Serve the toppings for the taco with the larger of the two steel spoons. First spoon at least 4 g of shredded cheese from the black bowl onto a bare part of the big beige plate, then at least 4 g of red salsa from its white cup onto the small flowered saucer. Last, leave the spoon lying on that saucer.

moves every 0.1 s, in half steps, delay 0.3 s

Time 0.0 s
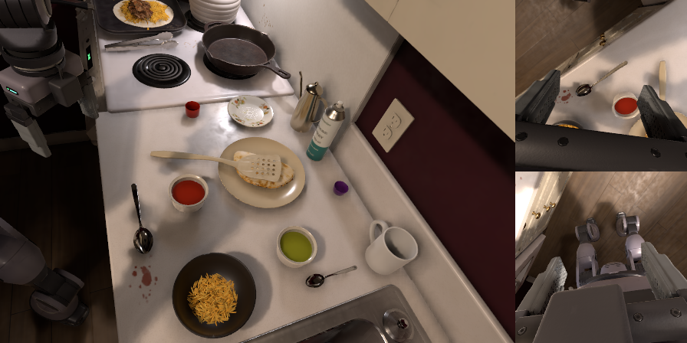C551 R423605272500600501458501409094e381562215 L439606344500600500542500591094e412562410

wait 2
L502502501498496499500
L505504503498490499500
L510504507496482498500e489502508
L513506509495476497500e485504513
L516510512493470496500e483508516
L520512514490464497500e481512520
L523514518488458497500e478514523
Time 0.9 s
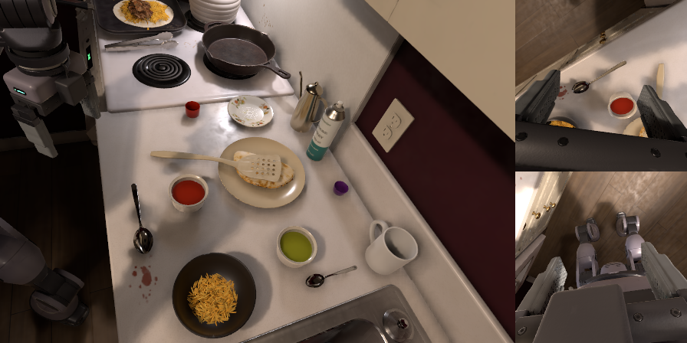C551 R423605272500600501458501409094e381562215 L441607345501600498531502595094e411563412

L524516519486454497500e477518524
L524520519483450498500e477520524
L528522520480446499500e476524526
L528524520479442501500e476528526
L529528519477440502500e476532526
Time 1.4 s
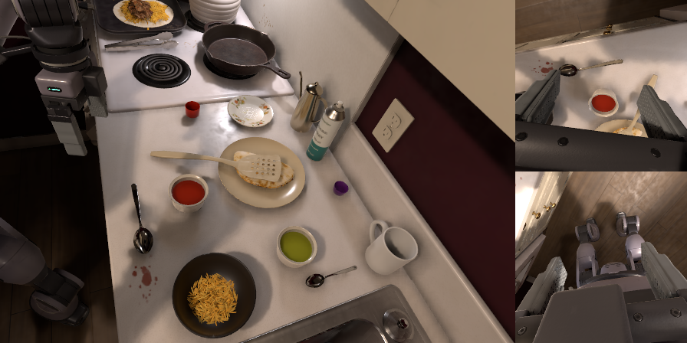C551 R423605272500600501458501409094e381562215 L446611350506599487493513599094e405567417

L528530516476440504500
L527530513475442506500
L524534510473442509500e482538523
L524536505471442510500e485542522
L521536502470444512500e488544521
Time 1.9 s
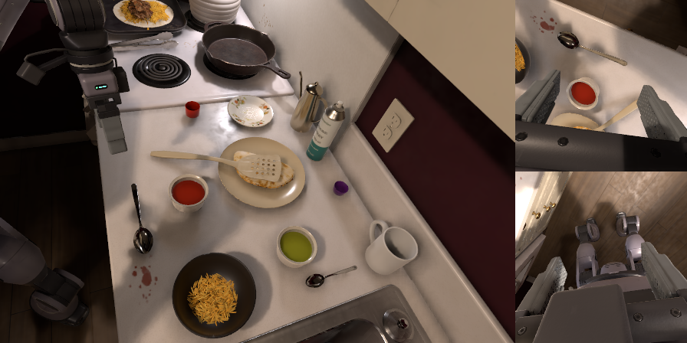C551 R423605272500600501458501409094e381562215 L454619354514595472444531577094e399575424

L520536496471446515500e493544519
L518536491469450518500e497544516
L516536486469452518500e498544513
L513534482471456519500e499540511
L510532476471460519500e503538508
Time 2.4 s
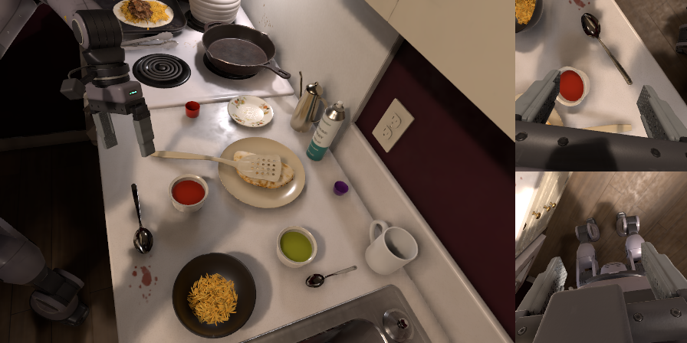C551 R423605272500600501458501409094e381562215 L459628354521587456412537531094e397587429

L509528473472464520500e505536507
L506524474475468519500e507532504
L504522473478472518500e507528504
L501520471478476518500e508526502
L500518473480480517500e508522502
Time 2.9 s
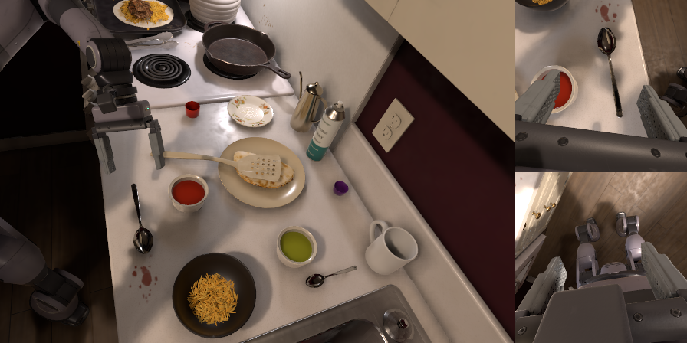C551 R423605272500600501458501409094e381562215 L462636348524578443403523490094e398597431

L500514478484482514500e510520498
L501510480488486512500e509518500
L499508484488488510500e504512500
L498506486491492509500e504506500
L498506490493494505500e503504499
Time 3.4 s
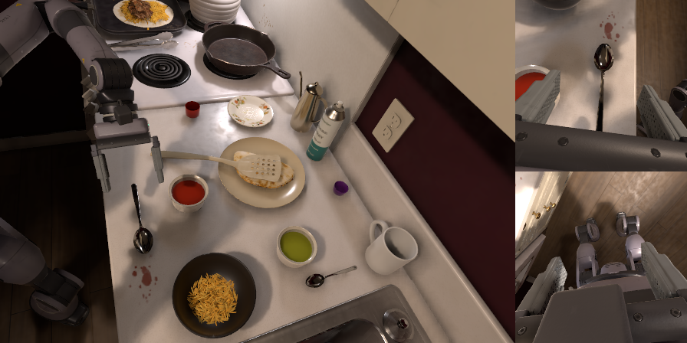C551 R423605272500600500458501409094e381562215 L462640341525572435405506470094e400602431

hold
hold
L500500500
hold
hold
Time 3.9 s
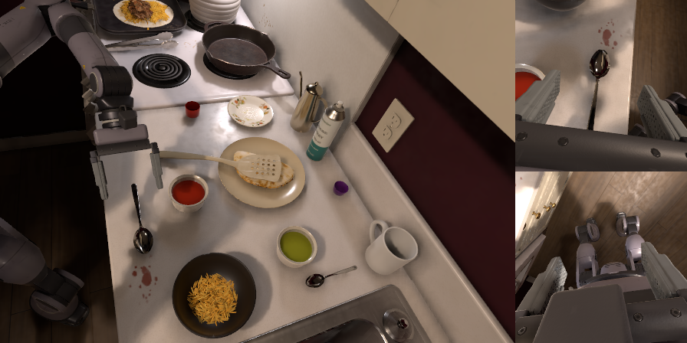C551 R423605272500600500458501409094e381562215 L462642339525569432406500465094e401603431

L500510500500500500460
L499524502500500500460
L499546502500500500460
L501562503
L502566501500500500460
L499558502500500500473
L499544502
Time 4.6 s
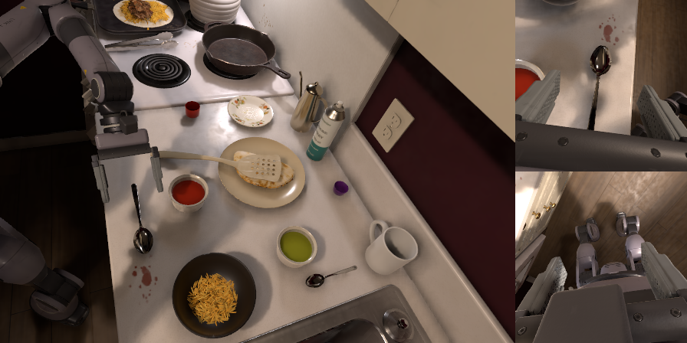C551 R423605272500600500458501409094e381562215 L461648339525569432406500465074e401603431

L500532500
L500524500
L500518500
hold
hold
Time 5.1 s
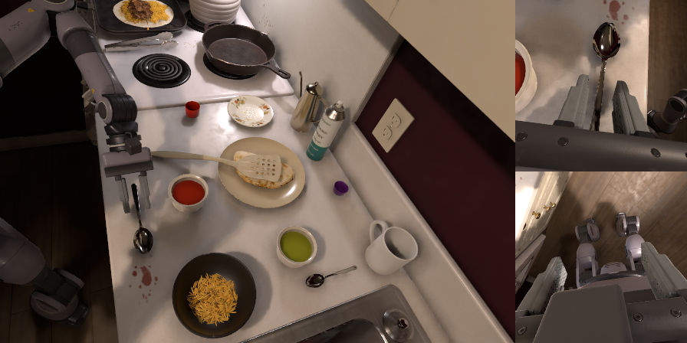C551 R423605272500600500458501409094e381562215 L461660339525569432406500466031e404603430

L500504500502500501500
hold
hold
L500504500500500500469
hold
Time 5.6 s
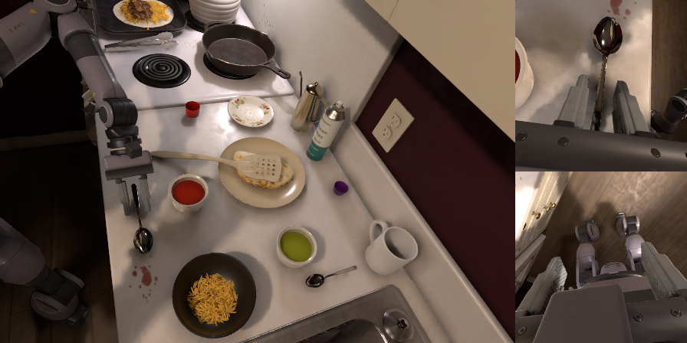C551 R423605272500600500458501409094e381562215 L461662339525569432406500466031e404603430

hold
hold
hold
hold
hold
hold
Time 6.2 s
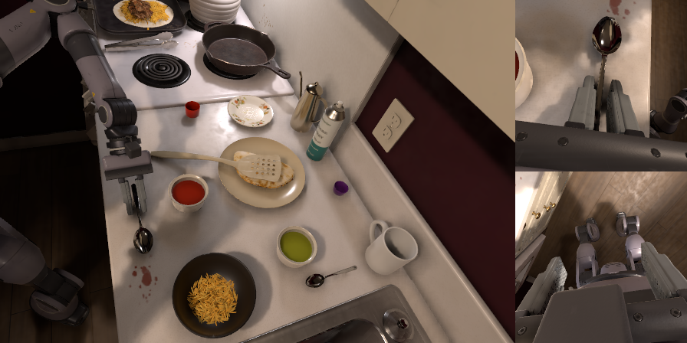C551 R423605272500600500458501409094e381562215 L461662339525569432406501466008e404603430

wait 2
L500502500
L500492500502500501500
L500478500504498502500
L501454494506496505500
L502438487509492509500
L505434480513488515500
L510440476514486518500
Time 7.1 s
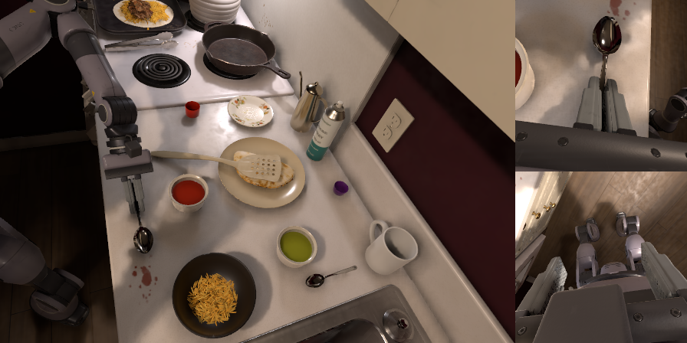C551 R423605272500600500458501409094e381562215 L461659339525571434406500465008e404603430

L511456478513488515500
L508472484508490511500
L504488491504494506500
L502496496
hold
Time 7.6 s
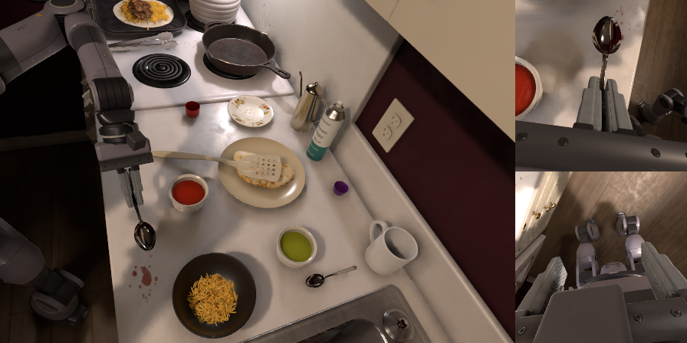C551 R423605272500600500458501409094e381562215 L463645334521580445411493455008e415606426

hold
L504492491499498506500
L511482481501494516500
L519474471501488525500
L523470467500484531500
L525470463499482533500
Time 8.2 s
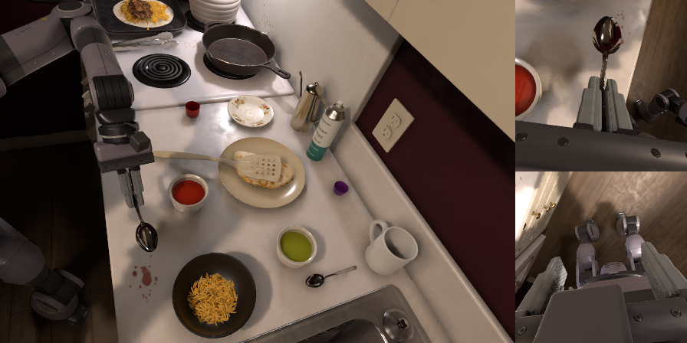C551 R423605272500600500458501409094e381562215 L464643333519582446413489452008e420607424

L524474460499482533500
L524478460499480533500
L524480460498480530500e547494454
L526484460498478530500
L529488459498478530500
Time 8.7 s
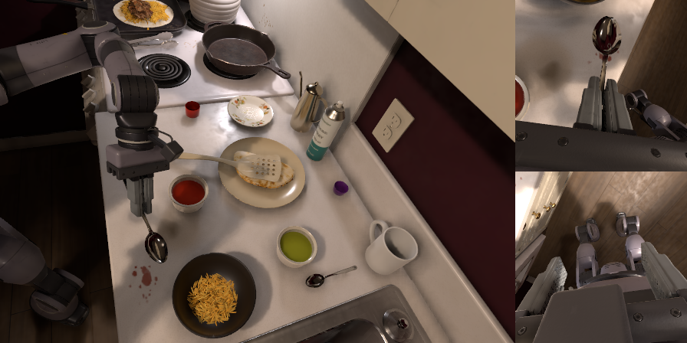C551 R423605272500600500458501409094e381562215 L470636323503585448427466440008e436609411

L531492455499476529500
L531494455499476529500
L531494455498476528500
L528496460496476527500
L522498468495476529500
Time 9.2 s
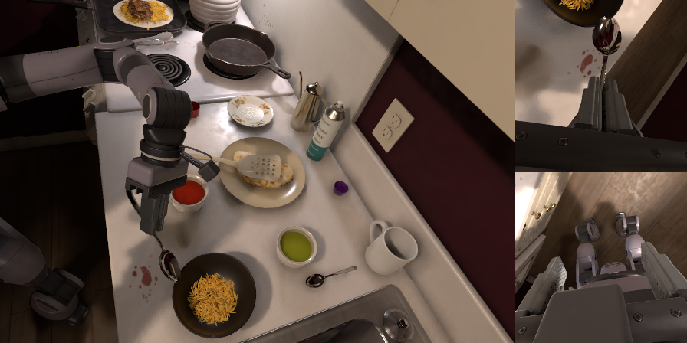C551 R423605272500600500458501409094e381562215 L478632312490584447453449428008e446608398

L516502477494476530500
L509514487492476530500
L505528494491478527500
L505542498490478526500
L505550498491482522500
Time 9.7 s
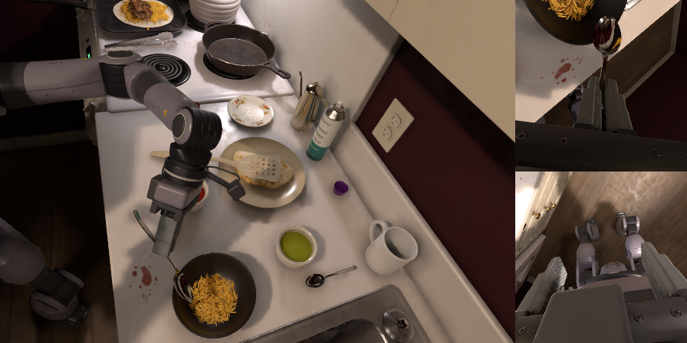C551 R423605272500600500458501409094e381562215 L483632304481579442481439423008e450609390

L509544500494488513500
L516534503496496503500
L526520506497500496500
L530514508498502495500
L533508510499502493500
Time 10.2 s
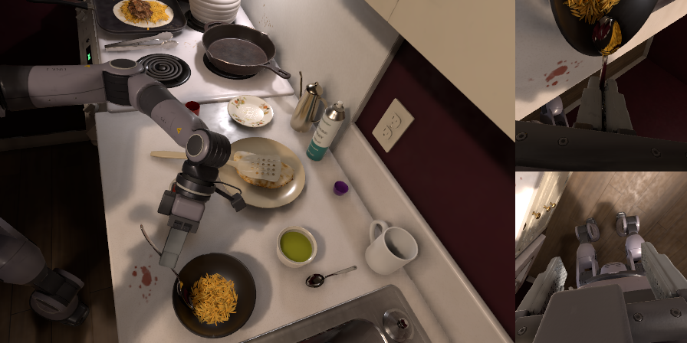C551 R423605272500600501458501409094e381562215 L485643303477570432507432427008e449616392

L535506510499504493500
L536504509500506491500
L534504508503508488500
L533504510507512481500
L532504511510518474500
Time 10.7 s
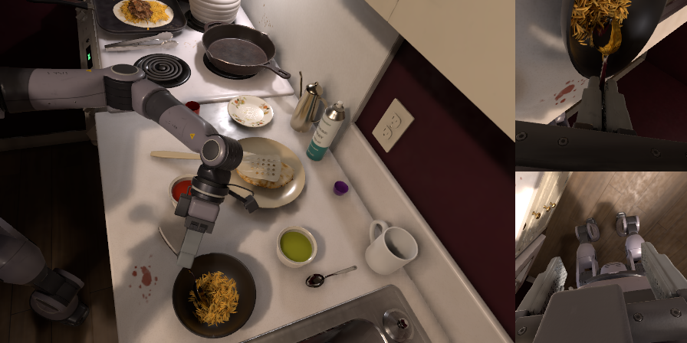C551 R423605272500600500458501409094e381562215 L493646306479570431502430428008e450616388

L528504511518526464500
L522504511524532456500
L514504511525534448500
L508506511521530443500
L505508513512524439500
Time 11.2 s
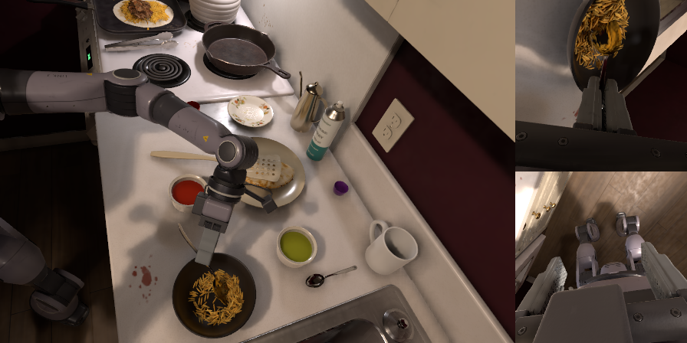C551 R423605272500600500458501409094e381562215 L501647308485580442474440424008e453613383

L504506515504520437500
L503502512498516437500
L500496509494512439500
L496490503489506450500
L496488500486504460500
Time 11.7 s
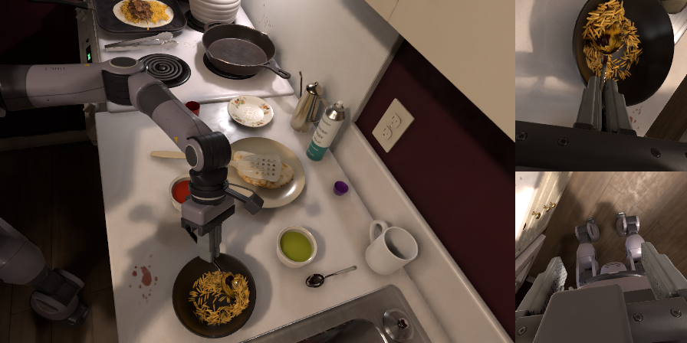C551 R423605272500600501458501409094e381562215 L503648312519586453434476429008e448612395

L495488497487502471500
L494490495488500479500
L495494496
L498498499497500496500
hold
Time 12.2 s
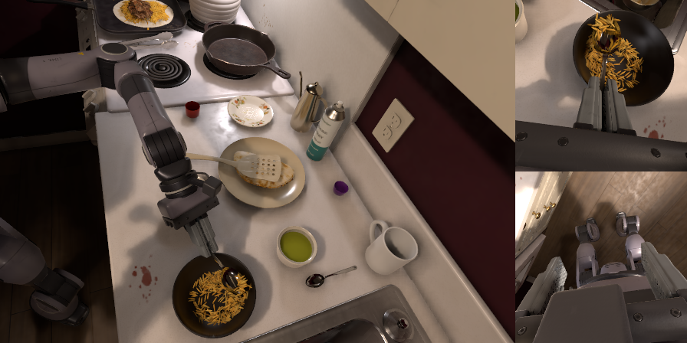C551 R423605272500600501458501409094e381562215 L503646312546570445425497434008e441614404

hold
hold
hold
hold
hold
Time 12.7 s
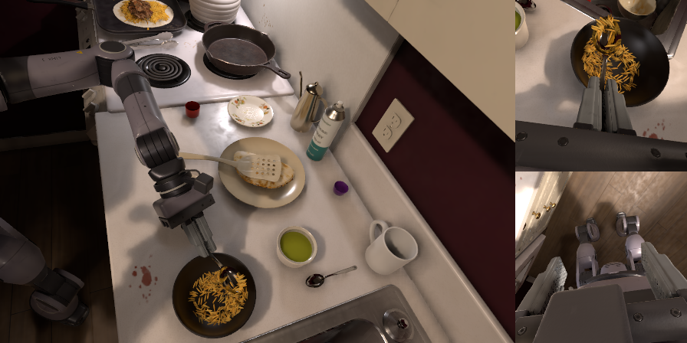C551 R423605272500600500458501409094e381562215 L502645311549566443425498434008e440614406

hold
hold
hold
hold
hold
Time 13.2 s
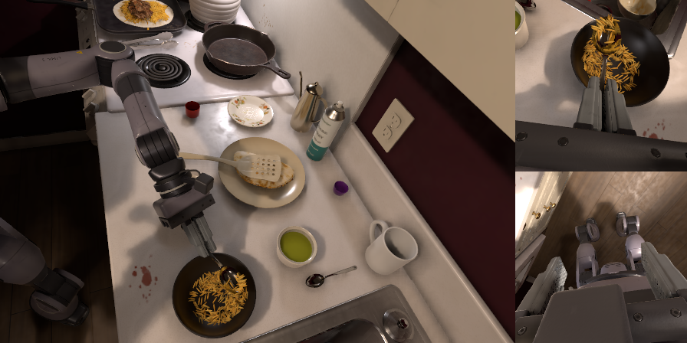C551 R423605272500600500458501409094e381562215 L502645311549566443425498434008e440614406

L499498506500496500500
L498494517500492500500
L496490536500486500500
L494490553502478501500
L493490568503472504500
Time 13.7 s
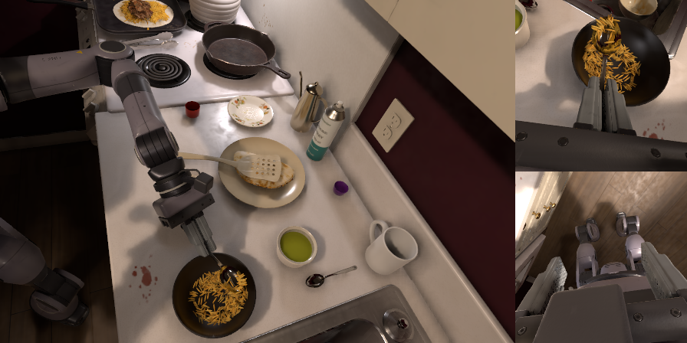C551 R423605272500600500458501409094e381562215 L502645313550566444427498432008e439614407

L493490579504466506500
L492490585505464509500
L494492584505464509500
L496498581502464510500
L497506574500466513500
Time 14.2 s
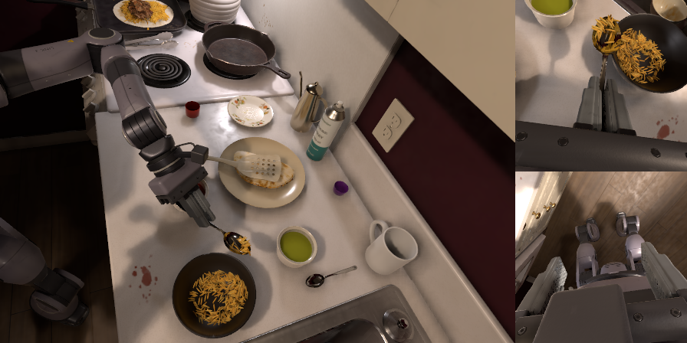C551 R423605272500600501458501409094e381562215 L500642331560569460447498415008e431611415

L497510570497466516500
L499512566491468518500
L501514561487470518500
L503516553483474521500
L505514536480480523500
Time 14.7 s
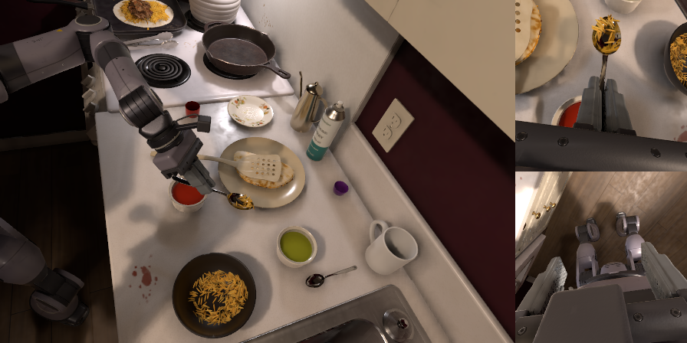C551 R423605272500600501458501409094e381562215 L499643350561576478476491403008e424609421

L506510521475484523500
L505506509472488522500
L504504502468490520500
L504504500469490518500
L507502499467488517500
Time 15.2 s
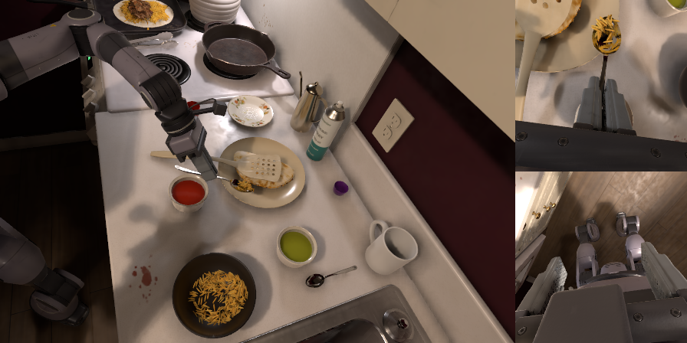C551 R423605272500600501458501409094e381562215 L500647358549583472498469405008e421608423

L507500499467488517500
L505498498467486517500
L505494498469486518500
L507492499469486518500
L509490500469484518500
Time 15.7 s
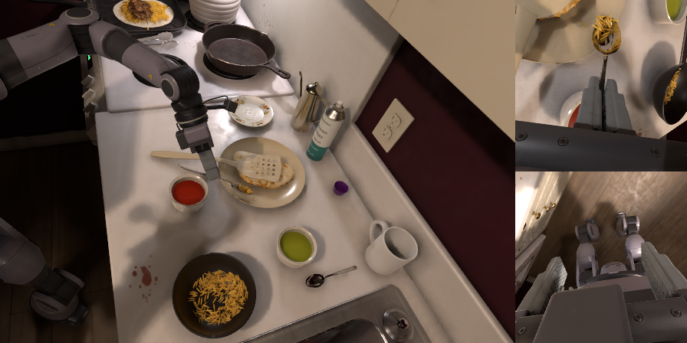C551 R423605272500600500458501409094e381562215 L502647358539579453515444419008e420608424

L508490502472482517500
L508490502472482517500
L508490502471482519500
L509490500472480520500
L511488501473480518500
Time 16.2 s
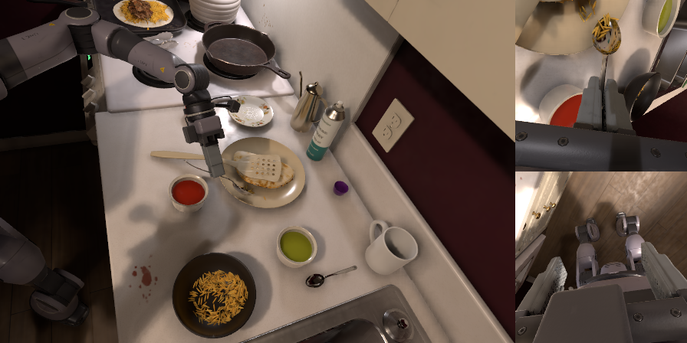C551 R423605272500600500458501409094e381562215 L504645358535570438536429440008e419608424

L511488501473480518500
L510488503473478518500
L510488503475476519500
L510488503475476519500
L512486503475476519500
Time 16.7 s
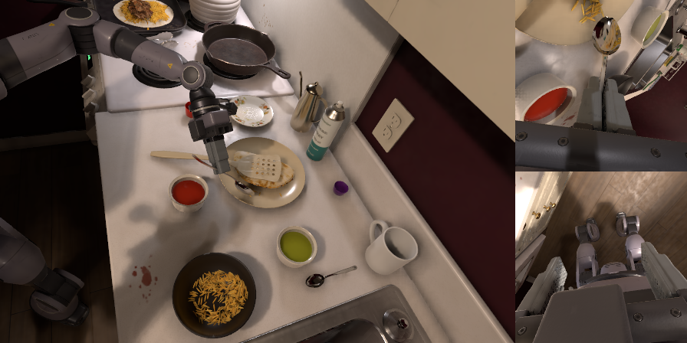C551 R423605272500600500458501409094e381562215 L506642359537559428557425467008e419608424

L513486502475476519500
L513486502478474518500
L513488502480476517500
L508490502485480513500
L506492501489486508500
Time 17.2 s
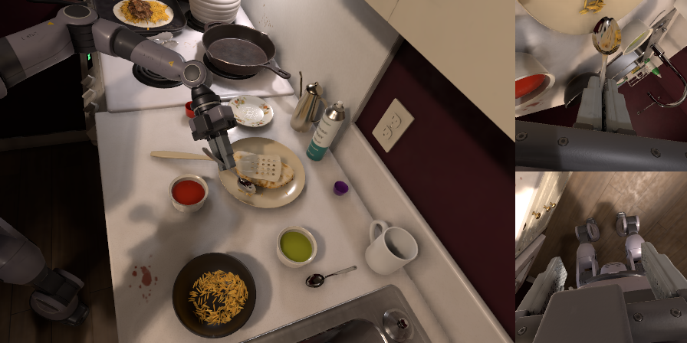C551 R423605272500600500458501409094e381562215 L509639359544551426574433497008e418607425

hold
L502498501497498501500
hold
hold
L495490488503504499500
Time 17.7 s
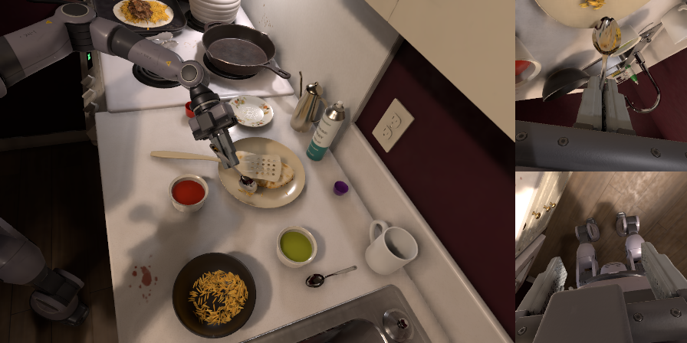C551 R423605272500600500458501409094e381562215 L511637359548547426578438511008e417607425

L490480475505508498500
L482466451512516495500
L473456431515522492500
L465460416519528489500
L463470411520530487500
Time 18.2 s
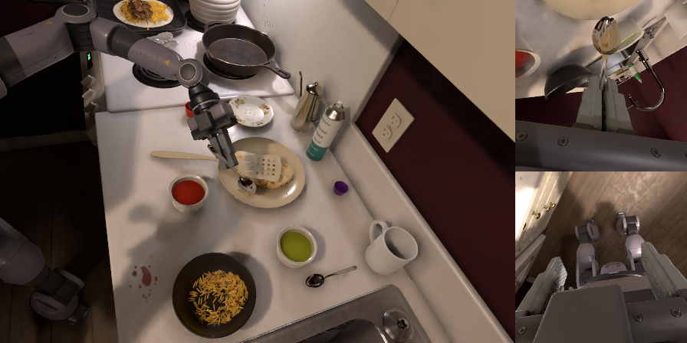C551 R423605272500600500458501409094e381562215 L509633354545550426577437504008e418607424

L464486409520530486500
L464498409520530486500
L464506409520528487500
L463506406522528486500
L463506406522528486500
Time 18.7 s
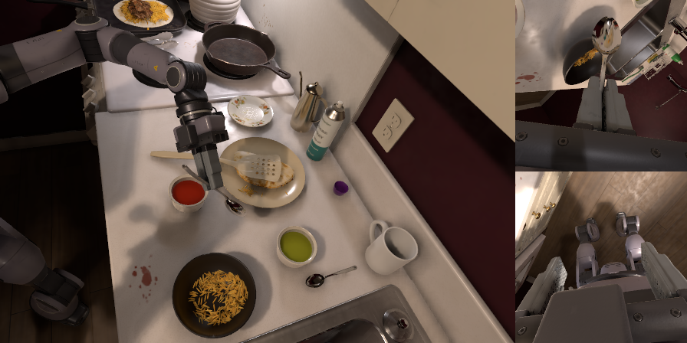C551 R423605272500600500458501409094e381562215 L500627332532559426567430473008e428610418

L463506406522528486500e556496440
L465508407523528485500
L467508408523526485500
L465510407523526485500
L467512413520524486500
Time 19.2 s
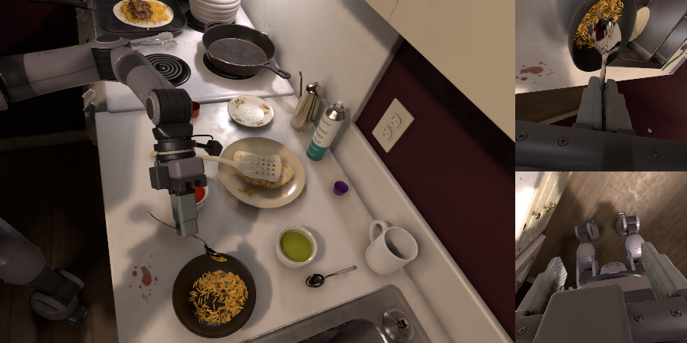C551 R423605272500600500458500409094e381563215 L491629307521570432547432444008e442611404

L475520437510512494500
L488532461496500503500
L499544484485488513500
L504548495479482516500
L507544504480482513500
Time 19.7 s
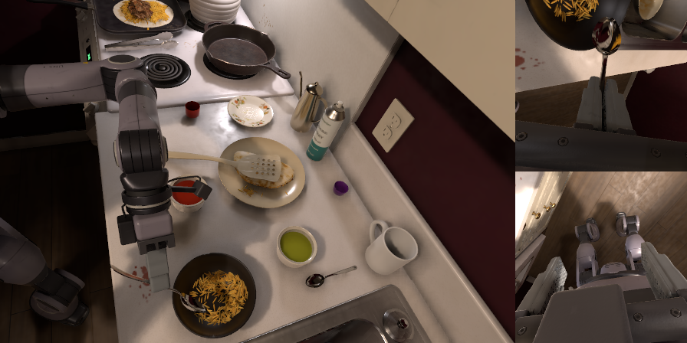C551 R423605271500600500458501409094e381563215 L484634289518576438533436431008e451611388

L509538509488488507500
L514528516496494500500
L522518524500500496500
L524510528503502495500
L524506528503504495500
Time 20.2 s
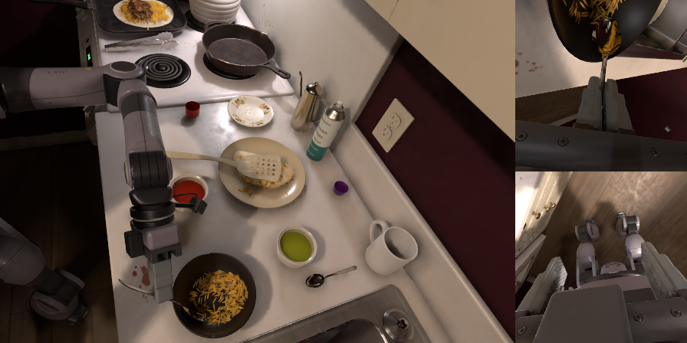C551 R423605272500600501458501409094e381563215 L486644290519570431546431444008e448617393

L523506527505504494500
L524504529508506493500
L522504528514512489500
L522502528520518486500
L517504524532526480500
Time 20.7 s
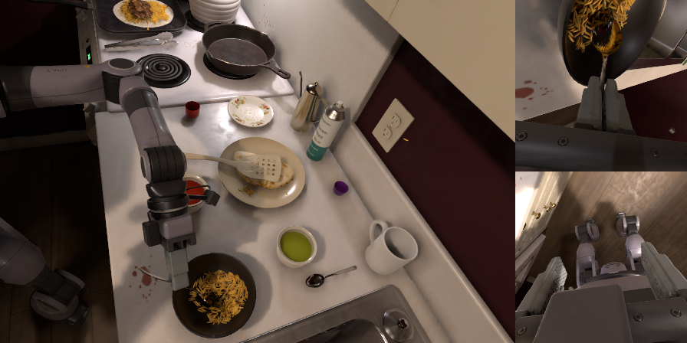C551 R423605272500600501458501409094e381563215 L492646297520571433540431440008e446617396

L514504522542532474500
L508504520550534471500
L502504514552532467500e518466469
L498500513547528458500e511472478
L497498512541522449500e504484493
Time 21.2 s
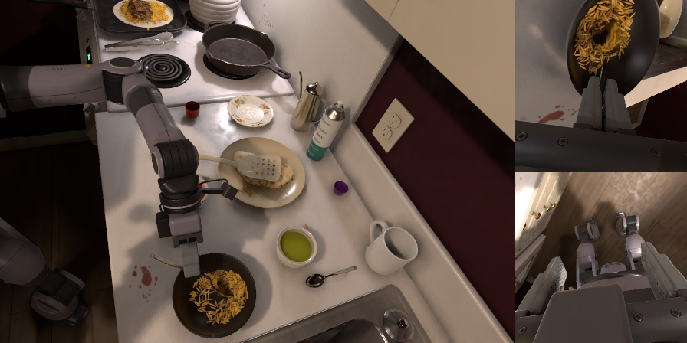C551 R423605272500600500458501409094e381563215 L496647303521585451511449415008e449614392

L496500509533516445500e500490500
L496502507529512445500
L496496503522506451500
L496494498514502458500
L496492494507500468500
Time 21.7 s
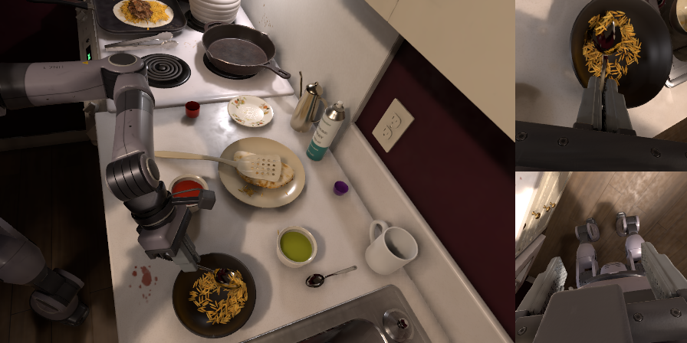C551 R423605272500600500458501409094e381562215 L495647306553582476479485403008e450609389

L496492494503500475500
L497494496500500487500
hold
hold
hold
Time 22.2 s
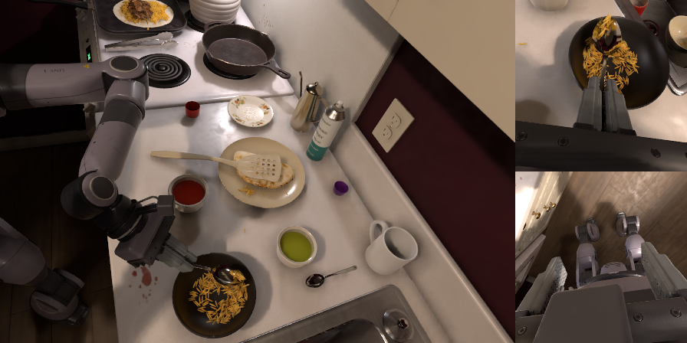C551 R423605272500600501458501409094e381562215 L494645305572566480476498403008e451610388

hold
hold
hold
hold
hold
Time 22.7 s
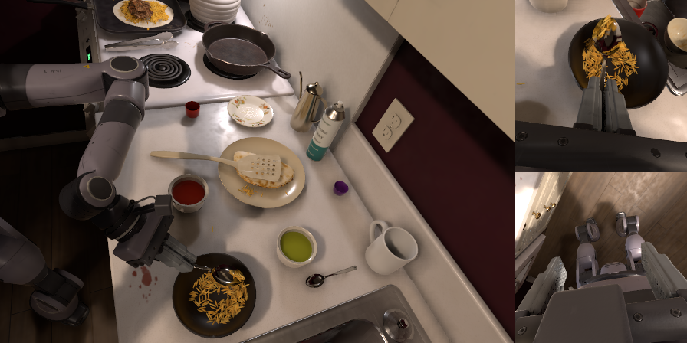C551 R423605272500600500458501409094e381562215 L494645305572566480476498403008e451610388

hold
hold
hold
hold
hold
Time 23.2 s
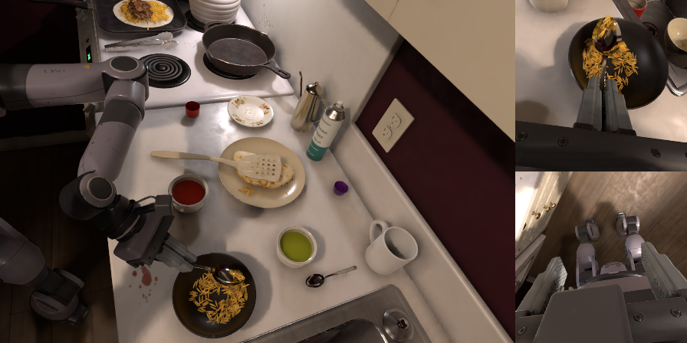C551 R423605272500600500458501409094e381562215 L494645305572566480476498403008e451610388

hold
hold
hold
hold
hold
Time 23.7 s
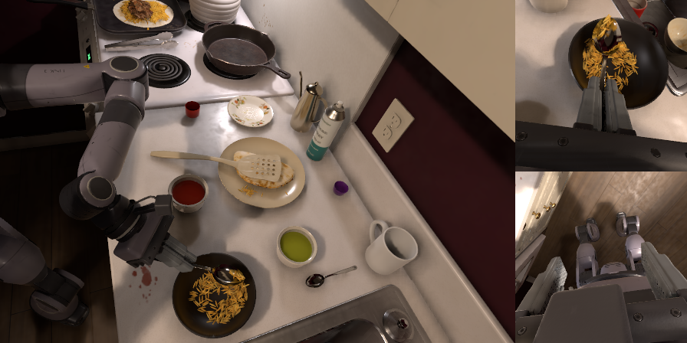C551 R423605272500600500458501409094e381562215 L494645305572566480476498403008e451610388

hold
hold
hold
hold
hold
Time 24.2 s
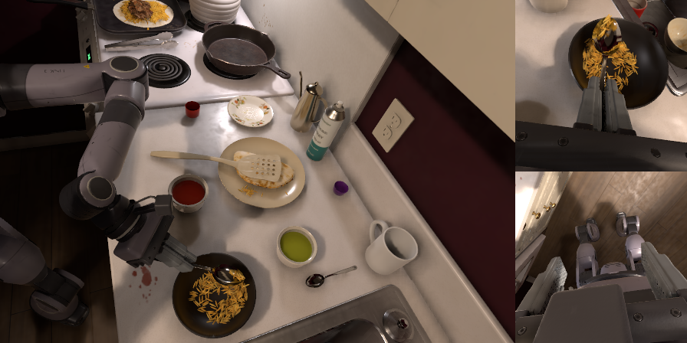C551 R423605272500600500458501409094e381562215 L494645305572566480476498403008e451610388

hold
hold
hold
hold
hold
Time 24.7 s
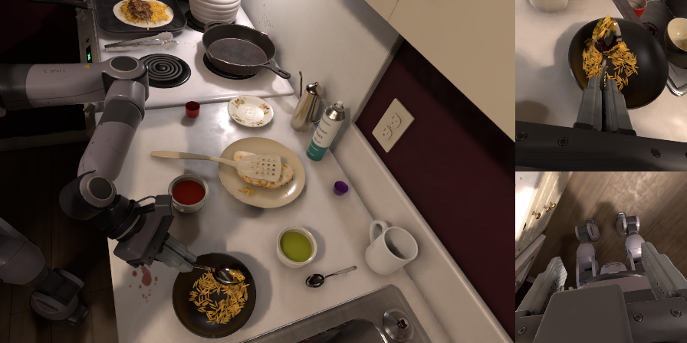C551 R423605272500600500458501409094e381562215 L494645305572566480476498403008e451610388

hold
hold
hold
hold
hold
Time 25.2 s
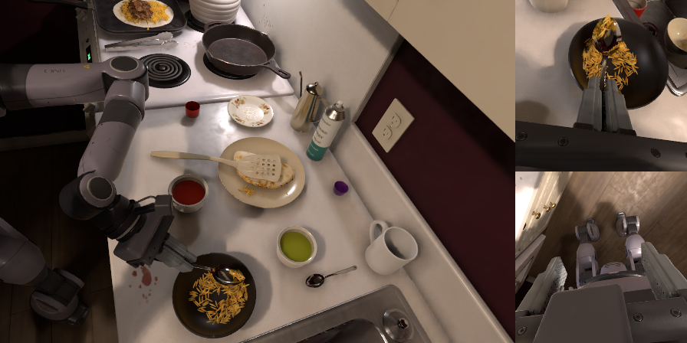C551 R423605272500600500458501409094e381562215 L494645305572566480476498403008e451610388

hold
hold
L501498507
L502496519
L506492538500498500500
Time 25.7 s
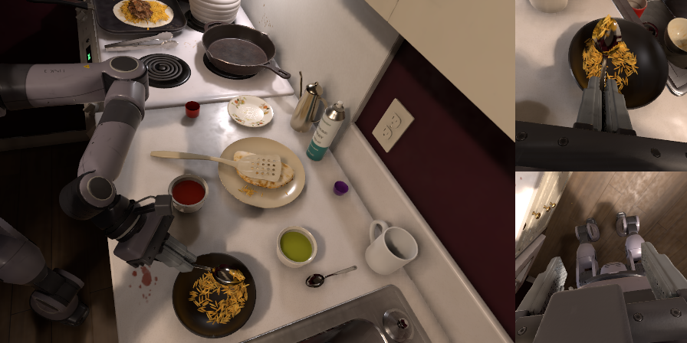C551 R423605272500600500458501409094e381562215 L494645305572566480476498403008e451610388

L509488555502496501500
L510488576503494504500
L512488590503494508500
L513490597502492510500
L513494596500492509500
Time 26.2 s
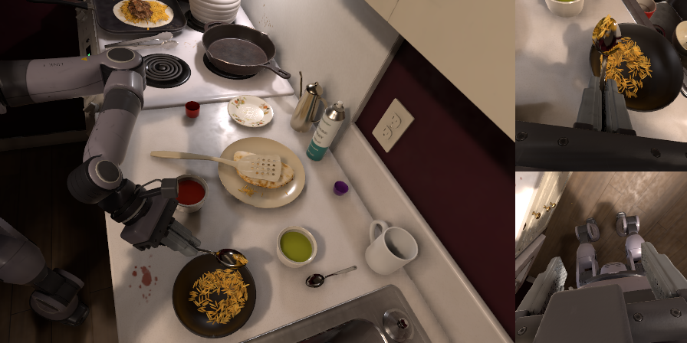C551 R423605272500600501458501409094e381562215 L496643316572567483478499402008e446609397

L512500593499494511500
L512506588496494513500
L512510586490492515500
L511514581487492518500
L510514571483492521500
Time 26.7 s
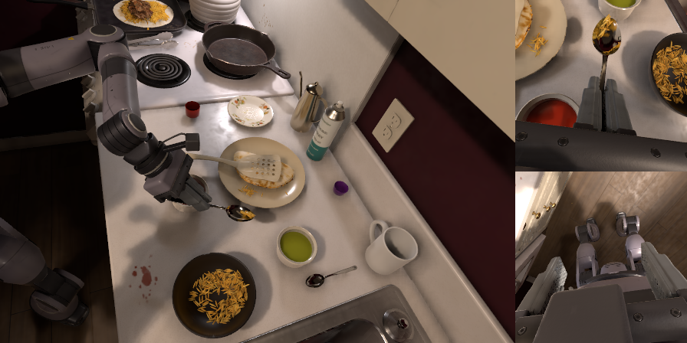C551 R423605272500600501458501409094e381562215 L499642341566574486484496401008e433608414

L509514558479492521500
L509514536476492522500
L507510517473492523500
L505506503470492521500
L504502500469490518500
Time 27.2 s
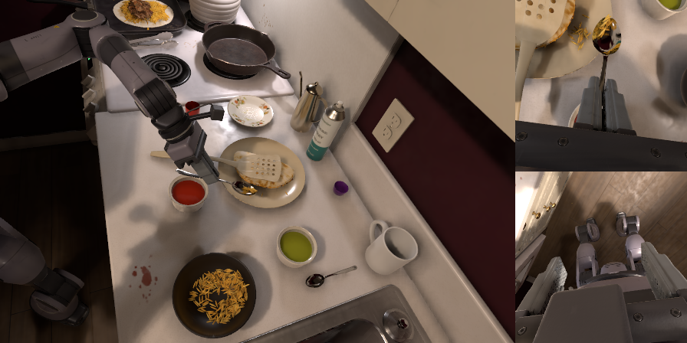C551 R423605272500600501458501409094e381562215 L502646357553582478494478403008e423607421

L504502500469488518500
L504500500469488518500
L507498499467488517500
L507496499468486515500
L507494499470486516500
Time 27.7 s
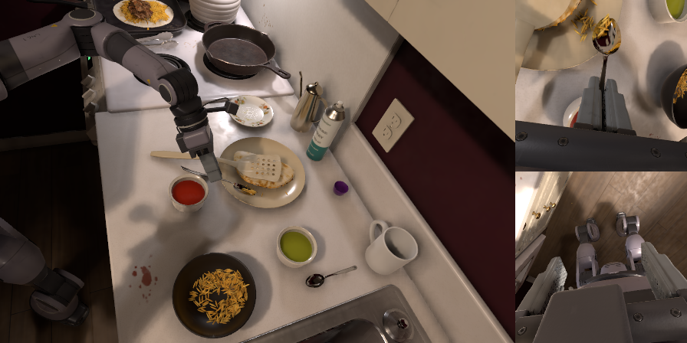C551 R423605272500600500458501409094e381562215 L503647358541582459509452413008e422608422

L506492501471484519500
L506490501471484519500
L507490499471484519500
L509490500473482518500
L509490500473482518500
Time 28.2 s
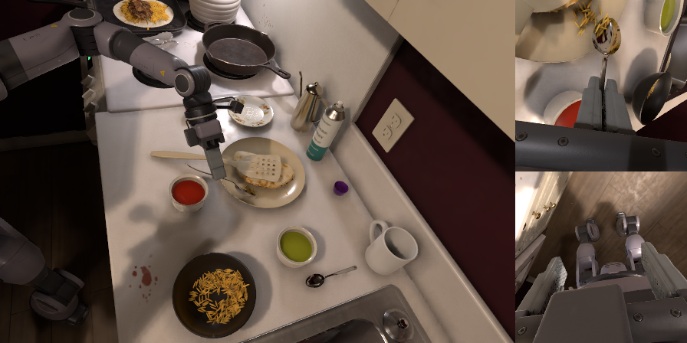C551 R423605272500600500458501409094e381562215 L505646358536575444527435429008e422608422

L508490502473480518500
L510490503473480518500
L510488503473480518500
L511488501473478518500
L510488503475478519500
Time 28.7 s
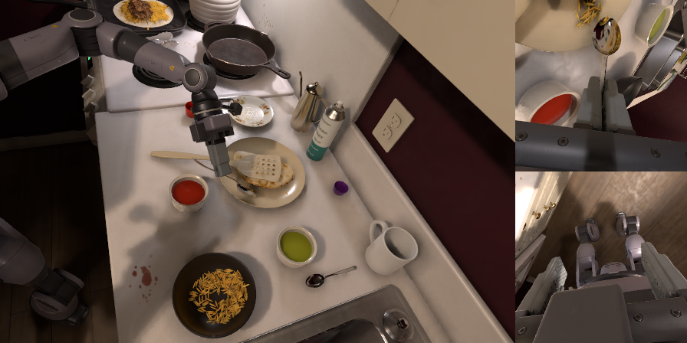C551 R423605272500600500458501409094e381562215 L507643358534564432551426456008e421608423

L512488503478478518500
L513488502478476518500
L513486502478474518500
L510486503478476518500
L510488503479476516500
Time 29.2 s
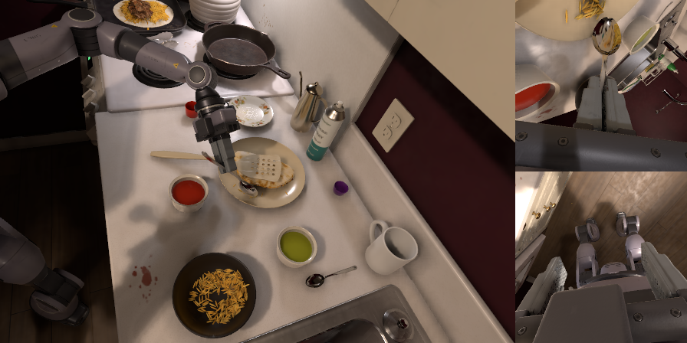C551 R423605272500600500458501409094e381562215 L510640358539555426569429485008e421608423

L509490500485480513500
L506492501491488509500
L504494502496494505500
L502498501
hold
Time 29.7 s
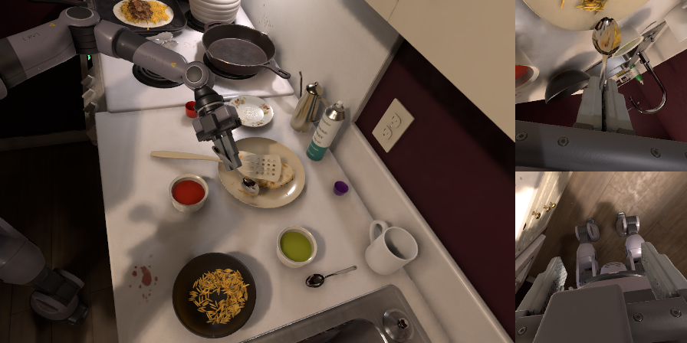C551 R423605272500600500458501409094e381562215 L513637359546549426578439508008e419608424

hold
L496492489502506496500
L489482477504512495500
L483468458508520493500
L476460444512528490500
L473462433515532487500
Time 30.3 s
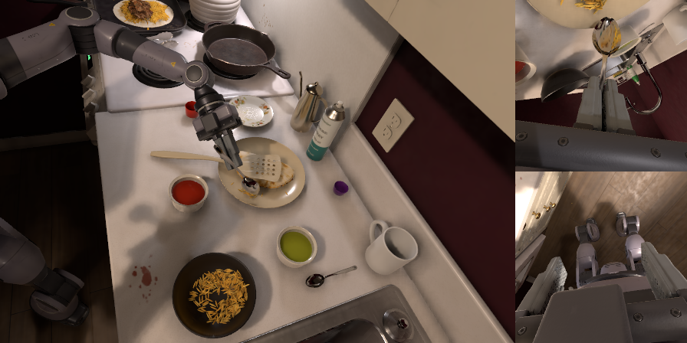C551 R423605272500600500458501409094e381562215 L512636357546549425578438507008e420608423

L471470432515534487500
L471484432513534486500
L473496433514534485500
L473502431514532485500
L473504433514532485500
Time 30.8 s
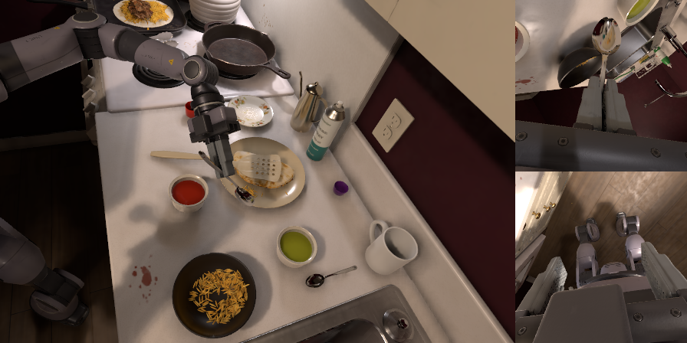C551 R423605272500600500458501409094e381562215 L506628342530554421570432480008e427608419

L473506433514532485500
L474506434515532483500
L473506431515532483500
L473506431513532482500
L473508431513532482500e537492456
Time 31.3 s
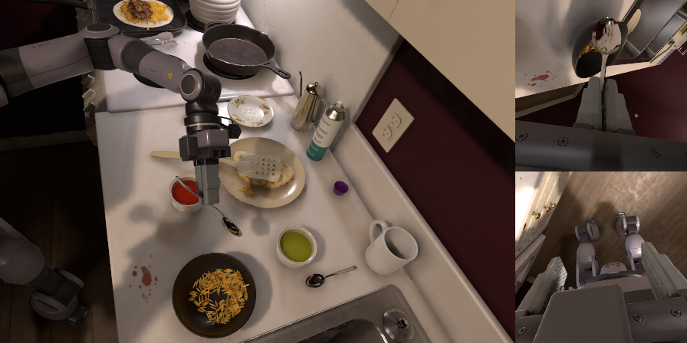C551 R423605272500600500458501409094e381562215 L499629325515561422551428453008e436609410

L475508432513530482500
L477506433514530480500
L475508432514530480500
L477512433512528479500
L481518439508524484500
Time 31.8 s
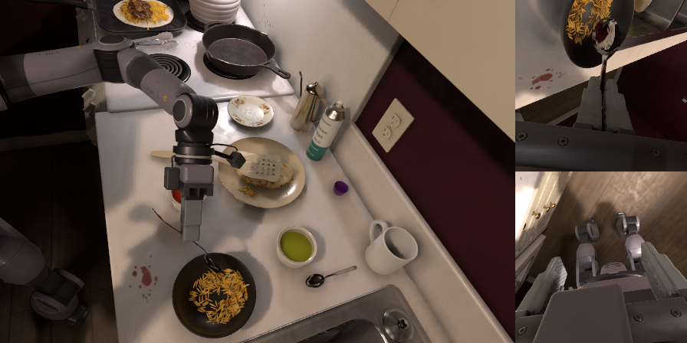C551 R423605272500600500458501409094e381562215 L492630307504569428522429433008e445608399

L488528461498508499500
L497538483488490516500
L504544497481480524500
L506546501481480524500
L510540507487486514500
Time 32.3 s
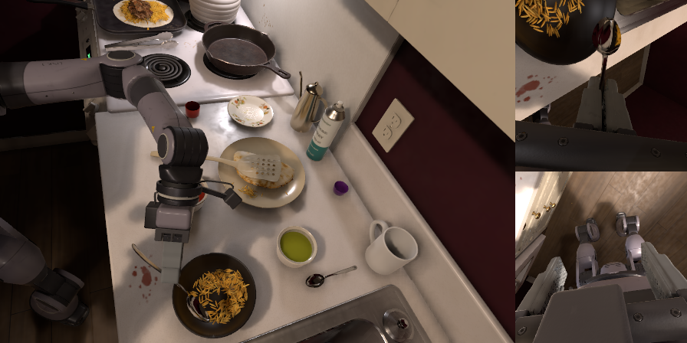C551 R423605271500600501458501409094e381562215 L488635293499573432504432427008e450610391

L515532514492494503500
L522520519498500495500
L525514521501504494500
L529508523504506491500
L529504523508508488500
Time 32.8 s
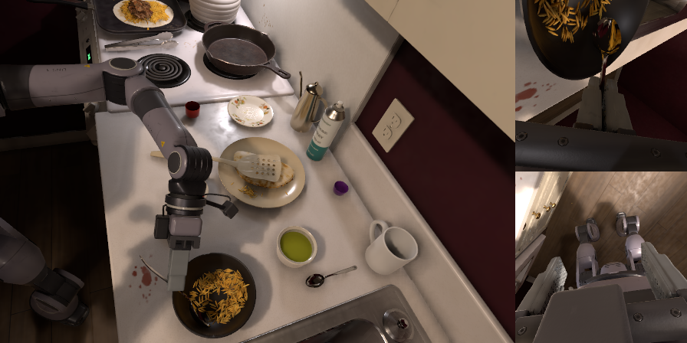C551 R423605272500600500458501409094e381562215 L490645295498564423521425437008e447616394

L529500523514512485500
L526500524520516481500
L524500523530524475500
L521498521536530467500
L514500518540534459500
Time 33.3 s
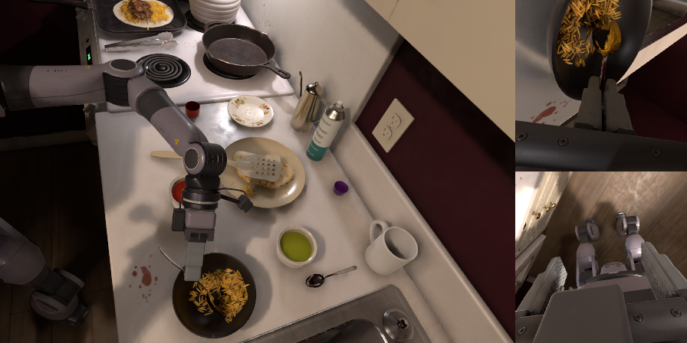C551 R423605272500600500458501409094e381562215 L497647301499570428508429430008e449615392

L507504517541532453500
L501504516533528445500
L499500515523522440500
L497500514514516435500e477490547
L497500510508512437500
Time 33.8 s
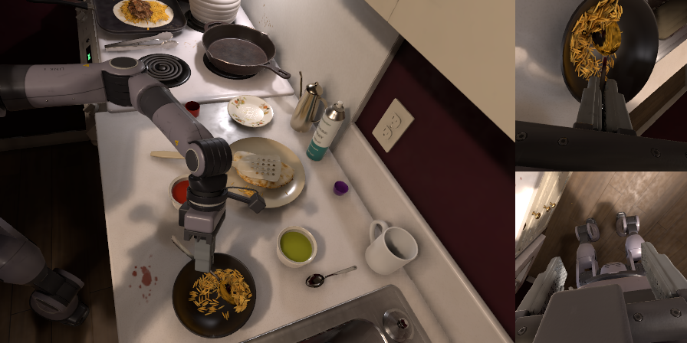C551 R423605272500600500458501409094e381562215 L501647306511588454466460415008e451609388

L496496503504508446500
L498494499499504457500
L498492495494502466500
L496492494493500474500
L498494495
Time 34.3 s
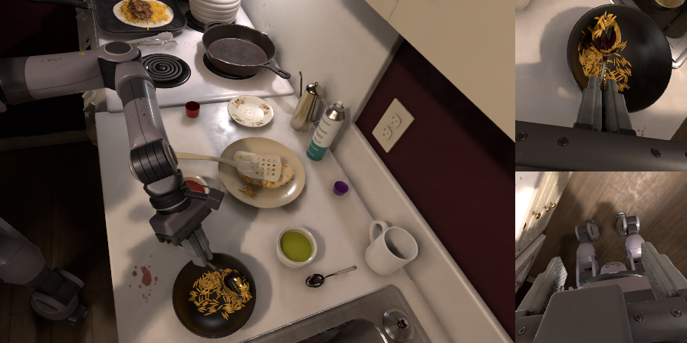C551 R423605272500600501458501409094e381562215 L500647308550576459443493418008e446609398

hold
L500500500500500500500
hold
hold
hold
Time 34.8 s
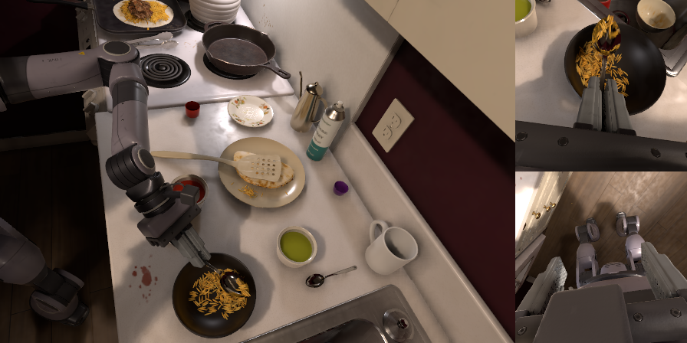C551 R423605272500600501458501409094e381562215 L500645307561566456442498418008e445610400

hold
hold
hold
hold
hold
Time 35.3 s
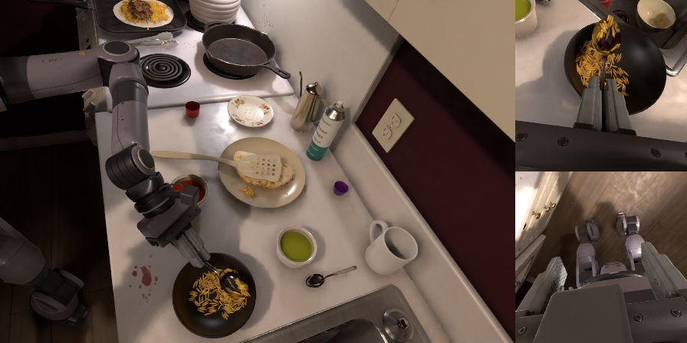C551 R423605272500600500458501409094e381562215 L500645307561566456442498418008e444610400

L501498507500498500500
L502494519500494500500
L502490537500490500500
L501490552502486501500
L501490572503480504500
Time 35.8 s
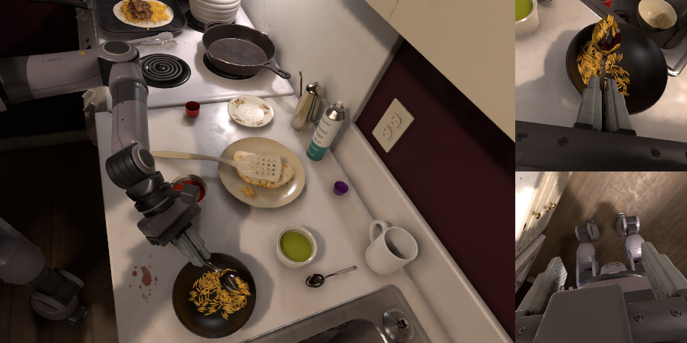C551 R423605272500600500458501409094e381562215 L500645309562566457444498417008e444610401

L503488584502476505500
L505490589503474508500
L505494589502474510500
L503498584500476513500
L505502580497476514500
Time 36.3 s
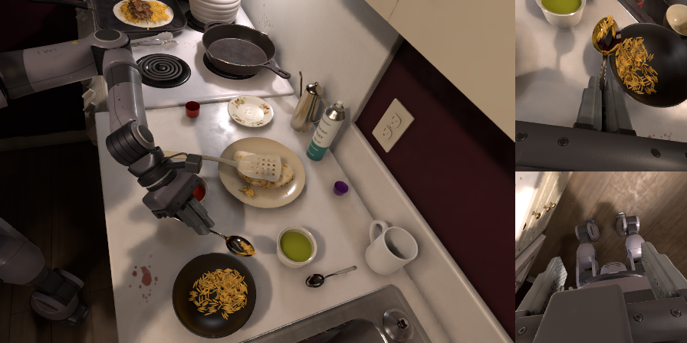C551 R423605272500600501458501409094e381562215 L501642327566569470460498409008e437609410

L507508577495476515500
L506514574490476515500
L507516568486478520500
L507516559482480523500
L508512539478484523500
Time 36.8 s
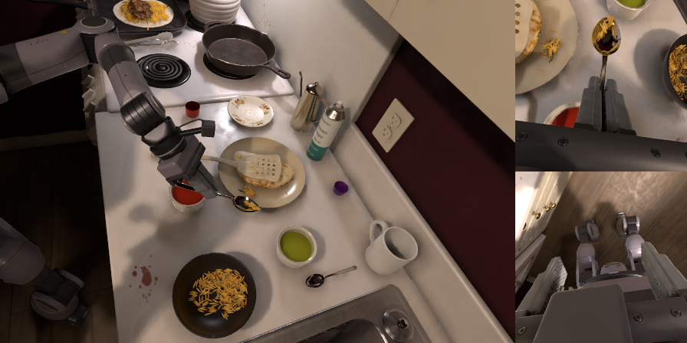C551 R423605272500600501458501409094e381562215 L502643346562576480479492403008e430608417

L506510521473488523500
L505508507472490522500
L506504501470490521500
L507502499469490518500
L505502498467488517500
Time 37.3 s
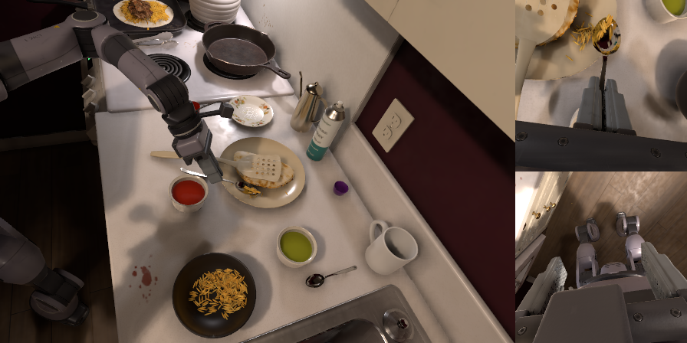C551 R423605272500600501458501409094e381562215 L504647357548583472499469405008e424607421

L504500500467488517500
L506496501469486518500
L507494499469486518500
L507494499469484518500
L507490499471484519500
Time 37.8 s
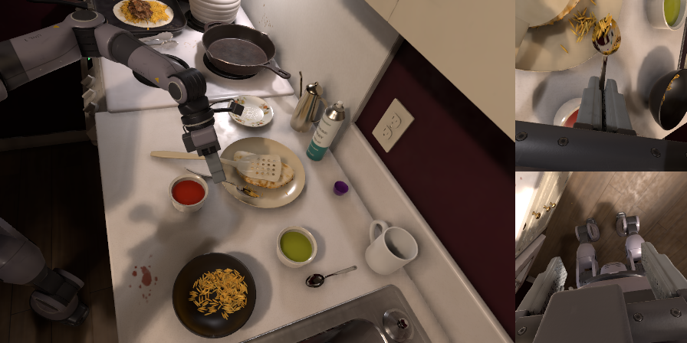C551 R423605272500600500458501409094e381562215 L505647357538579453516444419008e423608421

L508488502471484519500
L509490500472482517500
L508490502473480518500
L508490502473480518500
L511488501473480518500
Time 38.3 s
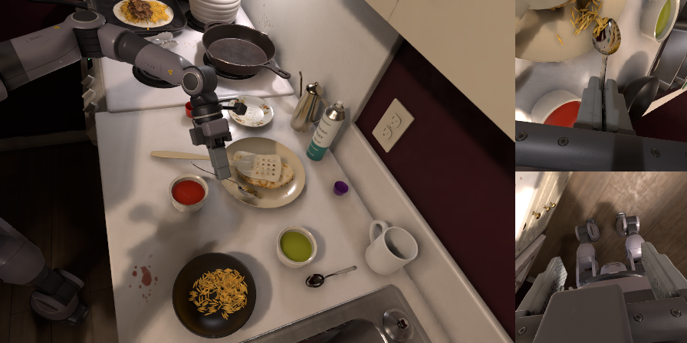C551 R423605272500600501458501409094e381562215 L507645357534572439535430438008e423608421

L511490501472480520500
L511488501472480520500
L510488503475478519500
L512488503478476518500
L513488502478476518500
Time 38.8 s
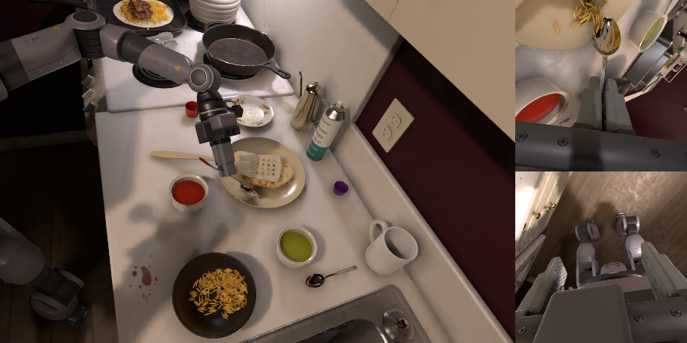C551 R423605272500600500458501409094e381562215 L510642357535560428559427467008e423609421

L513486502478474518500
L512486503478474518500
L510486503479476516500
L509490500484482514500
L506494501491488509500
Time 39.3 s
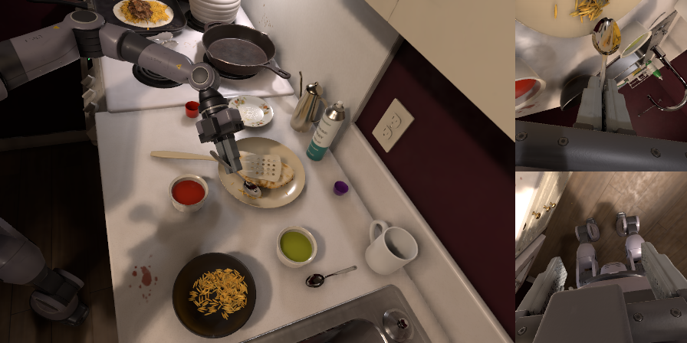C551 R423605272500600500458501409094e381562215 L513639358542552426575434497008e422608422

L504496500496494505500
hold
L500498500
hold
L498498499
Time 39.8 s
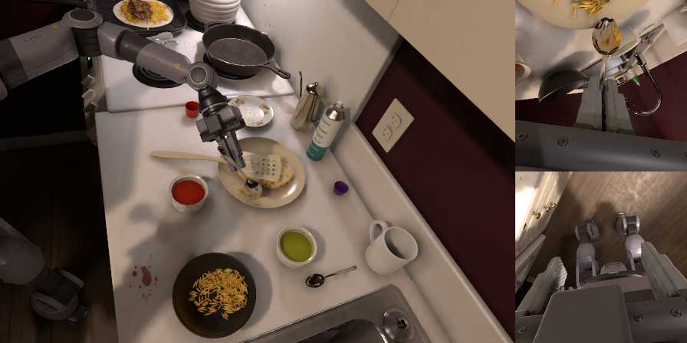C551 R423605272500600500458501409094e381562215 L515637358546549426580440510008e421608423

L494492490501504498500
L488482479504510495500
L478468463510520494500
L470458447513528491500
L464460438516532490500
L464468438517532488500
L464484438515534487500
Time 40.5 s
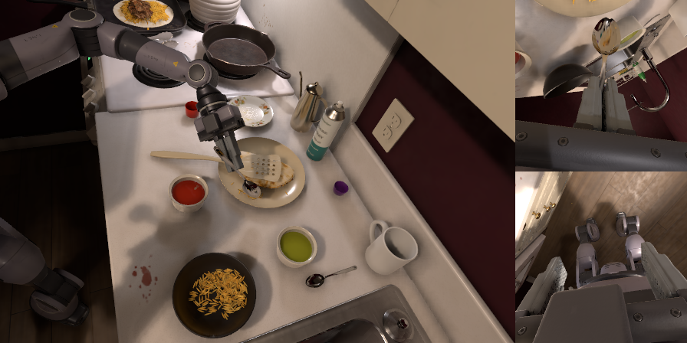C551 R423605272500600500458501409094e381562215 L511632352540551424578437499008e423608421

L465494436515534487500
L465502436515532487500
L463504435515532487500
L464506438515532487500
L465504436516532486500
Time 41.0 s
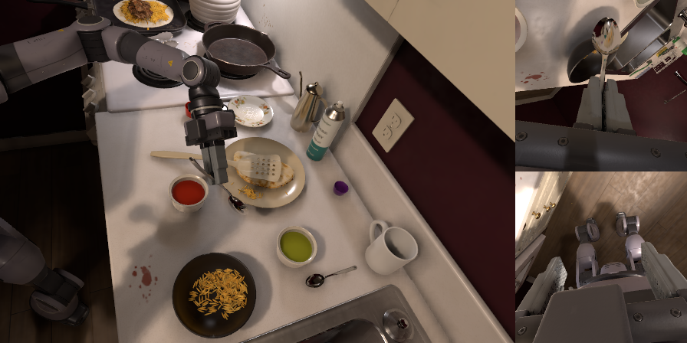C551 R423605272500600500458501409094e381562215 L502627336523559423566432468008e430608416

L465504436516532486500
L465506436516532486500
L465506439516532486500e534492463
L465506439515530483500e533488460
L466506437515530483500
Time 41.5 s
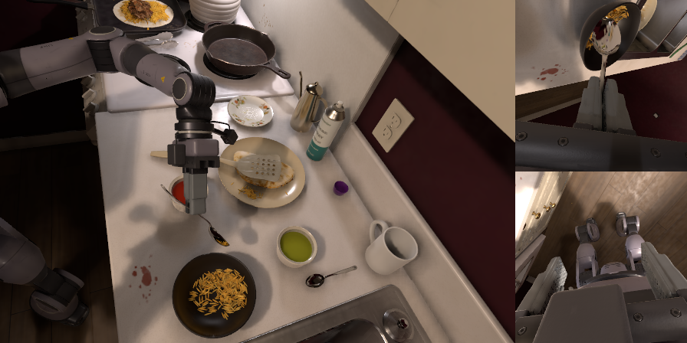C551 R423605272500600500458501409094e381562215 L493628319509568427544432442008e439609408

L466510437515530483500
L470512443513526486500
L475518450509520491500
L486526469498502504500
L497536488488486516500
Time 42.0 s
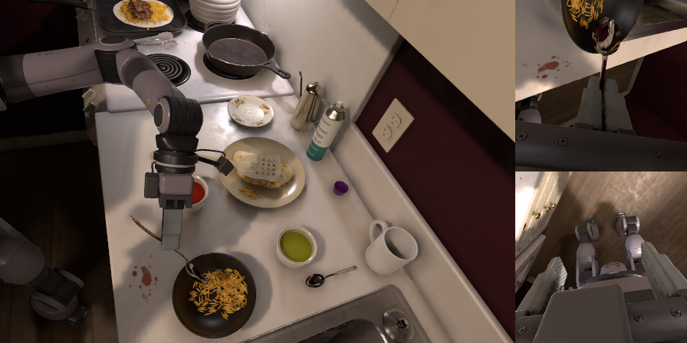C551 R423605272500600500458501409094e381562215 L484631303500577436515437424008e447607396

L505542498482480523500
L507544499485480522500
L510540503490488511500
L514532507
L524522514499500497500
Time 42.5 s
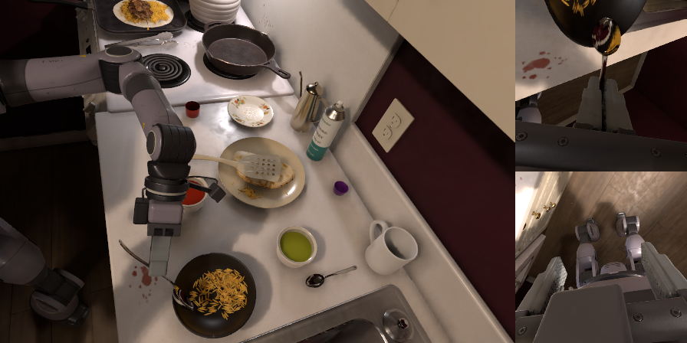C551 R423605272500600500458501409094e381562215 L482639297497573431525434429008e447612396

L530514517501502494500
L530510517500504491500
L530506517503506488500
L531506518507510486500
L531504518511512483500
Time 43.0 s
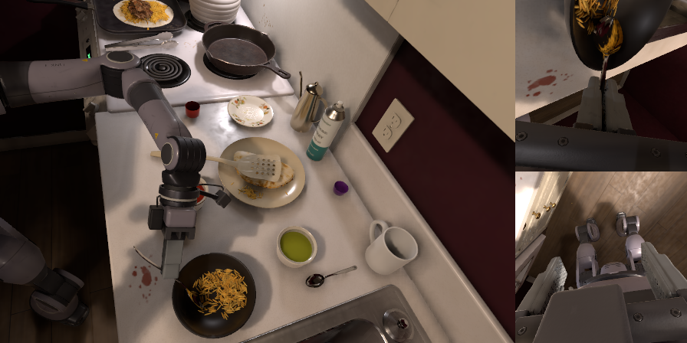C551 R423605272500600501458501409094e381562215 L487646300498571429526432431008e446614397

L528504516516516481500
L524504514521520479500
L521502512525524477500
L521500512531526473500
L518500513536530467500
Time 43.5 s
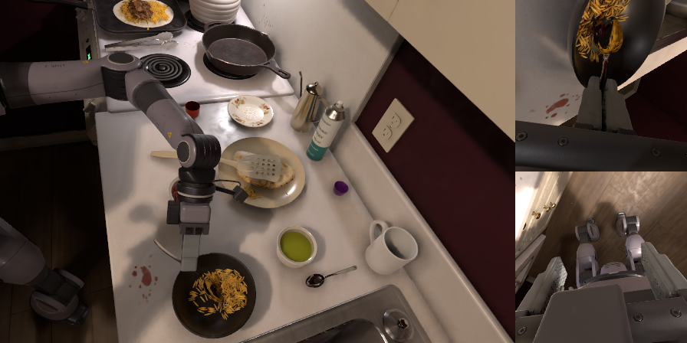C551 R423605272500600500458501409094e381562215 L495647305501577436509436423008e448613393

L514502513540532459500
L508508515534530452500
L504510515529526445500e490484520
L502506514516518439500
L499498511507510436500
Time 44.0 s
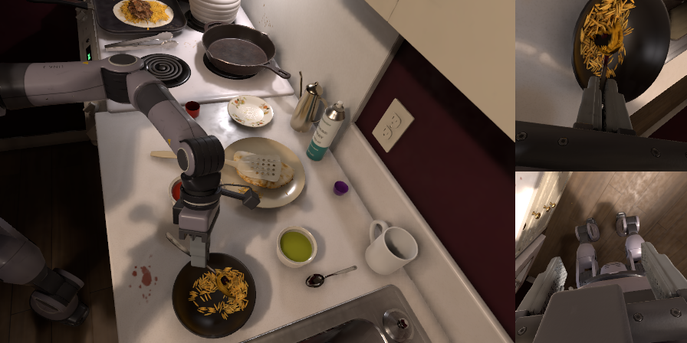C551 R423605272500600500458501409094e381562215 L499647308513591460471465411008e451608388

L496494505495506442500
L494488499490504453500
L493488496488502465500
L495486496492500476500
L497490496495500487500
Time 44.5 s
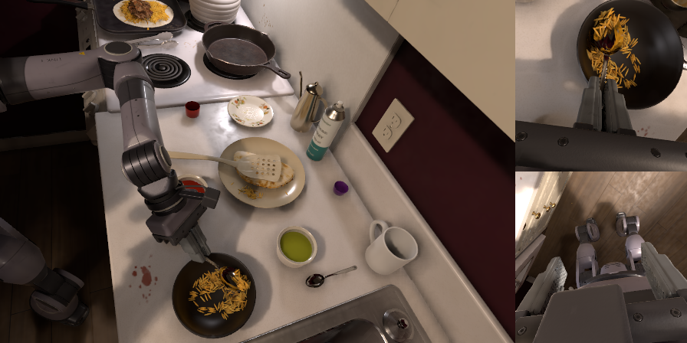C551 R423605272500600501458501409094e381562215 L499648310550579465451493413008e446608397

L499496497
hold
hold
hold
hold
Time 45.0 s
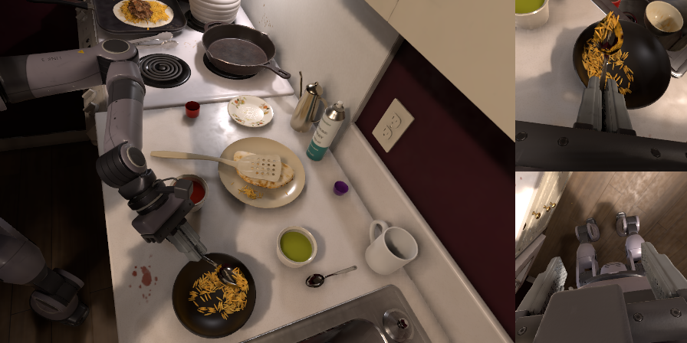C551 R423605272500600501458501409094e381562215 L498645309564566460449497414008e444610401

hold
hold
hold
L501498507500498500500
L503496517500496500500
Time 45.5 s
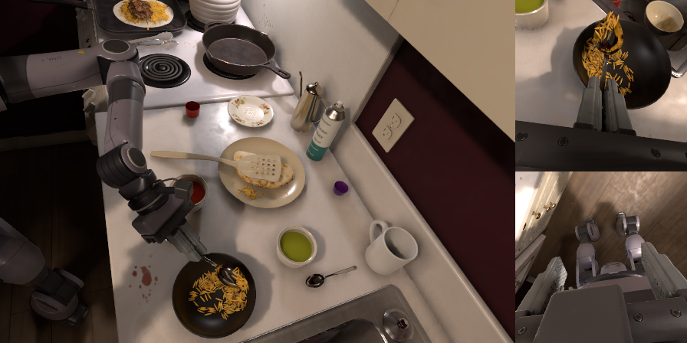C551 R423605272500600500458501409094e381562215 L498645309564566460449497414008e444610401

L505492536500492500500
L506488552502486501500
L509488569503482504500
L510488580504480506500
L512490588503478508500
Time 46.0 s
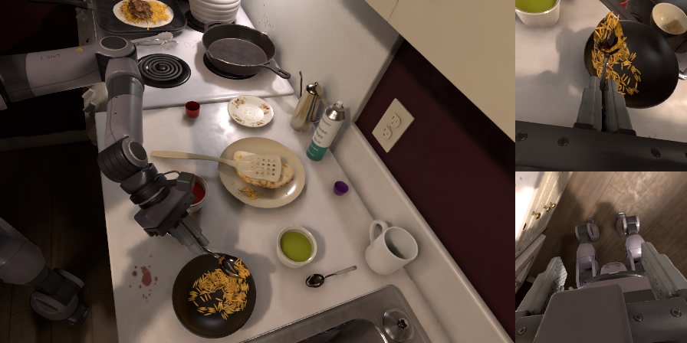C551 R423605272500600500458501409094e381562215 L499644316566566464454498411008e441609405

L512494586502478510500
L513500582500478513500
L512504579497478516500
L512510575492480516500
L511516572489480519500
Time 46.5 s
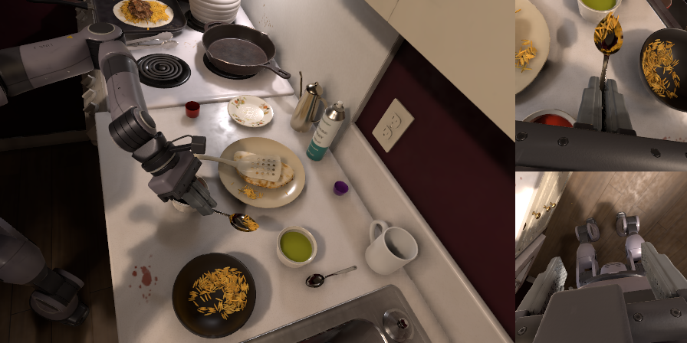C551 R423605272500600501458501409094e381562215 L502642338566572478472496404008e433608414

L512516562483482521500
L512514548480482523500
L508512529477486524500
L506510514473490523500
L505506503471492519500
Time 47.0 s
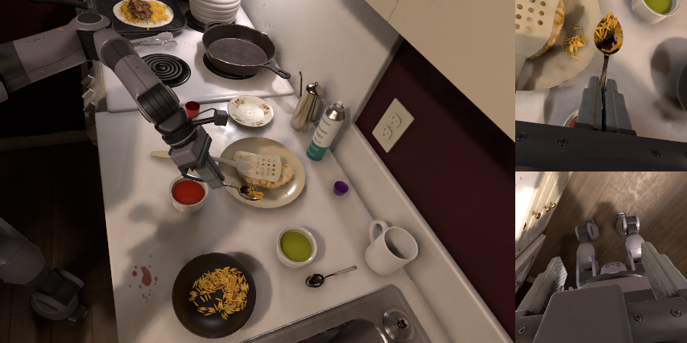C551 R423605272500600501458501409094e381562215 L505646355555581479491481402008e426607419

L504504500469490518500
L505502498469488518500
L505500498467488517500
L505498498467488517500
L504496500469486518500
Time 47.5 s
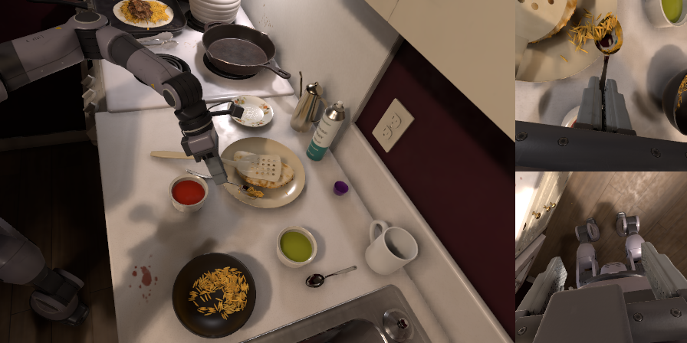C551 R423605272500600500458501409094e381562215 L506647356542582463506456410008e425608420

L506494501471486519500
L507492499472486517500
L509490500472484517500
L509490500471482519500
L508490502473482518500
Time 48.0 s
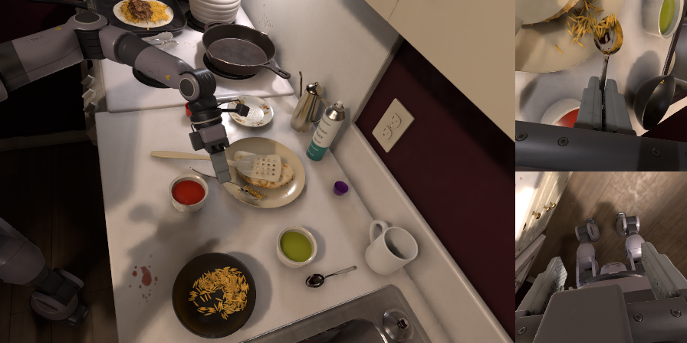C551 R423605272500600500458501409094e381562215 L508646356535576445525436428008e425608420

L508490502473482518500
L508488502473482518500
L511490501475480519500
L511488501475478519500
L511488501475478519500
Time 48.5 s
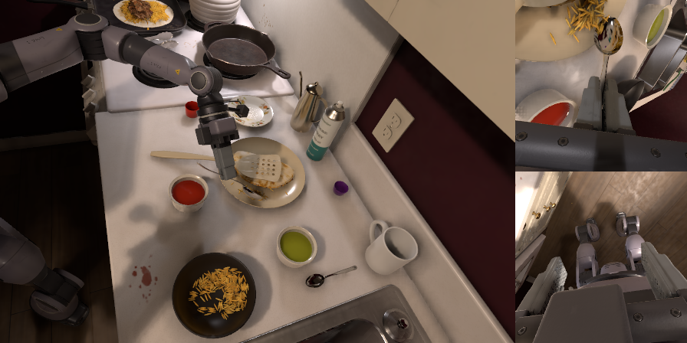C551 R423605272500600500458501409094e381562215 L510644356533567434545427448008e425609420

L510488503475478519500
L510488503476478517500
L512488503478476518500
L513486502478476518500
L513486502478476518500
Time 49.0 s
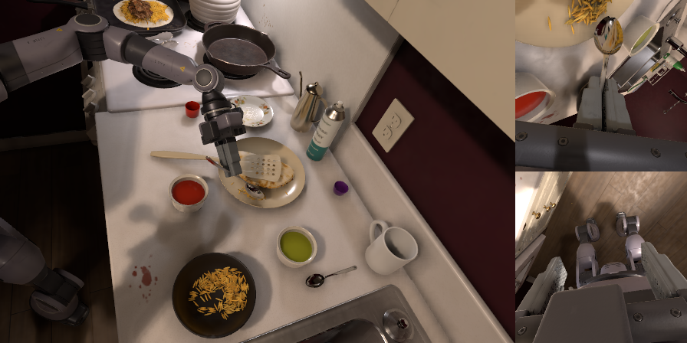C551 R423605272500600500458501409094e381562215 L513641357537557426567429479008e424609421

L511486501480476517500
L508490502485480513500
L506494501489486508500
hold
hold
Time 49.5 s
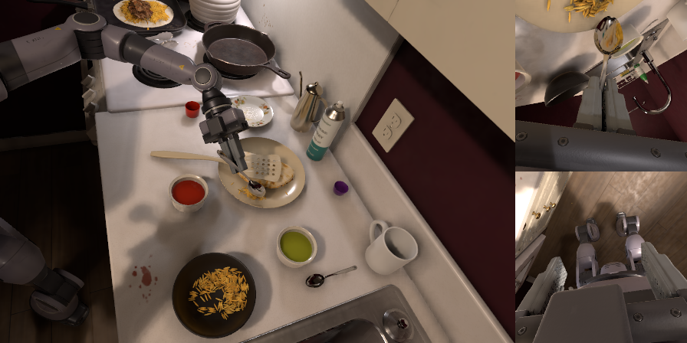C551 R423605272500600500458501409094e381562215 L516638357545549426578438506008e423609421

L500498500
hold
L500498500500502500500
L493494501504508500500
L487488500510516498500
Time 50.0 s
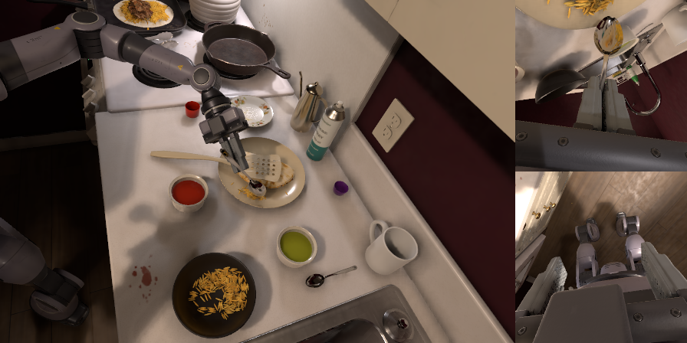C551 R423605272500600500458501409094e381562215 L516637357546549426579440510008e423609422

L478482500514524494500
L473480500517530493500
L470480501519534494500
L471480499519534494500
L472482502520532492500
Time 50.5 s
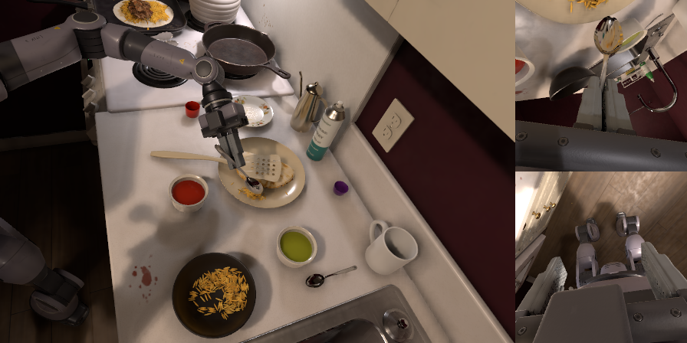C551 R423605272500600500458501409094e381562215 L512634357536554424577437491008e424608421

L472482502518532491500
L472484502518534491500
L472486502520534492500
L470488501520532490500
L470490501520532490500
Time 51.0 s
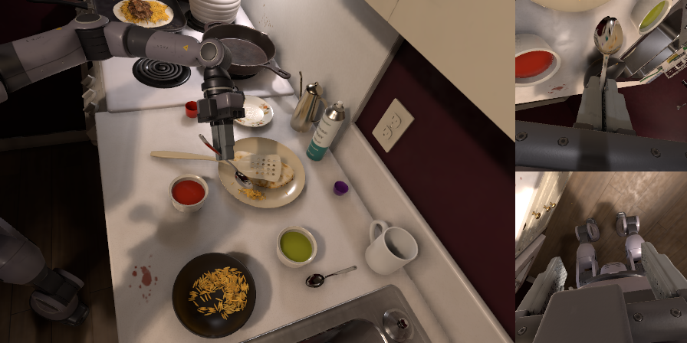C551 R423605272500600500458501409094e381562215 L505629358517565426565436459008e428608418

L473492500519532489500
L475494501519532489500
L472498502519532489500
L472498502519532489500
L472500502519532489500
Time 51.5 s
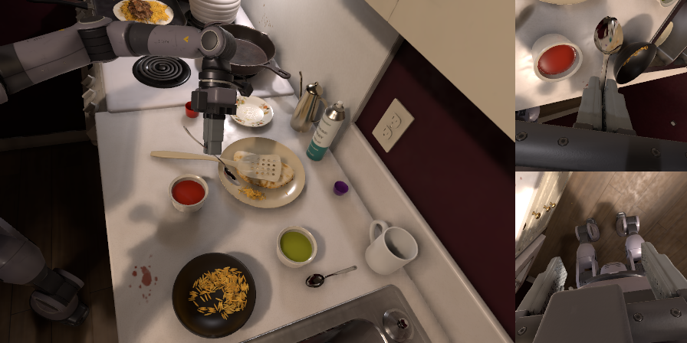C551 R423605272500600500458501409094e381562215 L498627358504577436544441432008e431606416

L474502503520532490500
L472504502521532488500
L472504502520532487500
L474504503518532486500
L474506503520530487500
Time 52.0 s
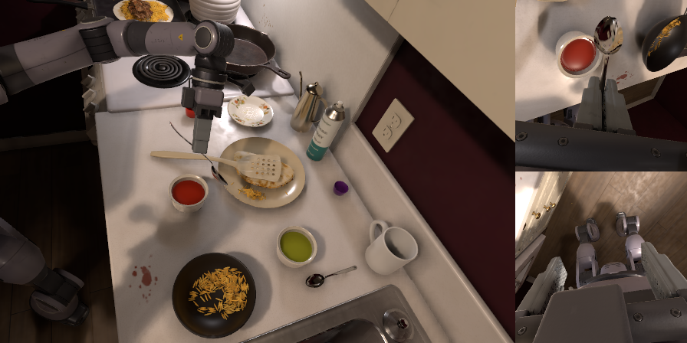C551 R423605272500600500458501409094e381562215 L491627359495587451516452414008e432605414

L474506503520530487500
L474506503518532486500
L476506504518530486500
L474508503518530486500
L474510503519530485500
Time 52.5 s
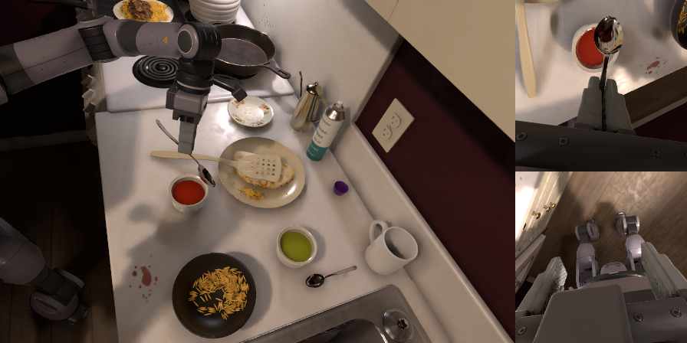C551 R423605272500600500458501409094e381562215 L484628360494595468485468407008e432605414

L474510503519530485500
L476512504519530485500
L477518502517528484500
L481534502512520488500
L488550501506512492500
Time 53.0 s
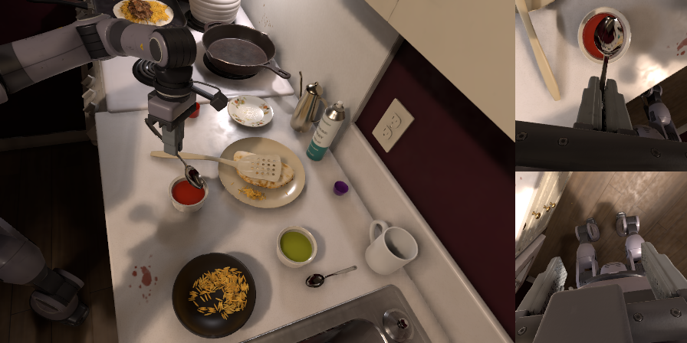C551 R423605272500600500458501409094e381562215 L477631361502599485456487411008e430605416

L495558502500506496500
L499556502498502495500
L500548500494500490500
L501538498489500486500
L500526500486500482500
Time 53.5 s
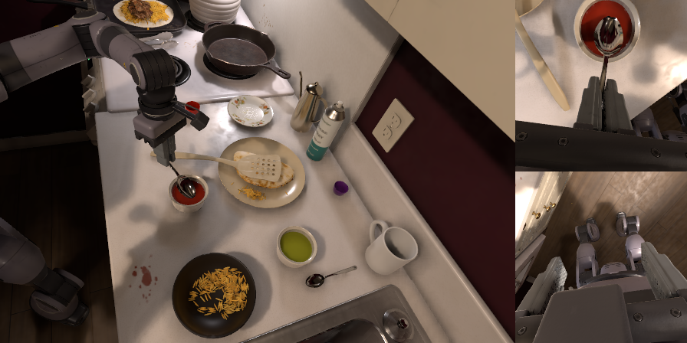C551 R423605272500600501458501409094e381562215 L475642361507599490446496416008e426606419

L499518502486500480500
L499516502486500480500
L496514503485498477500
L496510503482498473500e436494527
L496506503479500470500e427496527
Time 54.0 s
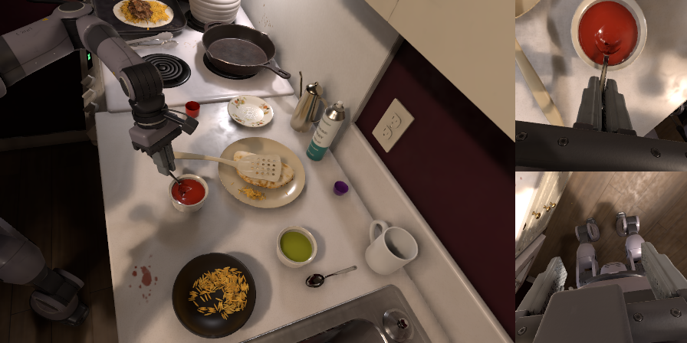C551 R423605272500600501458501409094e381562215 L475650361522596480445495416008e417606425

L498506504477500469500
L499506502477500469500
L499502502479500470500
L500492500482500473500
L498480499486500482500
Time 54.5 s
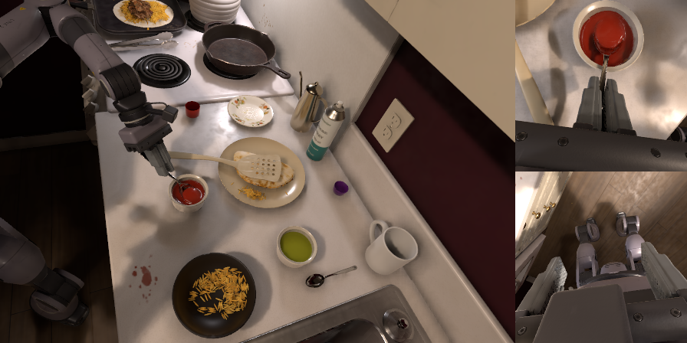C551 R423605272500600501458501409094e381562215 L474653362546581463444494417008e396604432

L498472499494500490500
L500478500
hold
hold
hold
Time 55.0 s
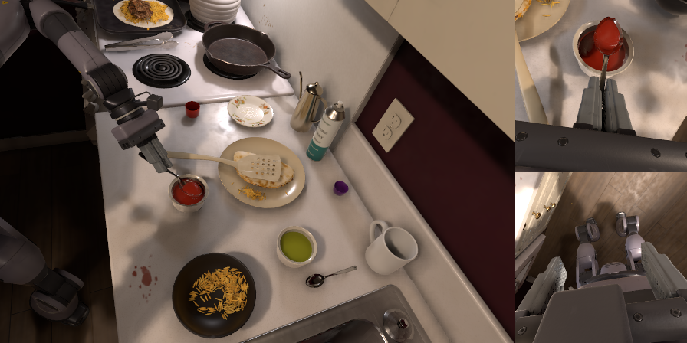C551 R423605272500600501458501409094e381562215 L473648362557569456443494418008e388603433

hold
hold
hold
hold
hold
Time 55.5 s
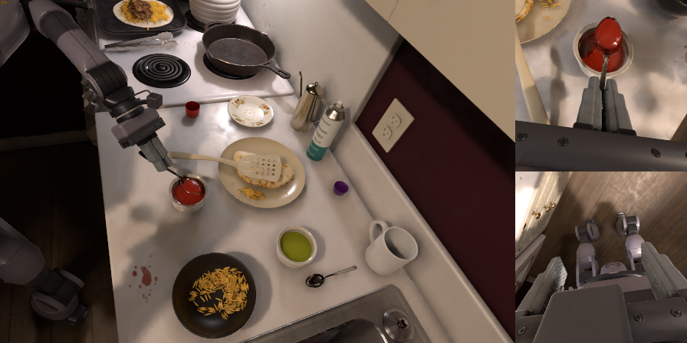C551 R423605272500600500458501409094e381562215 L473648362557569456443494418008e388603433

hold
hold
hold
hold
L502494505500498500500
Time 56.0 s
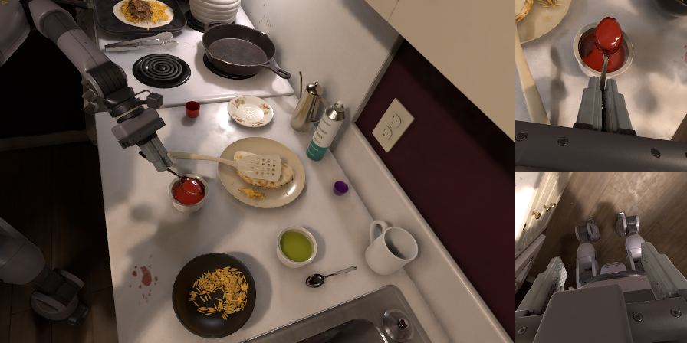C551 R423605272500600500458501409094e381562215 L473648362557569456443494418008e388603433

L503490512500494500500
L506484523500488500500
L510482534500482500500e487506500
L517484551500474500500e481508502
L521490562500468500500
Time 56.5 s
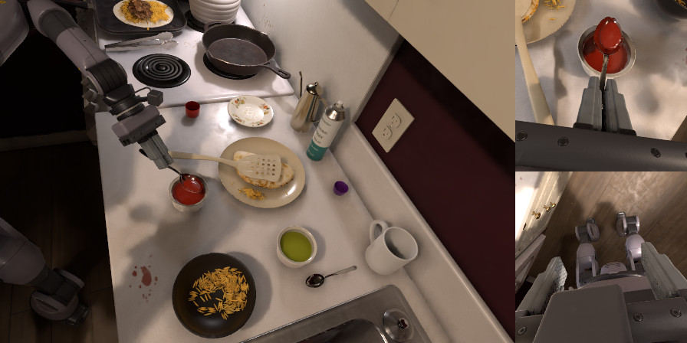C551 R423605272500600500458501409094e381562215 L474646364559569458447494415008e387603433

L525494568500464500500
L526494570500462500500
L529496572500460500500
L530498570501460498500
L533498569501462498500
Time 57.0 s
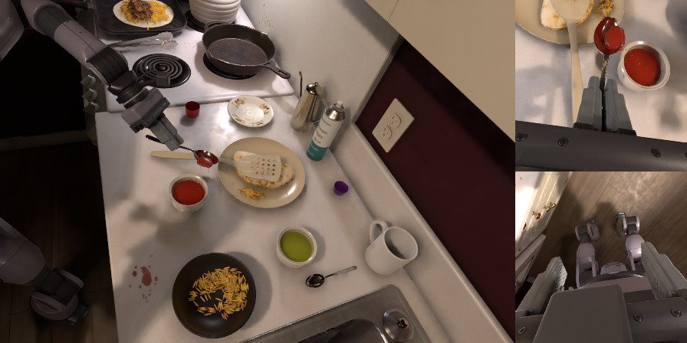C551 R423605272500600500458501409094e381562215 L480644380568570476473494404008e383603434

L534498568500462500500
L531502564500464500500e523508498
L531506560500468500500e522512500
L532512558500468500500
L533514556500468500500
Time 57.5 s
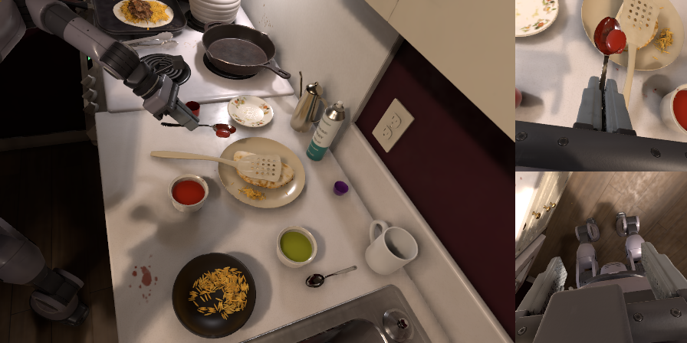C551 R423605272500600500458501409094e381562215 L488644397572569501507494400008e386603433

L533520556499468502500
L533520556497470501500
L535524557497470501500
L534524554497470501500
L529524545491474500500
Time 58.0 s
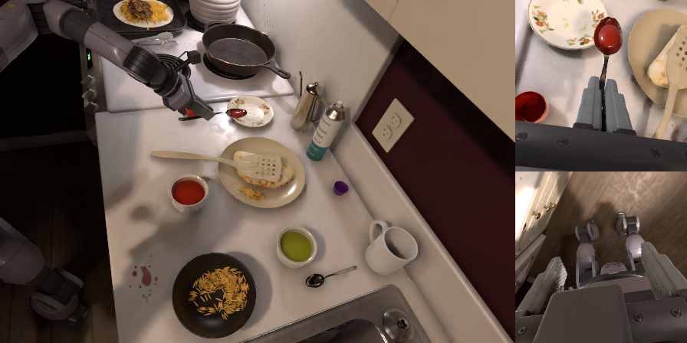C551 R423605272500600500458501409094e381562215 L497648412568570520534493406008e394604433

L522522537484480501500
L514514522476490499500
L505504507468496498500
L502496501463496498500
L502492501462496497500
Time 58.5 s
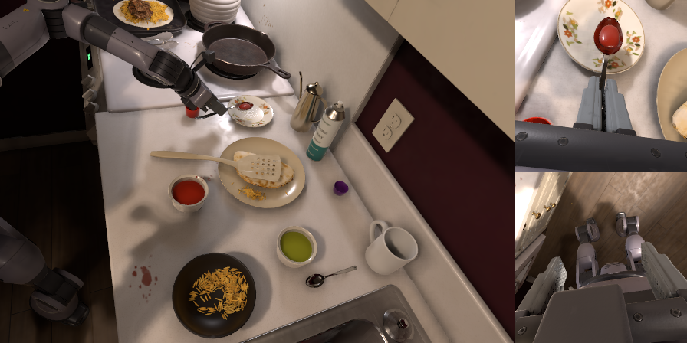C551 R423605272500600500458501409094e381562215 L504654423563574525552484416008e401605431

L502492501462494497500
L502492501462492497500e492510503
L503490499462492497500e492512503
L504490502462492495500
L503490504464490496500
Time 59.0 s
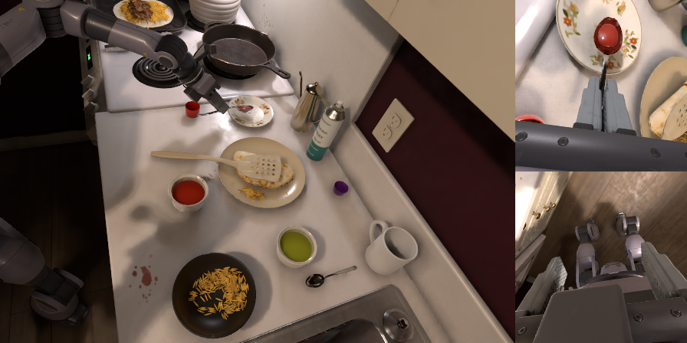C551 R423605272500600501458501409094e381562215 L504652423564577502556456430008e397606432

L505490504464488496500
L505490503464488496500
L505490504464488496500
L505488504464486496500
L505490504465486494500
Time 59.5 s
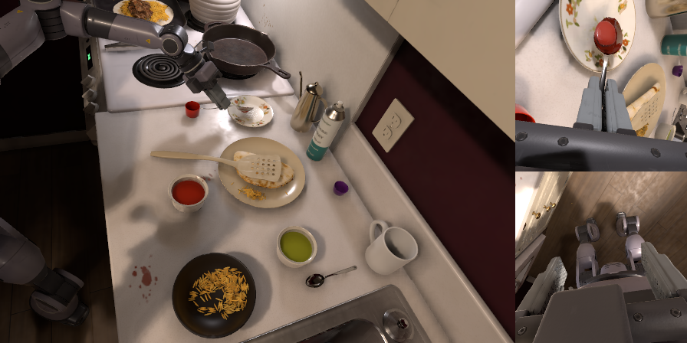C551 R423605272500600501458501409094e381562215 L505650424567572483559434454008e396608432

L505488504465484494500
L504488506467484495500
L505488507466482497500
L505490507466482497500
L505488507467482495500e491518500
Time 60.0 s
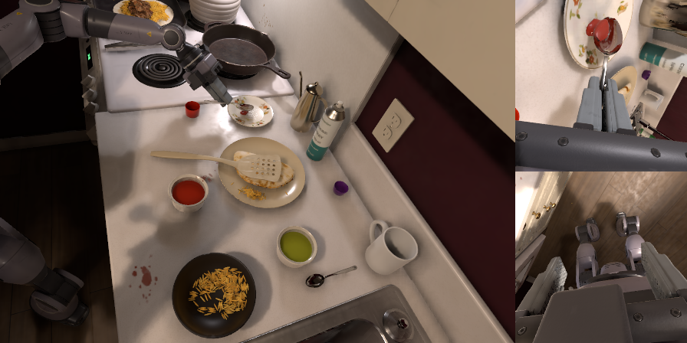C551 R423605272500600500458501409094e381562215 L506647425573562472560422485008e394610433

L505488507471482495500
L505490504478486496500
L501494503486490497500
hold
L500498500497498501500
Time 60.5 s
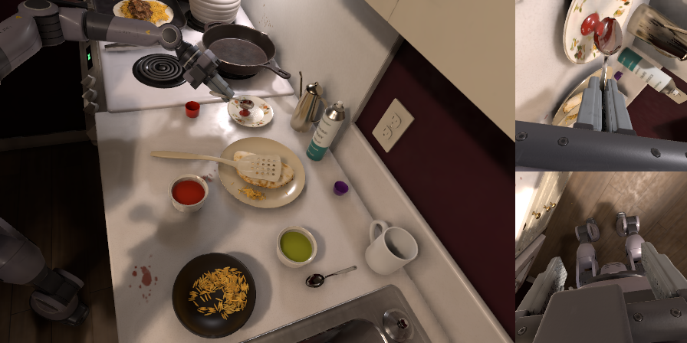C551 R423605272500600500458501409094e381562215 L508644427580551468558420514008e393612433

hold
L500500500500500500500
hold
L500500500
hold
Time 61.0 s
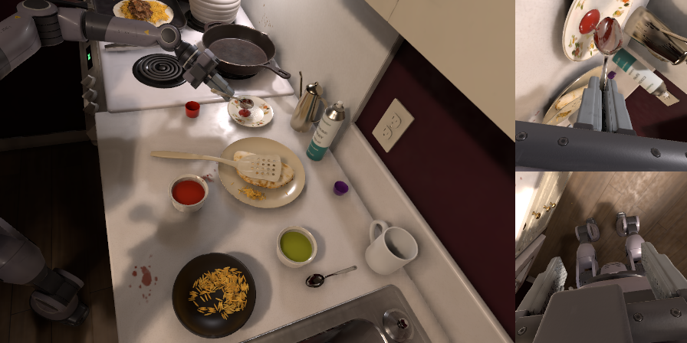C551 R423605272500600500458501409094e381562215 L508644427581550469557420520008e392613433

hold
hold
L502500501506504501500
L503502499513508502500
L504502497521514503500
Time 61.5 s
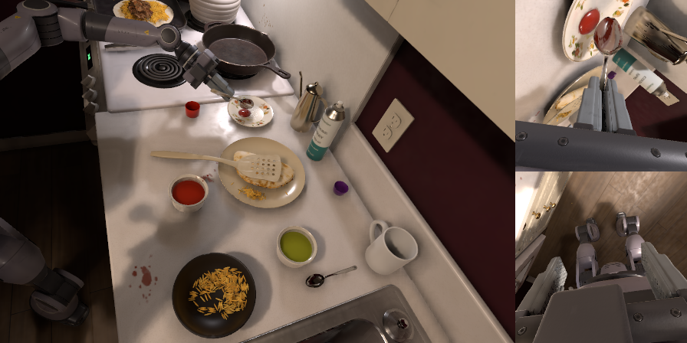C551 R423605272500600500458501409094e381562215 L508644427581549469557420520008e392613433

L504504497527518504500
L506504496531520504500
L508506497533518505500
L508506497535518506500
L507506499535516506500
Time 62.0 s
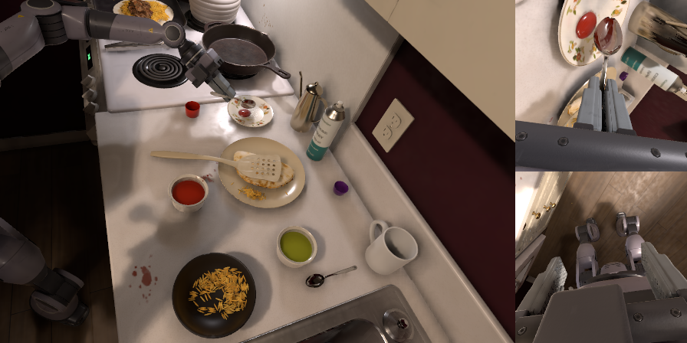C551 R423605272500600500458501409094e381562215 L509645427575558469560420497008e396611432

L507506499532516507500
L505508498532516507500
L507508499535516506500
L507508499535514506500
L508510497535514506500
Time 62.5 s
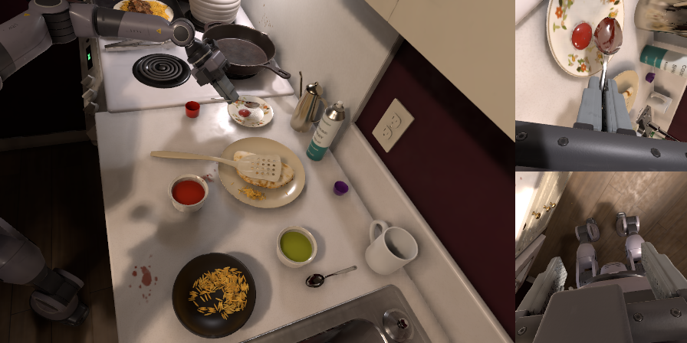C551 R423605272500600500458501409094e381562215 L511646426567570477562430465008e402608431

L509512500534512508500
L509514500534512508500
L511514501535512506500
L510516498537512507500
L510516498536510509500
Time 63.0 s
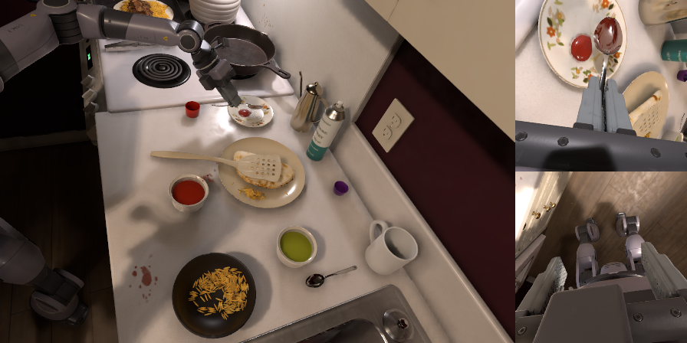C551 R423605272500600500458501409094e381562215 L513649426561579493559449438008e407607429

L509518500536508509500
L506518501537508507500
L503520499533508505500
L500522500530506506500
L500520500524504505500
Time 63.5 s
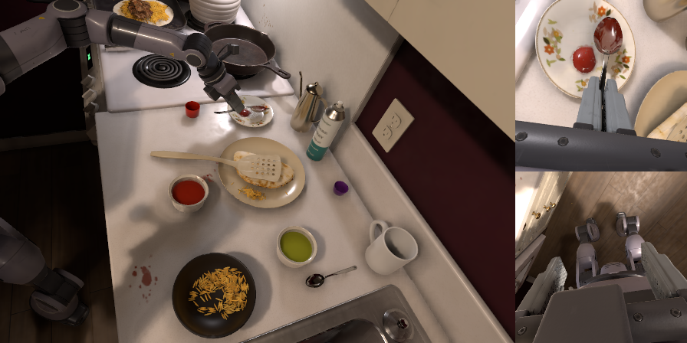C551 R423605272500600500458501409094e381562215 L515653426556582512556474421008e412607427

L500514500516502503500
L499508502508502502500
hold
hold
hold
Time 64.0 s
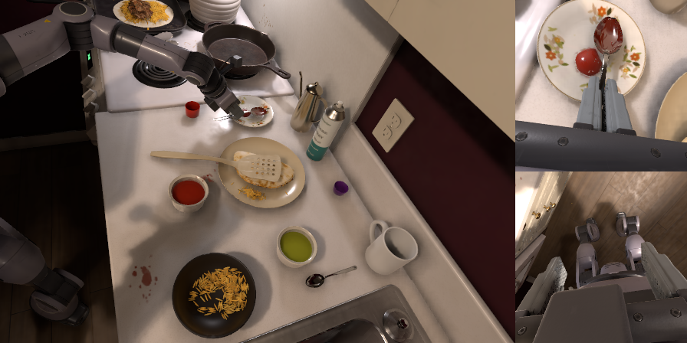C551 R423605272500600500458501409094e381562215 L515658426554580527552494415008e415607426

hold
L500500500499500502522
hold
hold
hold
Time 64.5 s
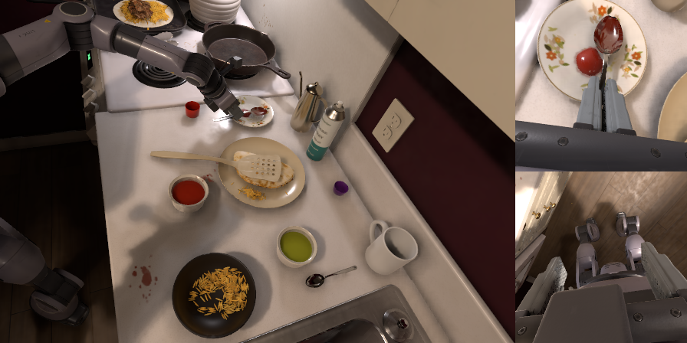C551 R423605272500600500458501409094e381562215 L515658426553580527552494415008e415607426

hold
hold
hold
L500488500
L498474499
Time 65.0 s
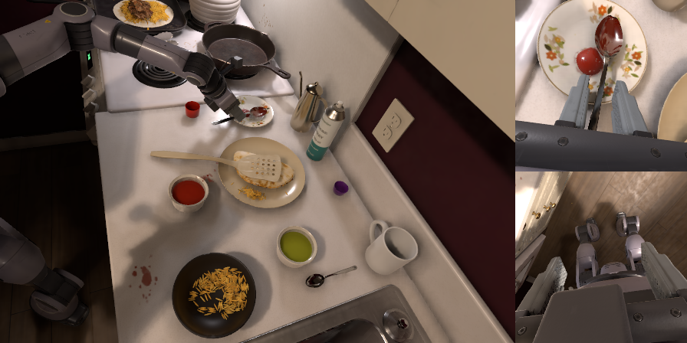C551 R423605272500600500458501409094e381562215 L515658426553580527552494415030e416607426

L495456497
L489442495
L477426489
L462416482
L454414475
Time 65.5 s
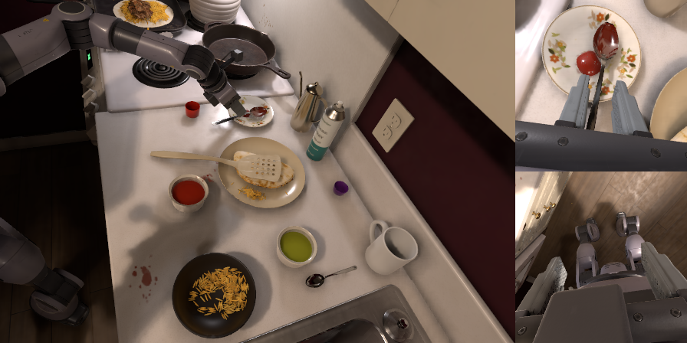C551 R423605272500600500458501409094e381562215 L514650426553580527552494415030e414607426

L451422474e480504510
L460446481e488506507
L475466488e494504504
L487484494e499500502
hold
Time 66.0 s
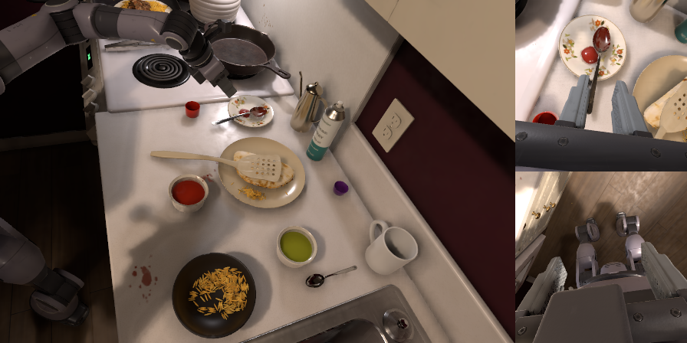C551 R423605271500600500458501409094e381563215 L503630420553580527552494415030e409607429

hold
hold
hold
hold
hold
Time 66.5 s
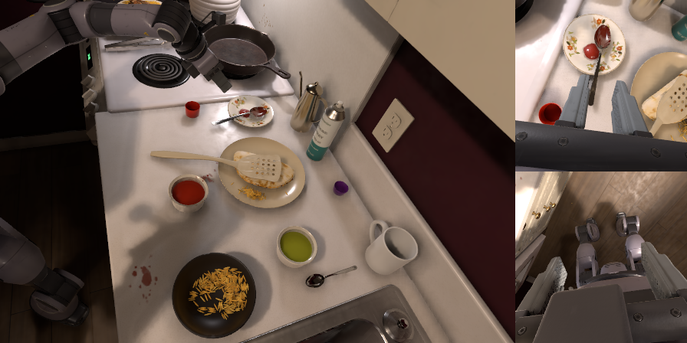C551 R423605272500600500458501409094e381562215 L502628419553580527552494415030e409607429

hold
hold
hold
hold
hold
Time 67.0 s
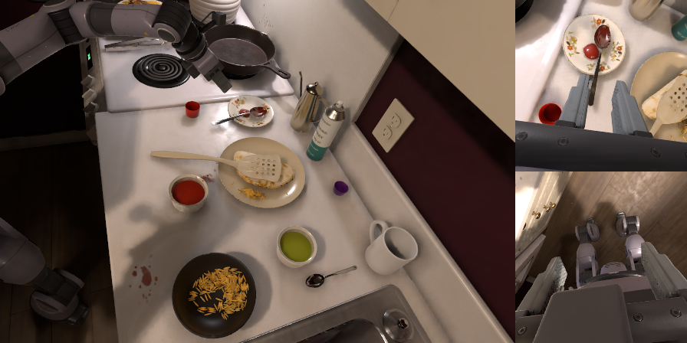C551 R423605272500600500458501409094e381562215 L502628419553580527552494415030e409607429

hold
hold
hold
hold
hold
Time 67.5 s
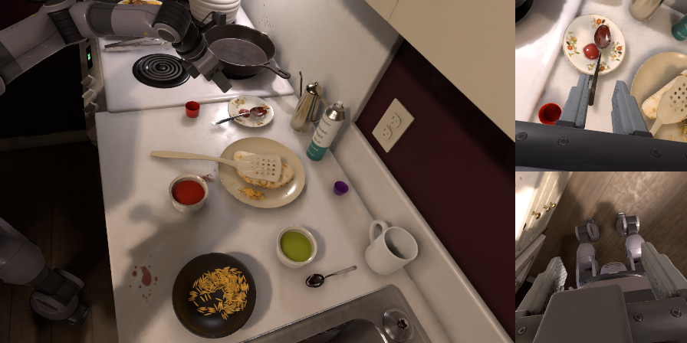C551 R423605272500600500458501409094e381562215 L502628419553580527552494415030e409607429

hold
hold
hold
hold
hold
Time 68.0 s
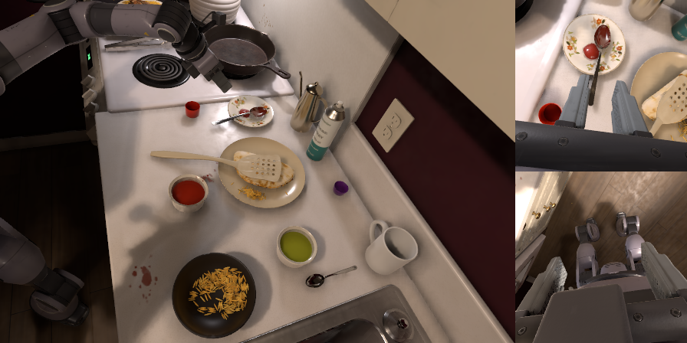C551 R423605272500600500458501409094e381562215 L502628419553580527552494415030e409607429

done
